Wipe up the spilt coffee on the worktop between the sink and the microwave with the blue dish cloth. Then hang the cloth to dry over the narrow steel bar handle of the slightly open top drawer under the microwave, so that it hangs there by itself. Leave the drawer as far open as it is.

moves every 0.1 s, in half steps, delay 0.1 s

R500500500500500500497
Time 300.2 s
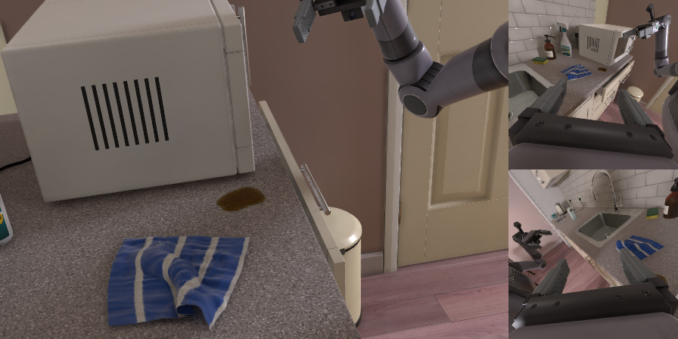C528 R519550448471529409410524537094e569597504 L557559347431522569572510568094e620612292

R495508495502502500500
R485518487504506499490
R469536477508514498500
R456554465514520499491
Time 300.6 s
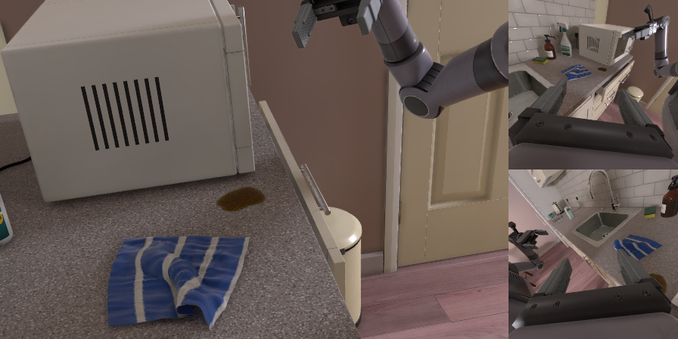C528 R517553446468531411411524540084e569597504 L557559347431522569572510568094e620612292

R446568458518524498500
R441572455518526498492
R439574455518526498500
R441576455518526498492
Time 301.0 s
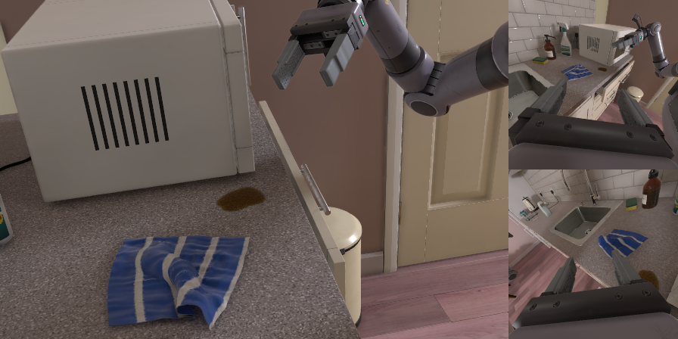C528 R507565438456541420419520555067e571597505 L557559347431522569572510568094e620612292

R441576453517528496500
R441574453517528496491
R444570456518526498500
R448564465516524498500e450452496
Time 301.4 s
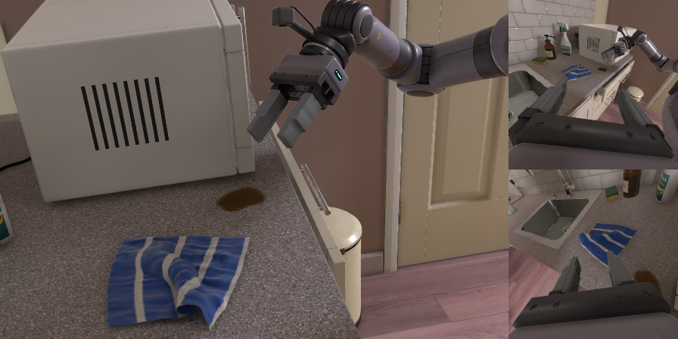C528 R493583427442554439434513574050e567589508 L557559347431522569572510568094e620612292

R452560471514524497493e447502468
R449560469514524497500e441542438
R448558465516522498497
R460548471514518499500
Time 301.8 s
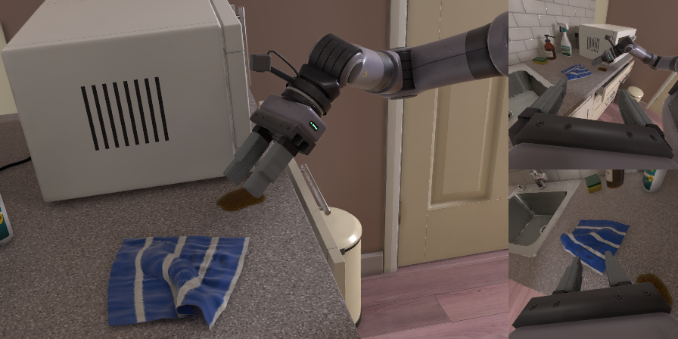C528 R482596419434561456448505585040e556587502 L557559347431522569572510568094e620612292

R474532480510514500500
R487516491
hold
hold
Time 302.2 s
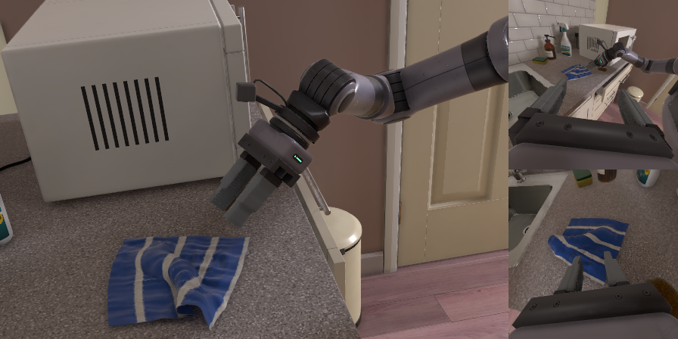C528 R477602415432564465454500589040e549594492 L557559347431522569572510568094e620612292

hold
R500500500
R498502500
R491510498
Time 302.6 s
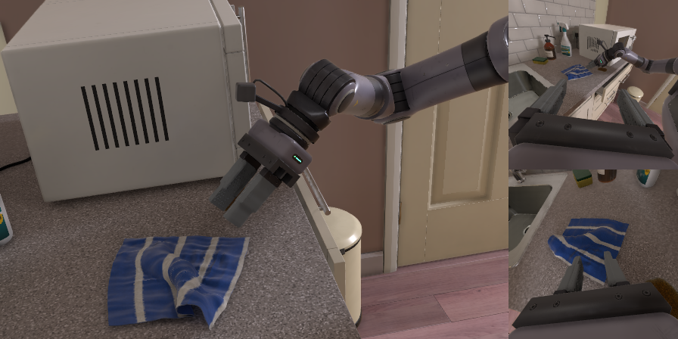C528 R477602415432564465454500589040e549594492 L557559347431522569572510568094e620612292

R484522496
R480532493500498500500
R478538493
R484534494500498500500
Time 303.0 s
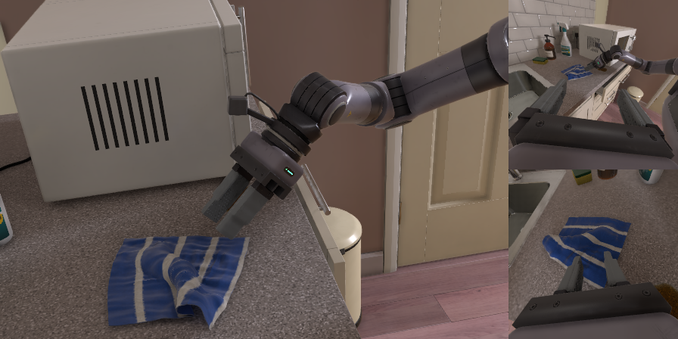C528 R474607414432564465454500589040e549596491 L557559347431522569572510568094e620612292

R493526498
R498516500
R500506500
hold
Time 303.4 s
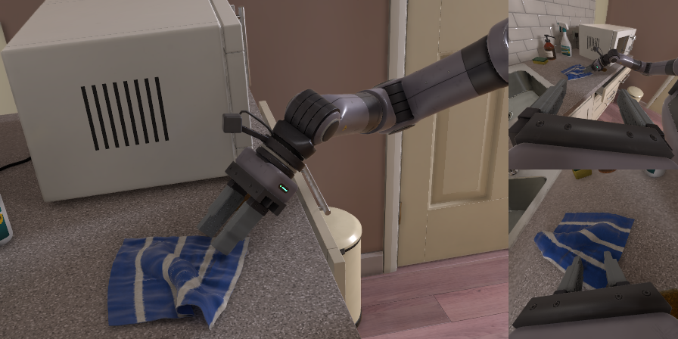C528 R472612414432564464453500588040e550598490 L557559347431522569572510568094e620612292

hold
hold
R500508500
R500518500
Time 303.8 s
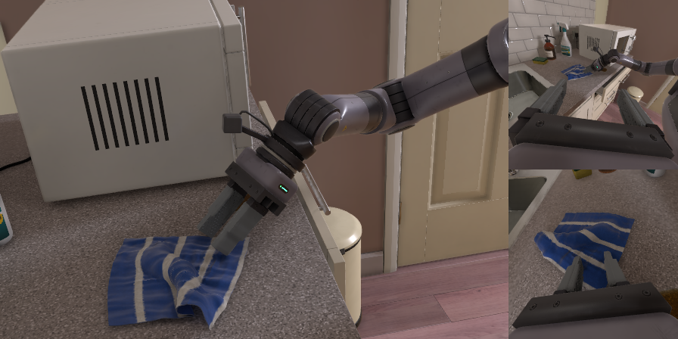C528 R472612414432564464453500588040e550598490 L557559347431522569572510568094e620612292

R500522500
R500520500
R500512500
hold
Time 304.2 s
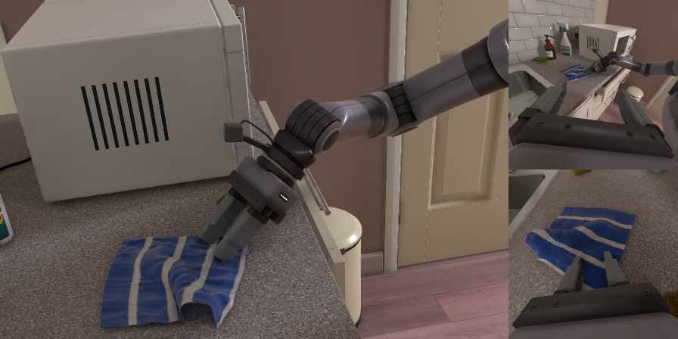C528 R472615414432564464453500588040e551599490 L557559347431522569572510568094e620612292

R500510500
hold
R502510500501500498490
R502508501501500498490
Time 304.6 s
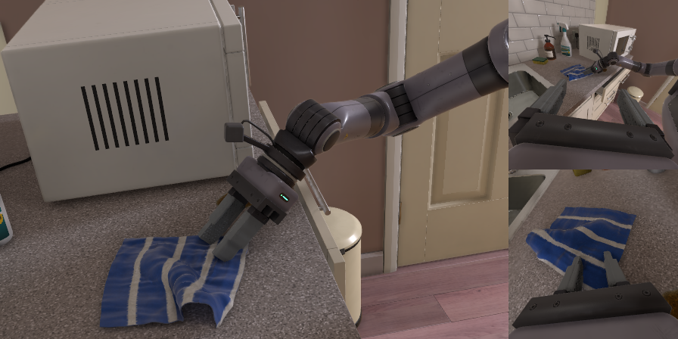C528 R472615414432563464453500588040e551599490 L557559347431522569572510568094e620612292

R502504501501500498490
R505504503501500498490
R505504503501500498490
R505504503501500498490
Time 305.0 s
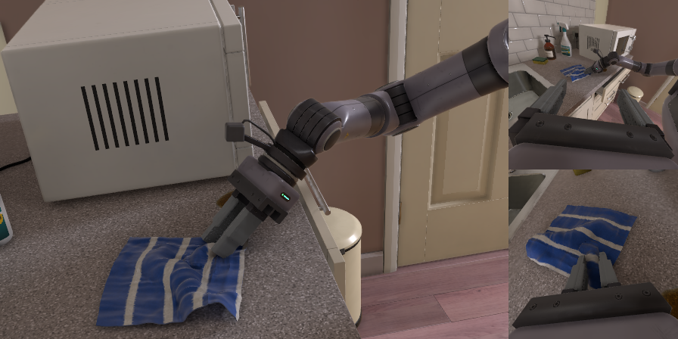C528 R473615414432564464453500588020e551599490 L557559347431522569572510568094e620612292

R503504503500500500490
R503504503500500500493
R505504503501500498495
R504504501501500498500
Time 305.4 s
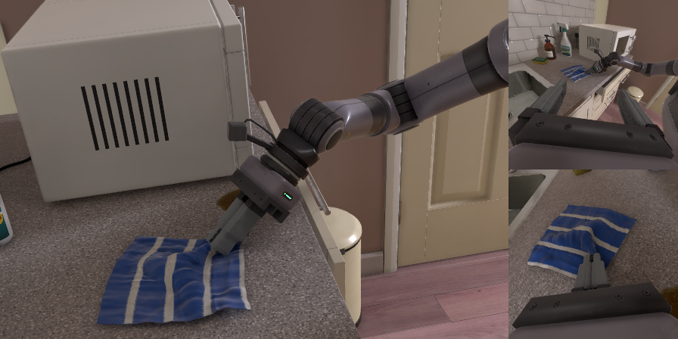C528 R474615414432564464453500588003e552599491 L557559347431522569572510568094e620612292

R504504501
hold
hold
R500504502
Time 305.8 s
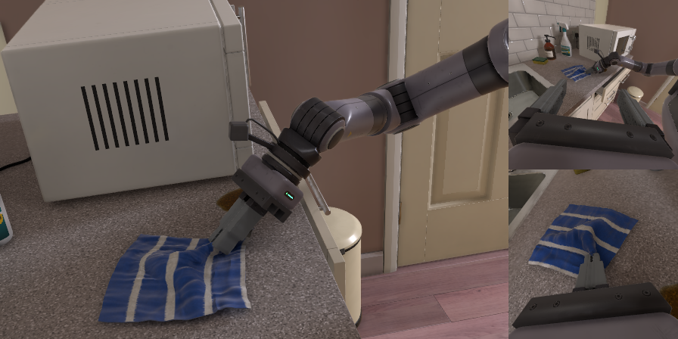C528 R474615414432564464453500588003e552599491 L557559347431522569572510568094e620612292

hold
R501504504
R497504511500506500500
R494504524500514500500
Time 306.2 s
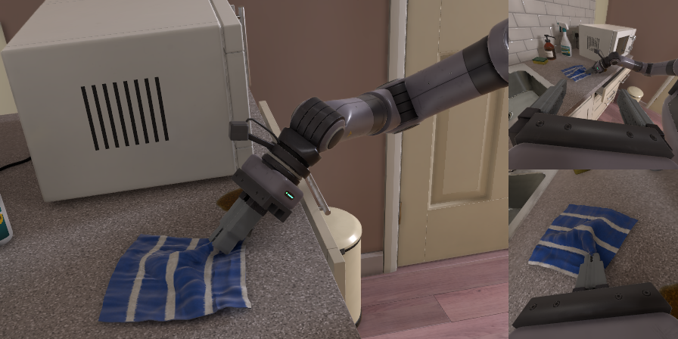C528 R474615415432564464453500588003e552599491 L557559347431522569572510568094e620612292

R489504540501524498500
R486502551501532498500
R483502558500536500500
R484502562500538500500
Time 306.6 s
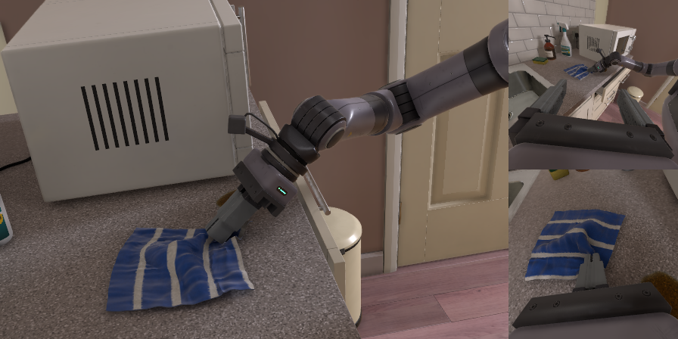C528 R472615422428564475467500594003e553599492 L557559347431522569572510568094e620612292

R484502562500538500500
R484502562500540500500
R486502559500538500500
R486502559500538498500e488486503
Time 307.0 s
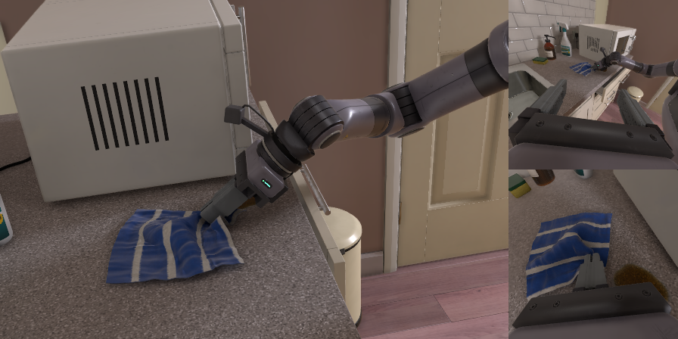C528 R469616436423564498498500600003e554601492 L557559347431522569572510568094e620612292

R486502561501538498500e481464515
R486502561502538500500e478456518
R493502553500536500500e481462513
R503502547500532498500e488470511
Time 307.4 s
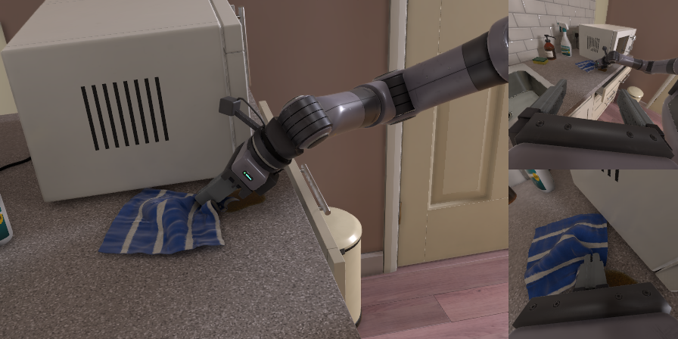C528 R466615447425564517522500598003e551595494 L557559347431522569572510568094e620612292

R528502536500520498500e506472525
R551502531e525470541
R567502522
R575502519
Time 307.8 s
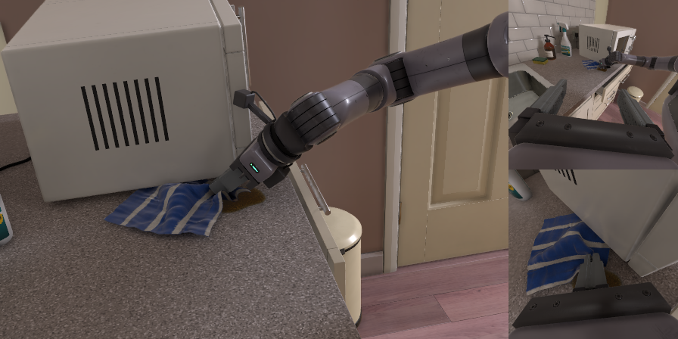C528 R473615456429564528537500593003e552589499 L557559347431522569572510568094e620612292

R578502516
R576504514
R569504504
R555504488
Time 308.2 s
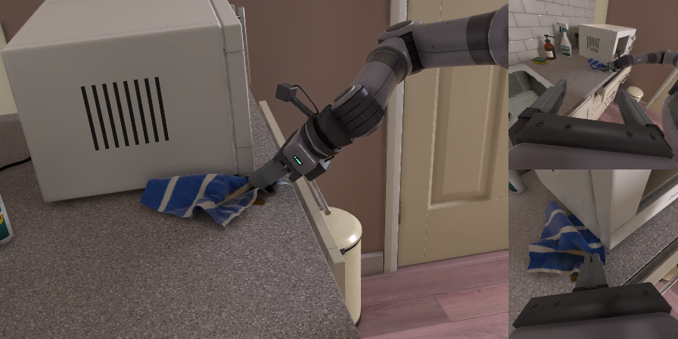C528 R489615460428563529537500593003e559578509 L557559347431522569572510568094e620612292

R533504467
R508504449e478570460
R471504451e466560453
R442502465e465538457
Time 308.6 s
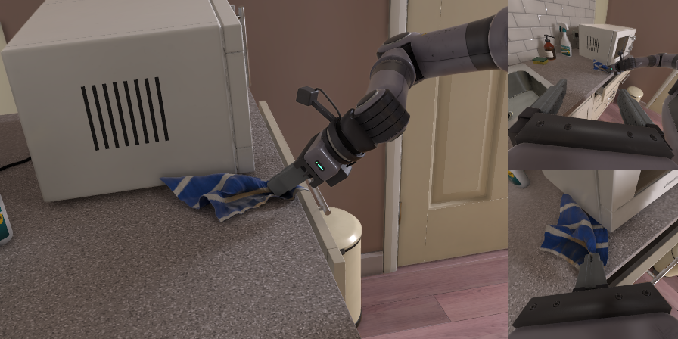C528 R494615452428564529537500593003e558582506 L557559347431522569572510568094e620612292

R426502477e468526461
R420502483e468518463
R419502489e471514466
R423502496e477510473
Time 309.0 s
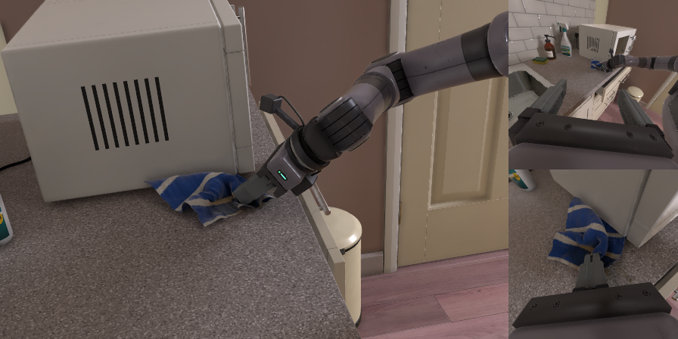C528 R479615448429564529537500593003e551589498 L557559347431522569572510568094e620612292

R440502517e490496492
R461502534
R497502538500500498500
R530502528499500496500
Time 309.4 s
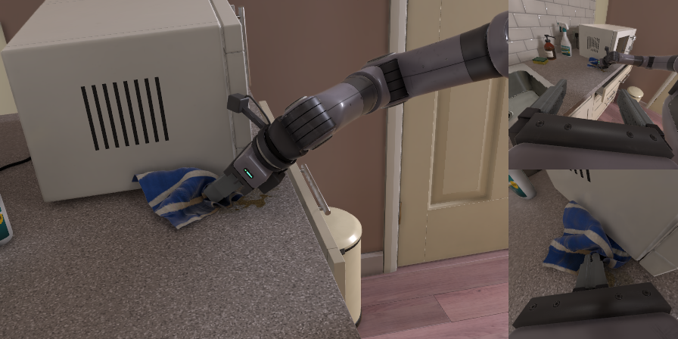C528 R469615451429564528537500593003e548588496 L557559347431522569572510568094e620612292

R550502519497500495500
R559504514496498493500
R561504512498498492500
R560504510498500492500
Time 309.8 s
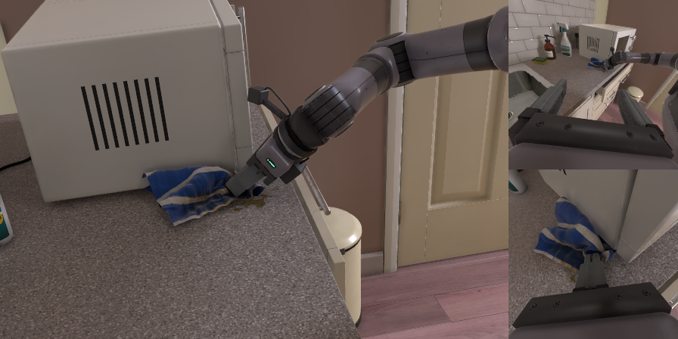C528 R480615457431567527536500593003e553581504 L557559347431522569572510568094e620612292

R562504509498500492500
R562504509498500492500
R554504509498500492500
R543504508
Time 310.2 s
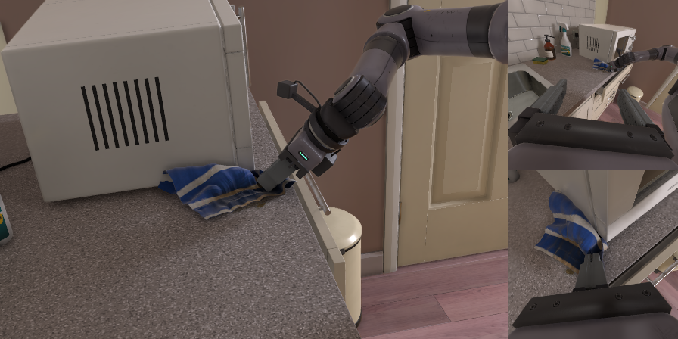C528 R491615459433570526536500593003e558571510 L557559347431522569572510568094e620612292

R526504504499500496500
R511504501
hold
hold
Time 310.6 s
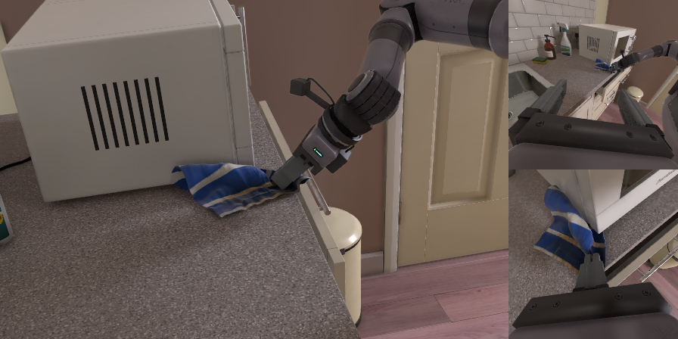C528 R497615460435571526537500593003e559564512 L557559347431522569572510568094e620612292

R502502501
R508492506499498494500
R515478511497494488500
R521464517495492487500
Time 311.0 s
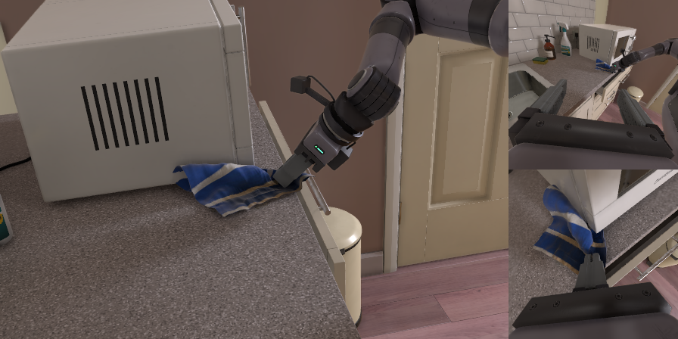C528 R498614461437573524536500593003e560561512 L557559347431522569572510568094e620612292

R522456523494492485500
R524452531497488486500
R522450540498482490500
R525444558499476494500
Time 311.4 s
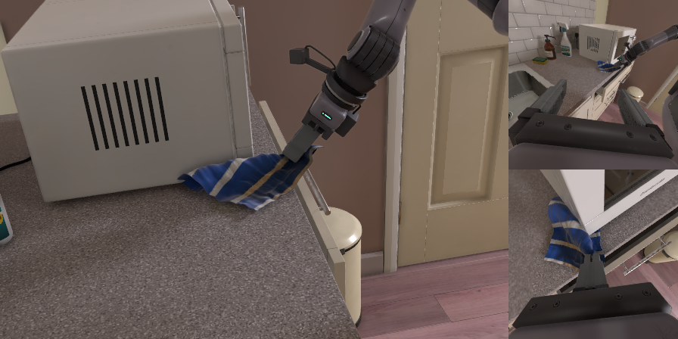C528 R503605466442580517527499596003e568534512 L557559347431522569572510568094e620612292

R528438569499472494500
R530442573499472496500e631440478
R532450570500474498500e619482489
R539462575500474500500e619526507
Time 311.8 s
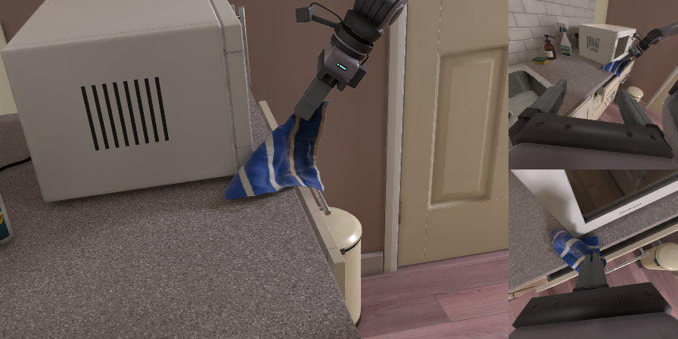C528 R509593480443582505508500600003e594513507 L557559347431522569572510568094e620612292

R549472583500476502500e621568522
R557484581500476500500e613598525
R560492578501478498500e596596513
R553496563501482498500e572598509
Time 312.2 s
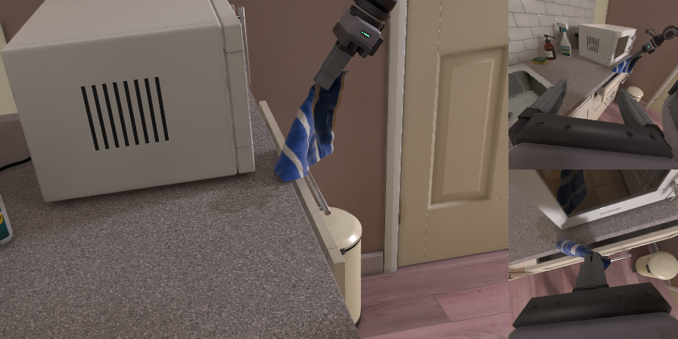C528 R520587497442581494491501600003e619525510 L557559347432522569572510568094e620612292

R538498544502486500500e544596510
R521500526502490500500e521574509
Re505534505
R500500502
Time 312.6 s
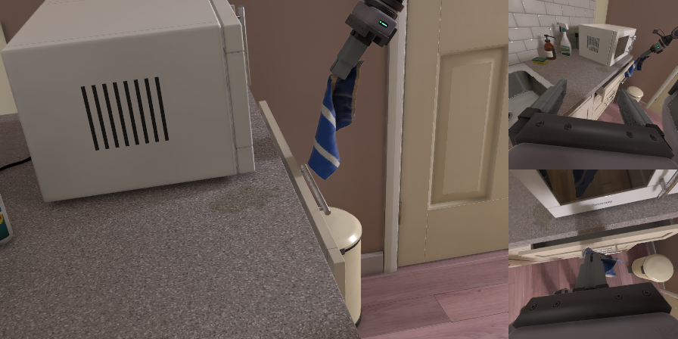C528 R527587506443582489482500598003e631545512 L557559347431522569572510568094e620612292

R500500500
hold
hold
hold
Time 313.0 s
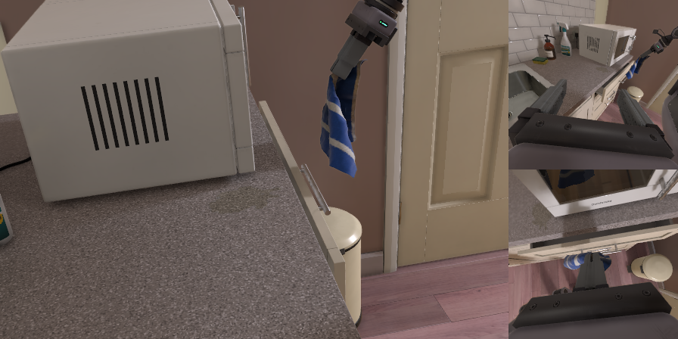C528 R527587506444582489482500598003e631546512 L557559347431522569572510568094e620612292

hold
hold
hold
hold
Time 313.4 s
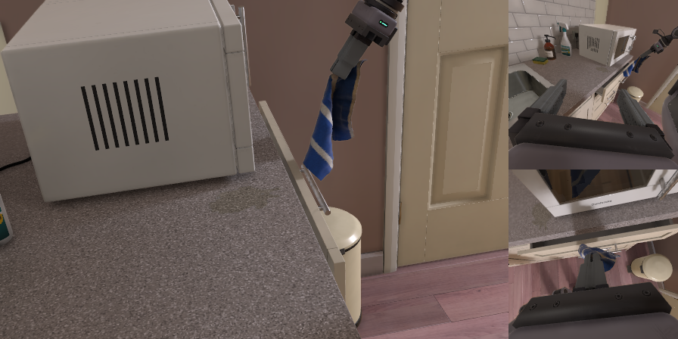C528 R527587506444582490482500598003e631546512 L557559347431522569572510568094e620612292

hold
hold
hold
hold
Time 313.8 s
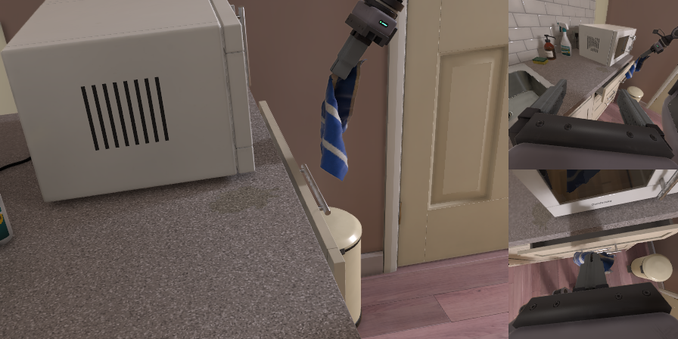C528 R527587506444582490482500598003e631545512 L557559347431522569572510568094e620612292

hold
hold
hold
hold
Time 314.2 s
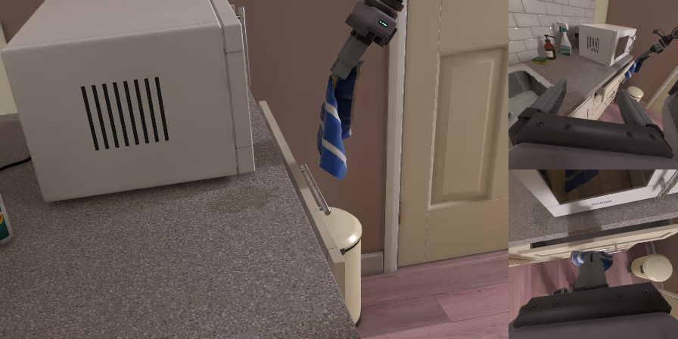C528 R527587506444582490482500598003e631545512 L557559347431522569572510568094e620612292

hold
hold
hold
hold
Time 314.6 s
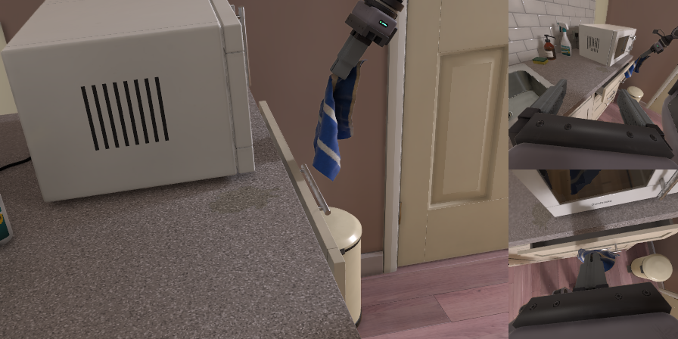C528 R527587506444582490482500598003e631546512 L557559347431522569572510568094e620612292

hold
hold
hold
hold
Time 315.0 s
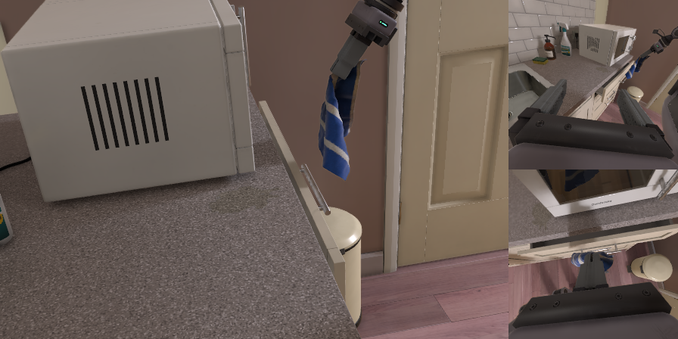C528 R527587506444582490482500598003e631546512 L557559347431522569572510568094e620612292

hold
hold
hold
hold
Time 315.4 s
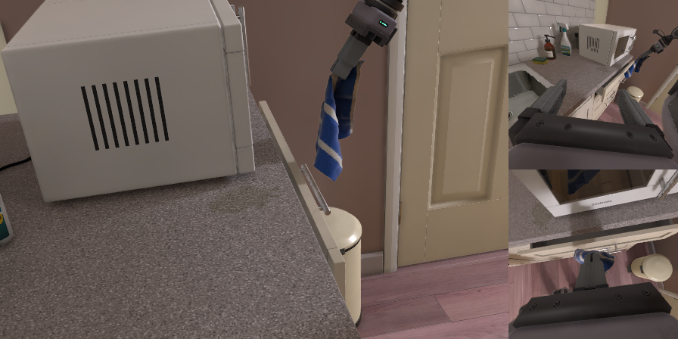C528 R527587506444582490482500598003e631546512 L557559347431522569572510568094e620612292

hold
hold
hold
hold
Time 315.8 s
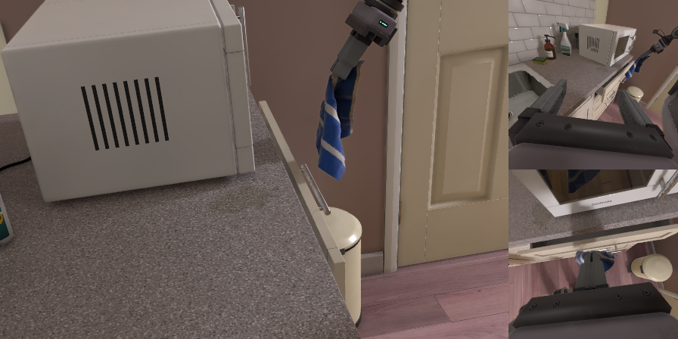C528 R527587506444582490482500598003e631546512 L557559347431522569572510568094e620612292

hold
hold
hold
hold
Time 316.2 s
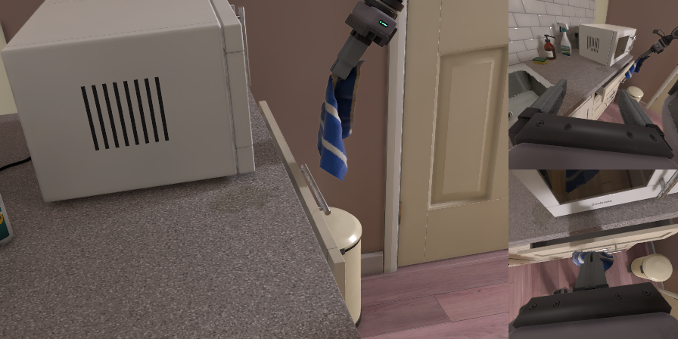C528 R527587506444582490482500598003e631546512 L557559347431522569572510568094e620612292

hold
hold
hold
hold
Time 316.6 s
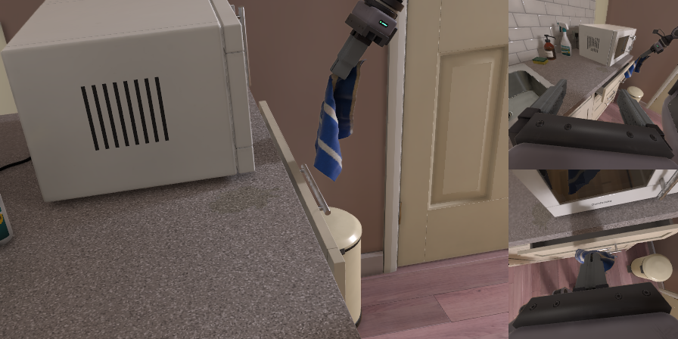C528 R527587506444582490482500598003e631546512 L557559347431522569572510568094e620612292

hold
hold
hold
hold
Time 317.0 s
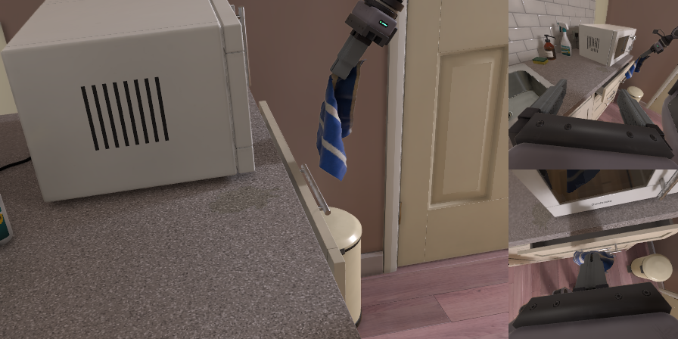C528 R527587506444582490482500598003e631546512 L557559347431522569572510568094e620612292

hold
hold
hold
hold
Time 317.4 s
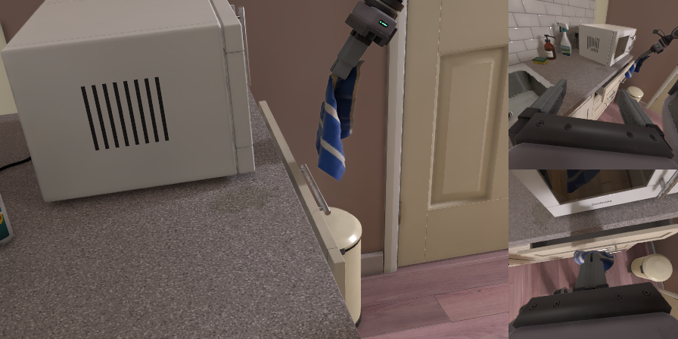C528 R527587506444582490482500598003e631546512 L557559347431522569572510568094e620612292

hold
hold
hold
hold
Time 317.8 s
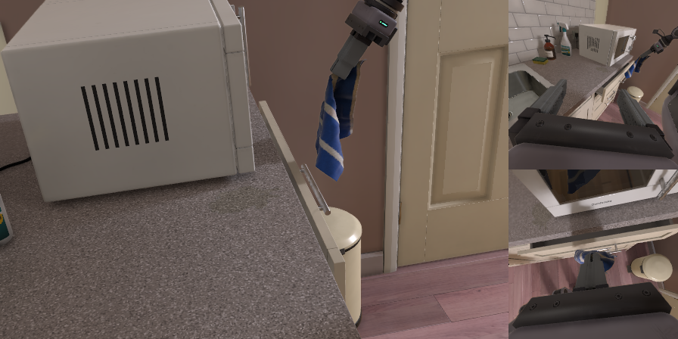C528 R527587506444582490482500598003e631546512 L557559347431522569572510568094e620612292

hold
hold
hold
hold
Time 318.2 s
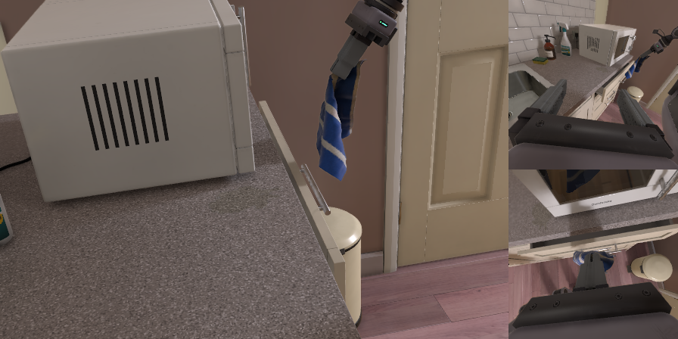C528 R527587506444582490482500598003e631546512 L557559347431522569572510568094e620612292

R496510509502496500500
R489522521504492501500
R479534530509488502500
R471540534511486501500
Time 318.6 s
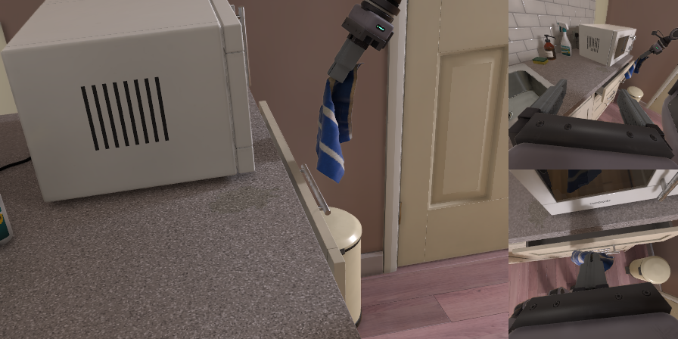C528 R526589508444582489479498598003e629547513 L557559347431522569572510568094e620612292

R461538526511486501500
R452532516509490502500
R450526506506494500500
R452524499502496501500
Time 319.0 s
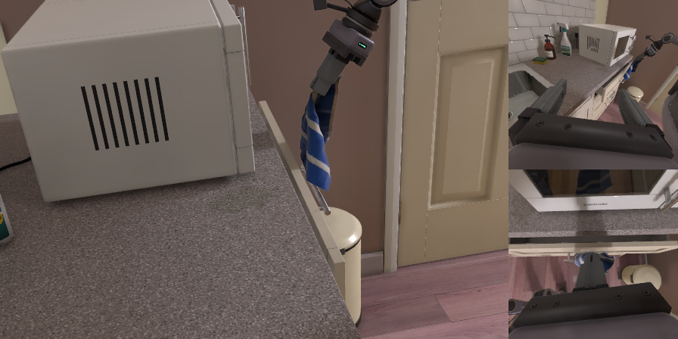C528 R516598513444582490469491595003e621549517 L557559347431522569572510568094e620612292

R455522495
R457522492e453508512
R461524493e461510510
R470530495
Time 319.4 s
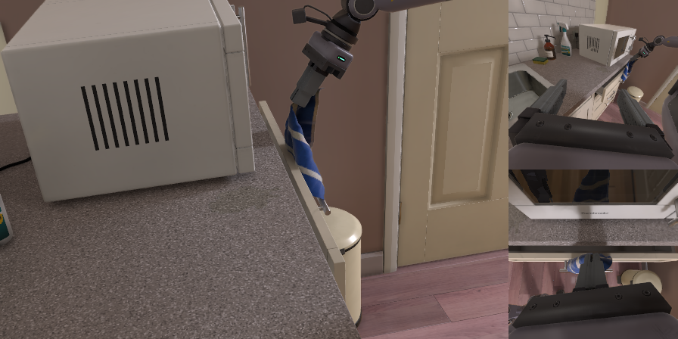C528 R507603512443582489468490594003e611550520 L557559347431522569572510568094e620612292

R483532498
R496530499
R500518500
hold
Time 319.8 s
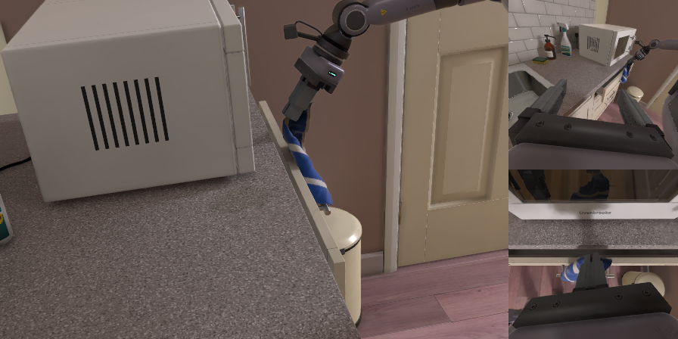C528 R504609512443582490468490594003e606551521 L557559347431522569572510568094e620612292

hold
hold
hold
hold
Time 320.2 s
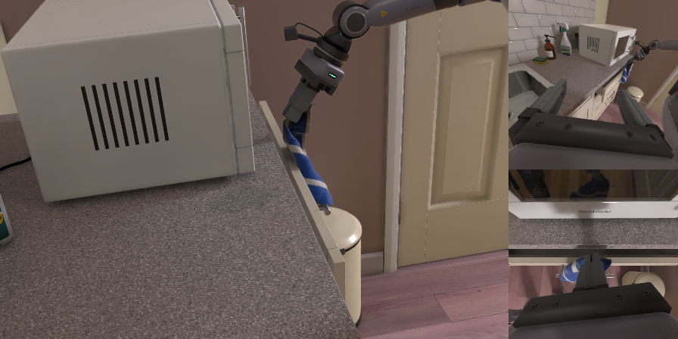C528 R503610512443582490468490594003e606551521 L557559347431522569572510568094e620612292

hold
R506488500496506499500
R515476502491514498500
R521462503485520498500
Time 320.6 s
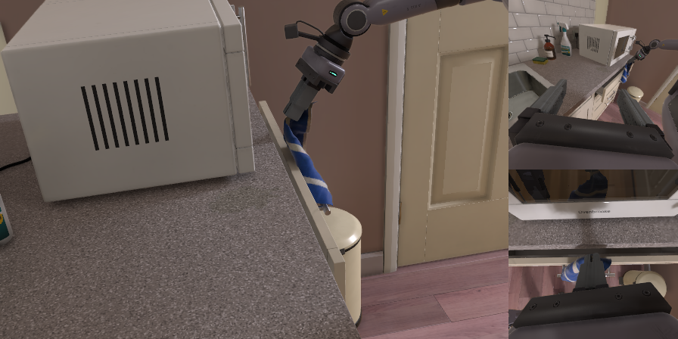C528 R504608512443582490471492595003e607551521 L557559347431522569572510568094e620612292

R526458504483526496500
R528462503481528497500
R527470502481528497500e529498493
R523476501481526497500
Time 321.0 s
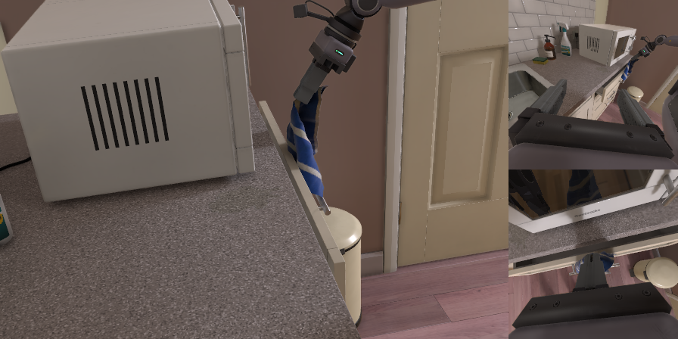C528 R510600513443582490490505599003e613548519 L557559347431522569572510568094e620612292

R521484501481526497500
R521488501481528497500
R520490499481528497500
R520494499481528497500
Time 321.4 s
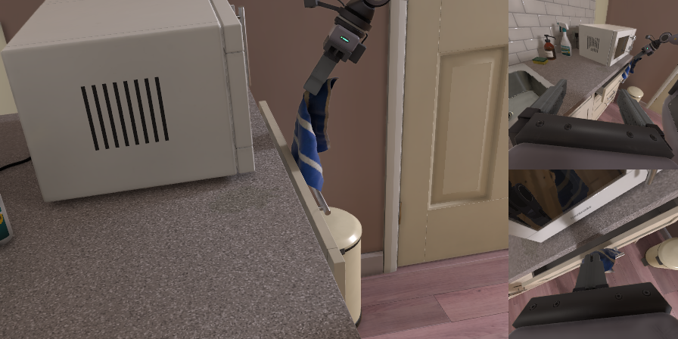C528 R515596513443582490511519598003e618547518 L557559347431522569572510568094e620612292

R518496500481528497500
R516498498481528497500
R516500498481526497500
R516502496481526497500
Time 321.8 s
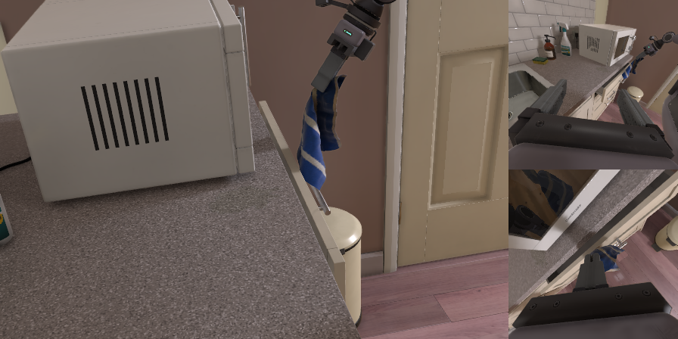C528 R518596513443582490531532590003e622545516 L557559347431522569572510568094e620612292

R514504497481526497500e513500495
R510506498483524496500
R508506498485520498500
R504504499491512498500
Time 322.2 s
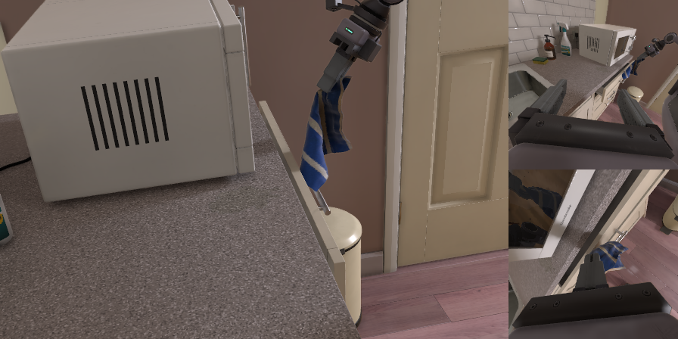C528 R521596512444582489547542577003e624545515 L557559347431522569572510568094e620612292

R502500500
hold
hold
hold
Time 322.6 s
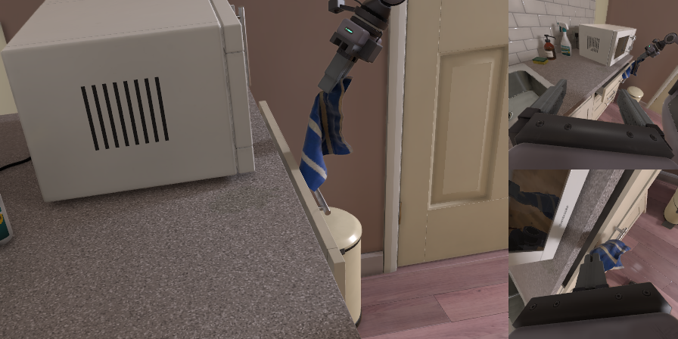C528 R521597512444582489550544574003e625544515 L557559347431522569572510568094e620612292

hold
hold
hold
hold
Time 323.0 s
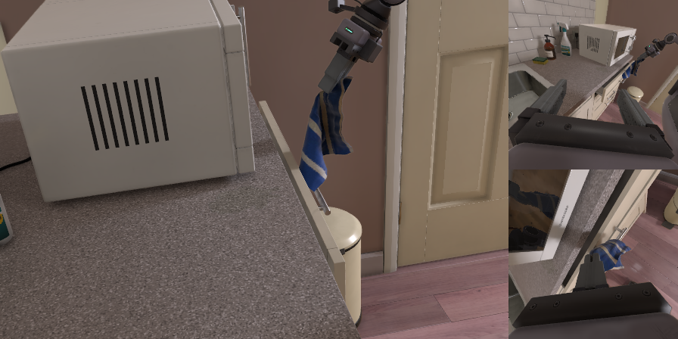C528 R521597512444582489550544575003e625544515 L557559347431522569572510568094e620612292

R492510494496506499500
R485522489491514498500
R478528485489516499500
R471528484489514499500
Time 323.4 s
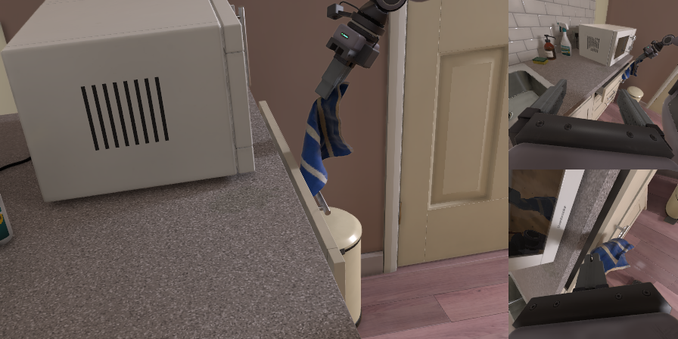C528 R519600510444582490555546569003e623543515 L557559347431522569572510568094e620612292

R468526485492510500500
R466526486496508499500
R466524488498506499500e460506512
R468524489
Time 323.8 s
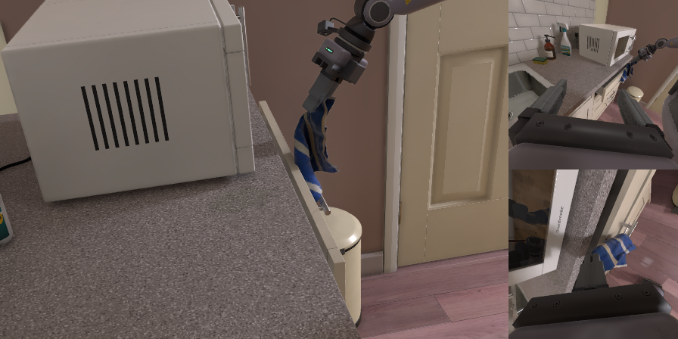C528 R512605507444582490560549563003e615542518 L557559347431522569572510568094e620612292

R471522491
R478520493
R487512497
R496504499
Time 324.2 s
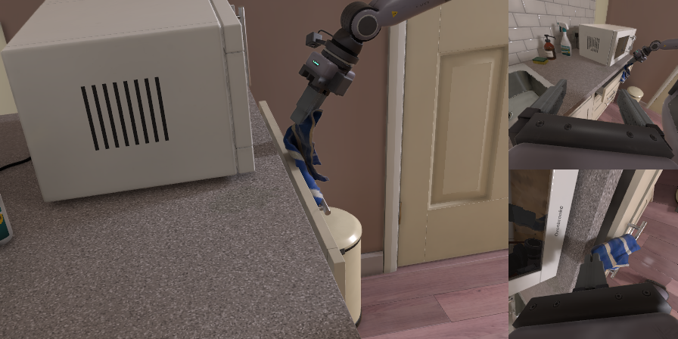C528 R507610505444582490561549562003e608544520 L557559347431522569572510568094e620612292

hold
R500498500498500500500
hold
R500500500
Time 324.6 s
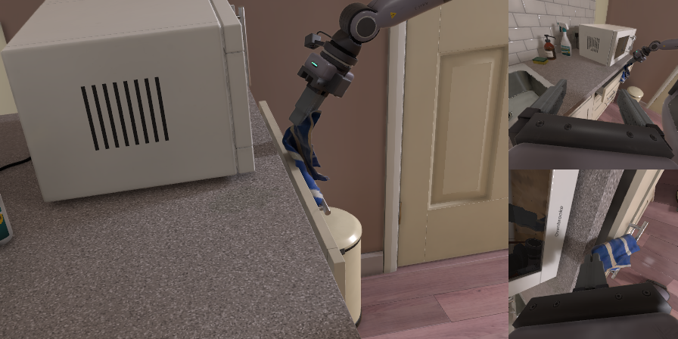C528 R506610505444582489561550562003e607544520 L557559347431522569572510568094e620612292

hold
hold
hold
hold
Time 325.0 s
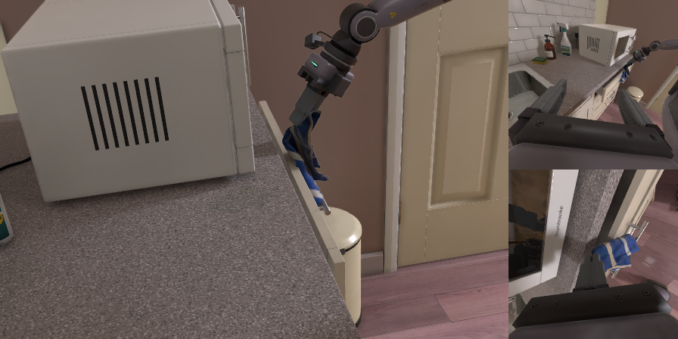C528 R506610505444582489561550562003e607544520 L557559347431522569572510568094e620612292

hold
hold
hold
hold
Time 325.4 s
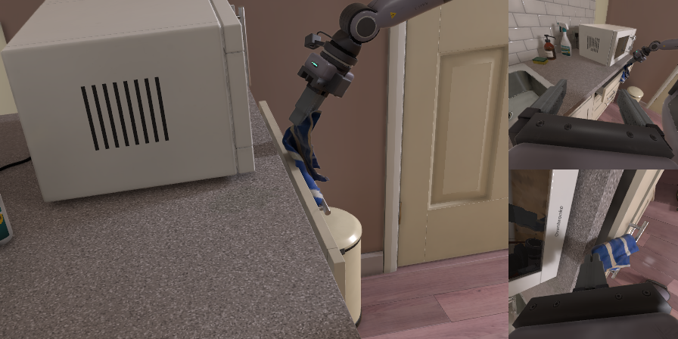C528 R506610505444582489561550562003e607544520 L557559347431522569572510568094e620612292

R500500500506492500500
R498500500513482503500
R496500501517476504500
R494500501519474503500
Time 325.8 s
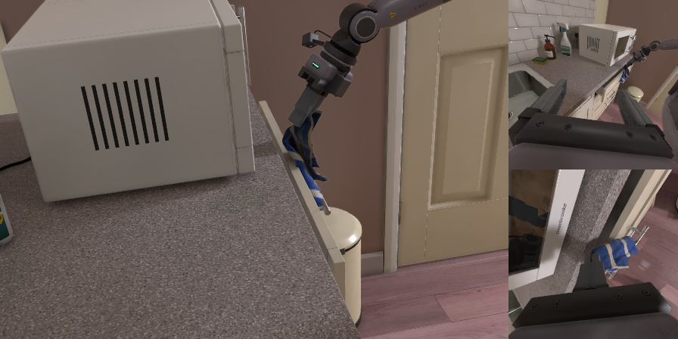C528 R506610505444582490556547568003e607544520 L557559347431522569572510568094e620612292

R494500501519472503500
R496500501519472503500
R496502501519472503500
R496502501519472503500
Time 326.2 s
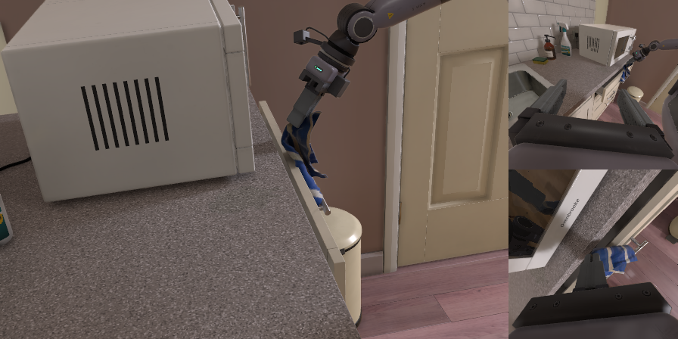C528 R505610506444582490540538584003e606544520 L557559347431522569572510568094e620612292

R496502501519472503500
R496502501519472503500e500510502
R496504501519472503500
R497508503519472503500
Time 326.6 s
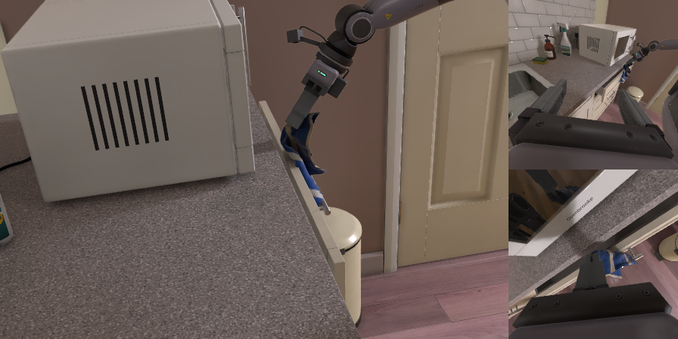C528 R504611506444582490517524595003e605545520 L557559347431522569572510568094e620612292

R499510502517474504500
R500508500515478502500
R500506500509488502500
R500502500504496501500
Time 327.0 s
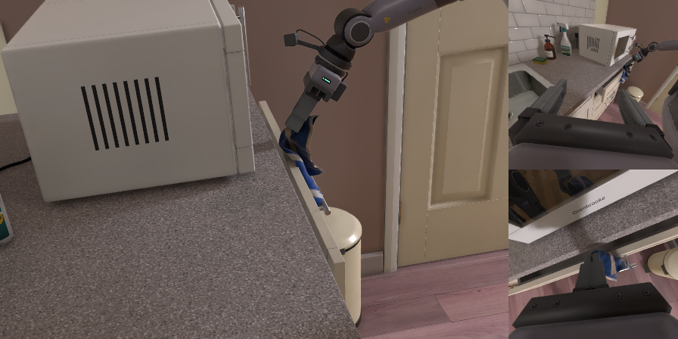C528 R504612506444582489500513599003e604546520 L557559347431522569572510568094e619612292

hold
hold
hold
hold
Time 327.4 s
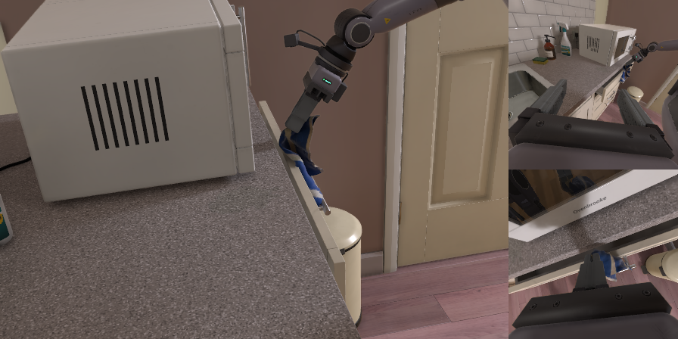C528 R504613506444582490499512599003e604546520 L557559347431522569572510568094e619612292

hold
hold
hold
hold
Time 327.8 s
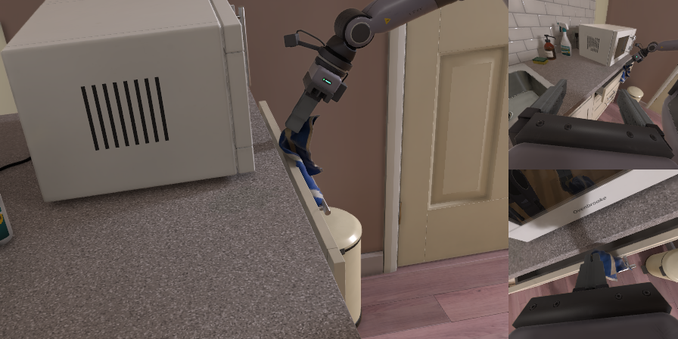C528 R504613506444582490499512599003e604546520 L557559347431522569572510568094e619612292

hold
hold
R504516499
R507532496500498500500
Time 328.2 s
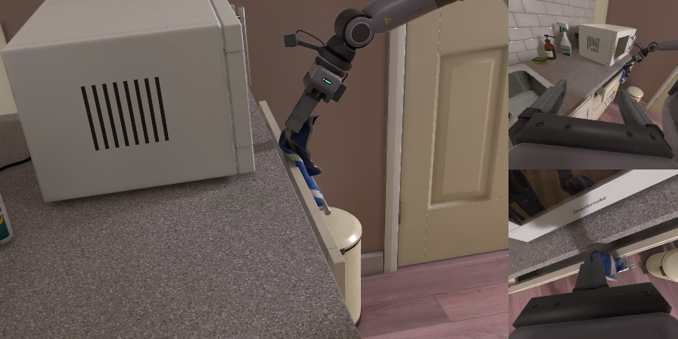C528 R504613506443582490499512599003e604546520 L557559347431522569572510568094e619612292

R513544495504494501500
R518548498507490502500
R525550500504490501500
R530550505502496501500e508508500
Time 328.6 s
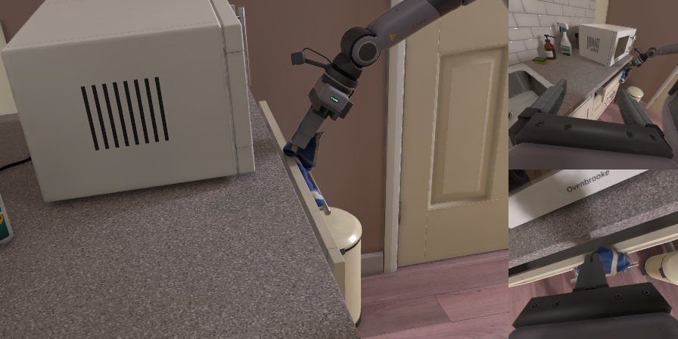C528 R507622505443582490494509599003e604546520 L557559347431522569572510568094e619612292

R537546509500500508500
R544542510498500515500
R544544510496500517500
R539546507496500517500
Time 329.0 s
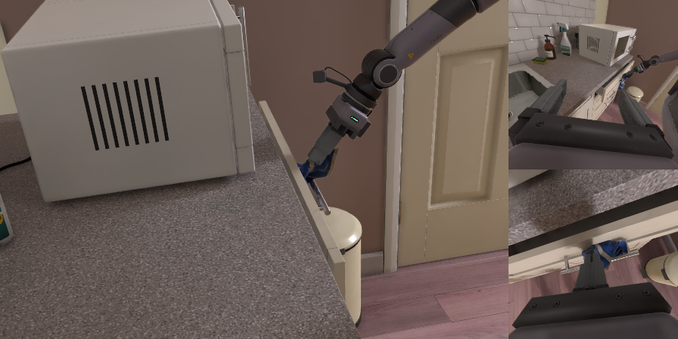C528 R516632507438577489493509599003e608547520 L557559347431522569572510568094e619612292

R530546505498500515500
R522546505497500513500
R513544503497500511500
R506542500499500511500
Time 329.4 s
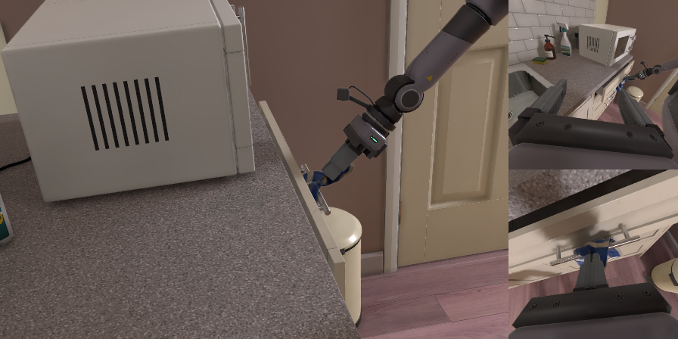C528 R521642509429570487491510599003e611552520 L557559347431522569572510568094e620612292

R502536500499500511500
R500532500498500509500e498532500 Le502500500
R500520500e500520500
R500506500e502508500
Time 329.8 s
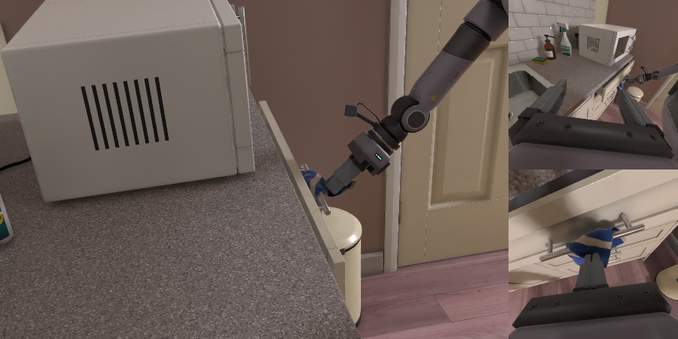C528 R522650508425564486490511599003e610558520 L557559347431522569572510568094e620612292

hold
hold
hold
hold
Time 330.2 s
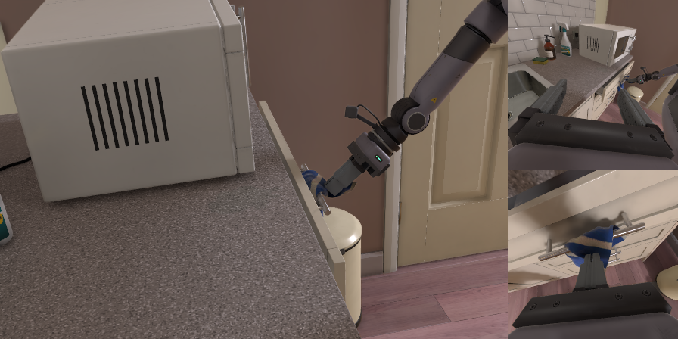C528 R522650509425564486491511599003e610559520 L557559347431522569572510568094e620612292

hold
hold
hold
hold
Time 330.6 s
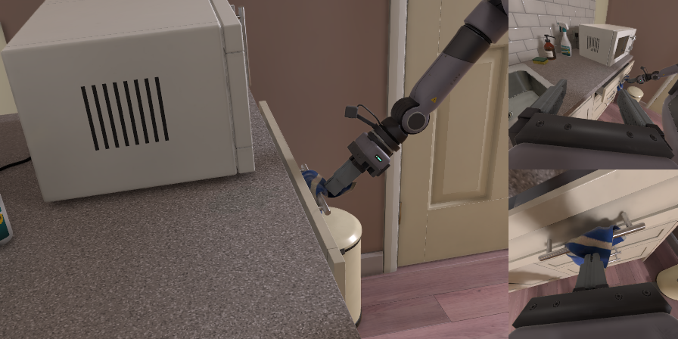C528 R522650509425564486491511599003e610559520 L557559347431522569572510568094e620612292

hold
hold
hold
hold
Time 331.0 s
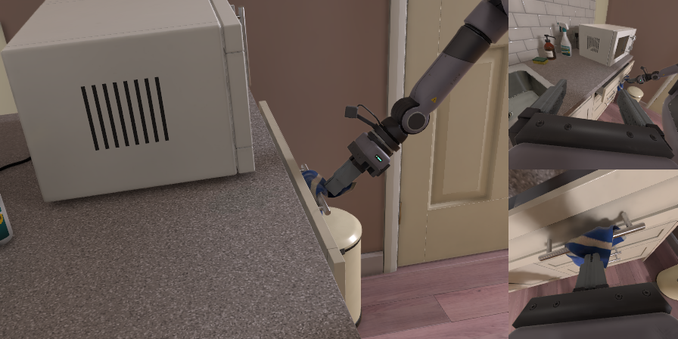C528 R522650509425564486491511599003e610559520 L557559347431522569572510568094e620612292

hold
hold
hold
hold
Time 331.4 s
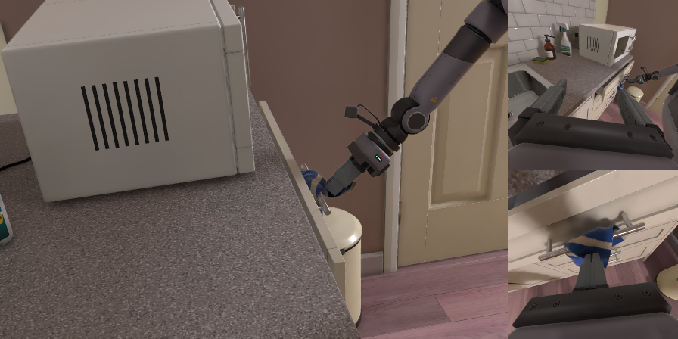C528 R522650509425564486491511599003e610559520 L557559347431522569572510568094e620612292

Re494496501
Re483488504
Re468476504
R500500502e456470505
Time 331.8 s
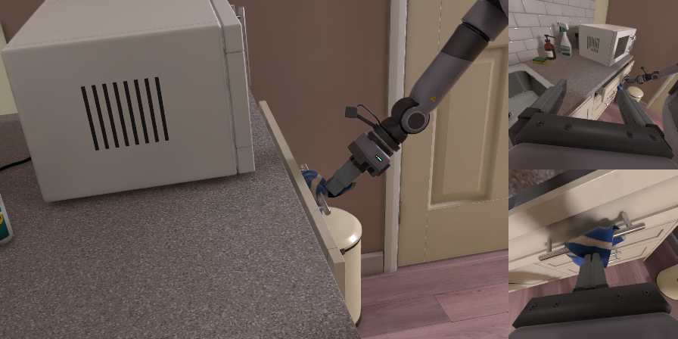C528 R522650508425564486491511599003e609558521 L557559347431522569572510568094e620612292

Re453472503
R498498500e453474501
Re451474500
R499500502e450476498
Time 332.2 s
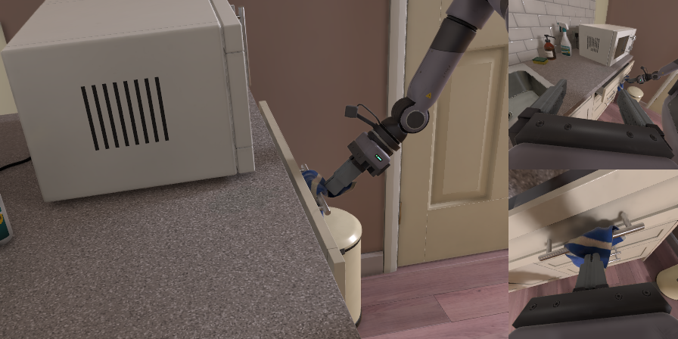C528 R522650509425564486490511599003e600552521 L557559347431522569572510568094e619612292

R500500502e456478497
Re455482495
R500498500e459482494
Re457486492
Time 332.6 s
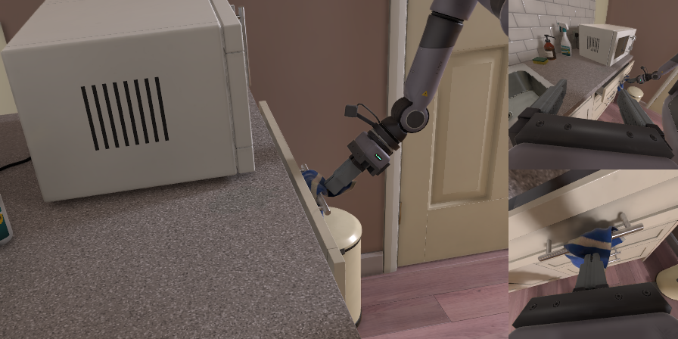C528 R522650509425564485490511599003e590547521 L557559347431522569572510568094e620612292

Re463490493
R498500500e465490492
R498500500502500501500e467492492
Re465494490
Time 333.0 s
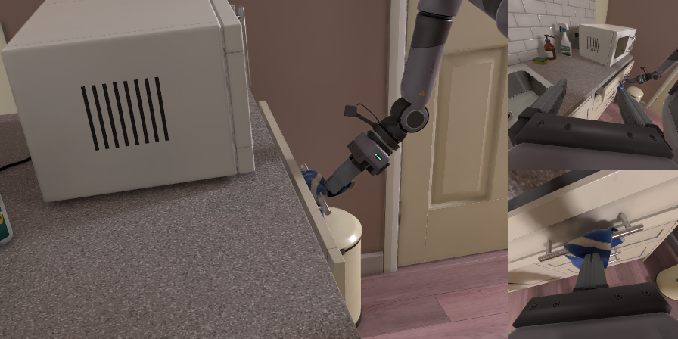C528 R522650509425564486491511599003e582544519 L557559347431522569572510568094e620612292

Re467492490
R498498500e475492492
Re475494492
R500506500
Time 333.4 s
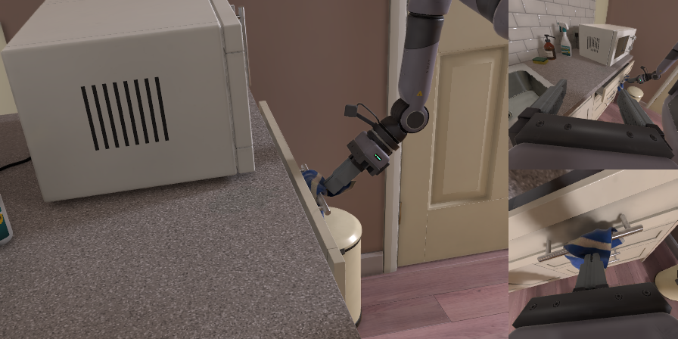C528 R522650509425564486491511599003e575543517 L557559347431522569572510568094e620612292

R500520500
R500526500
R500530500
R500530502
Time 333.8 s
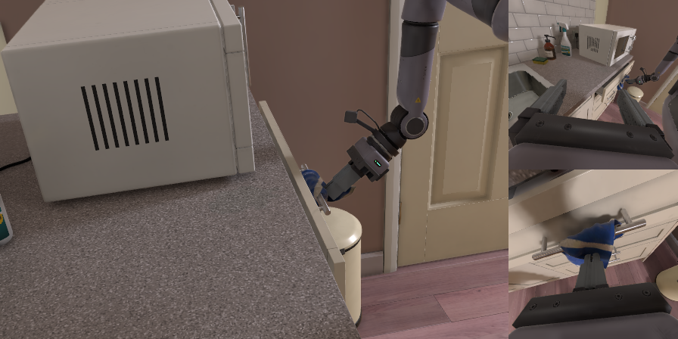C528 R522654509424564486491511599003e571545517 L557559347431522569572510568094e620612292

R500528500
R502520500
hold
hold
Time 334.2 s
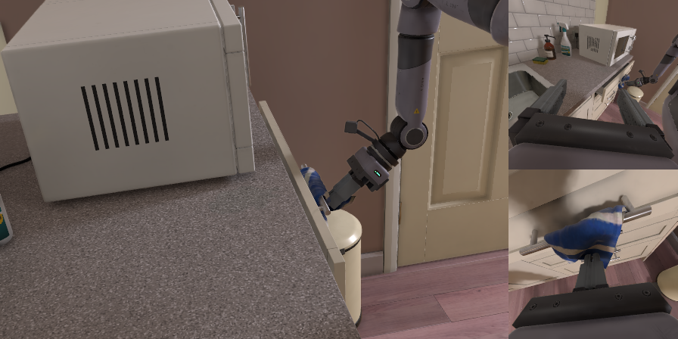C528 R522659508424564486491511599003e569551516 L557559347431522569572510568094e620612292

hold
hold
hold
R498500500500500500530
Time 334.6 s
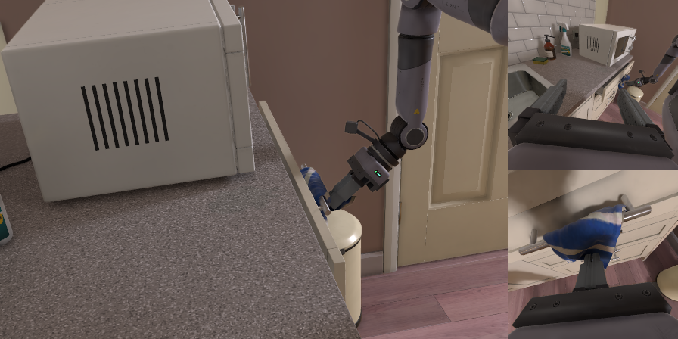C528 R522659508424564486491510599003e569551516 L557559347431522569572510568094e620612292

hold
R500500500
hold
hold
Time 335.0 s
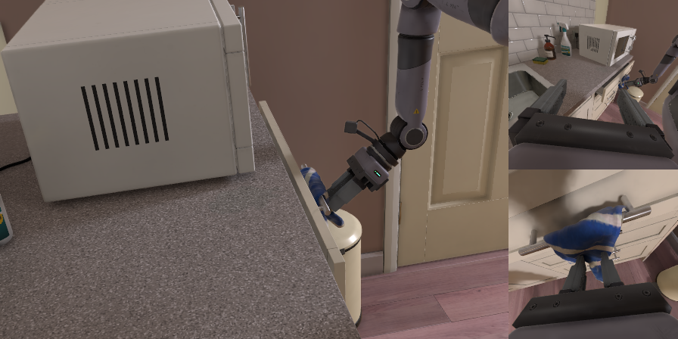C528 R522659509424564486491511599033e569551516 L557559347431522569572510568094e620612292

hold
hold
R509494502
R521486503
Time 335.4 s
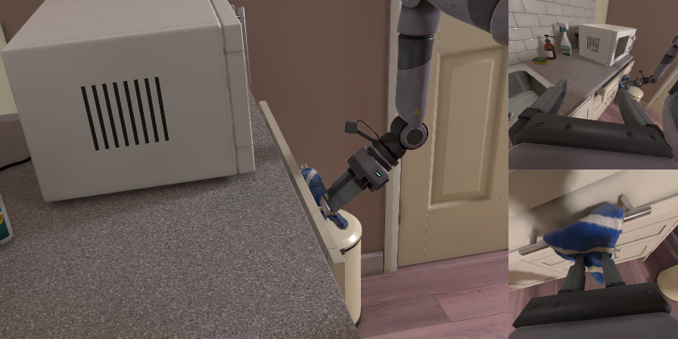C528 R522659509424564486491511599033e569551516 L557559347431522569572510568094e620612292

R532474504
R536466503500500500505
R543458506
R549450508500500500540
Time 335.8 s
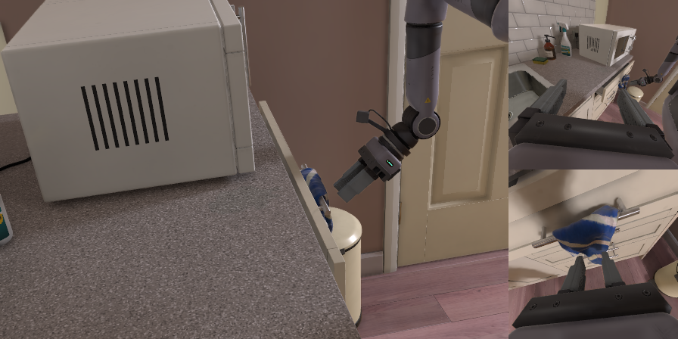C528 R529653509424564486491510599033e571546516 L557559347431522569572510568094e620612292

R552444510500500500540
R549442508500500500540
R541452506498500500540
R530466505498500500522
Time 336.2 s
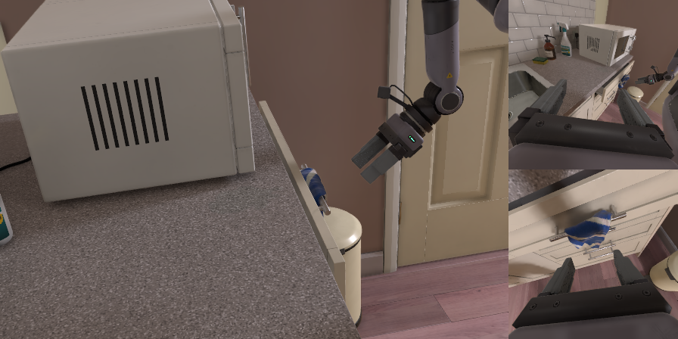C528 R540641512425564487491510599073e575535515 L557559347431522569572510568094e620612292

R516482504
R504494501
hold
hold
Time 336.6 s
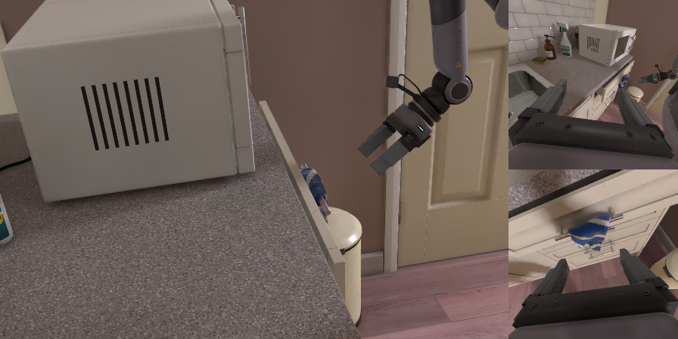C528 R543638512425564486491511599094e577530514 L557559347431522569572510568094e620612292

hold
hold
hold
hold
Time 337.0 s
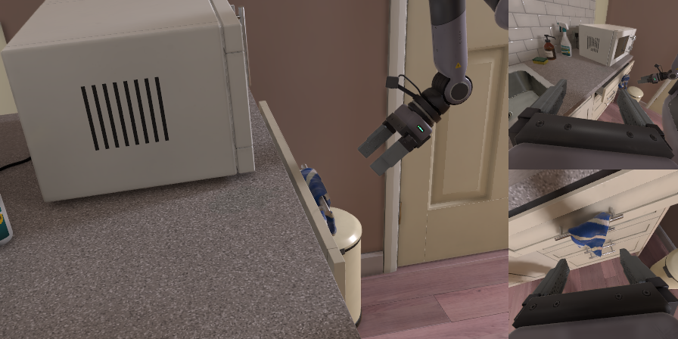C528 R543638512425564486491511599094e577530514 L557559347431522569572510568094e620612292

hold
hold
hold
hold
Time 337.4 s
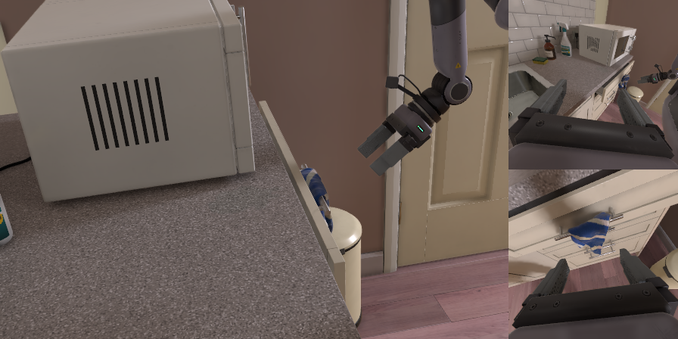C528 R543638512425564486491511599094e577530514 L557559347431522569572510568094e620612292

hold
hold
hold
hold
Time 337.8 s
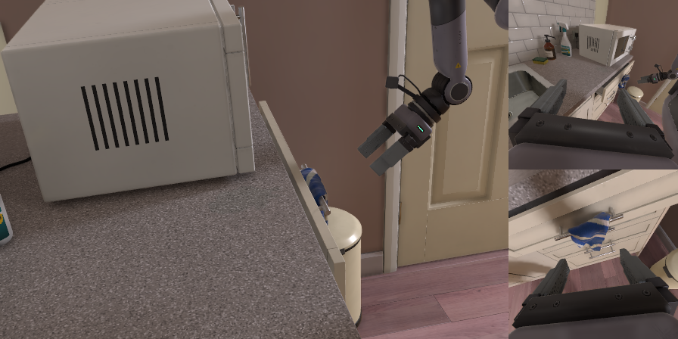C528 R543638512425564486491511599094e577530514 L557559347431522569572510568094e620612292

hold
hold
hold
hold
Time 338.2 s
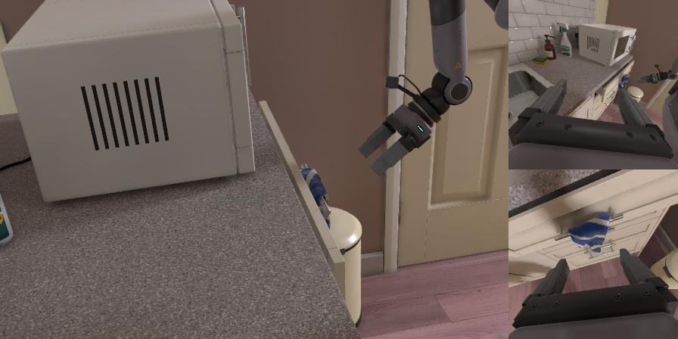C528 R543638512425564486491511599094e577530514 L557559347431522569572510568094e620612292

hold
hold
hold
hold
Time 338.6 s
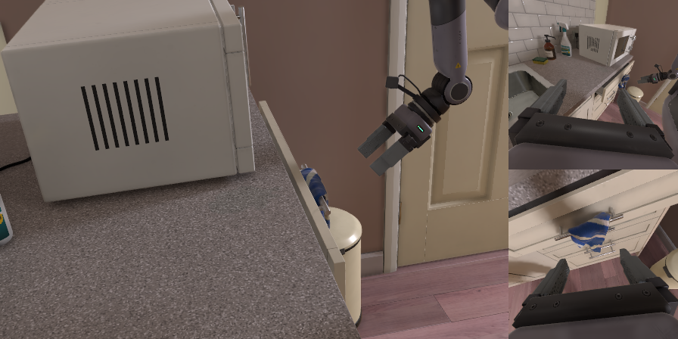C528 R543638512425564486491511599094e577530514 L557559347431522569572510568094e620612292

hold
hold
hold
hold
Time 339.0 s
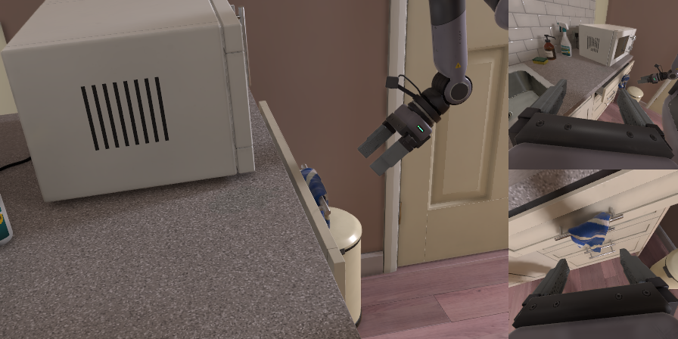C528 R543638512425564486491511599094e577530514 L557559347431522569572510568094e620612292

hold
hold
hold
hold
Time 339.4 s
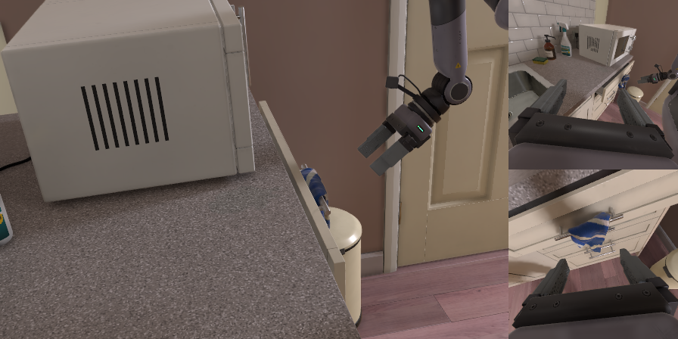C528 R543638512425564486491511599094e577530514 L557559347431522569572510568094e620612292

done
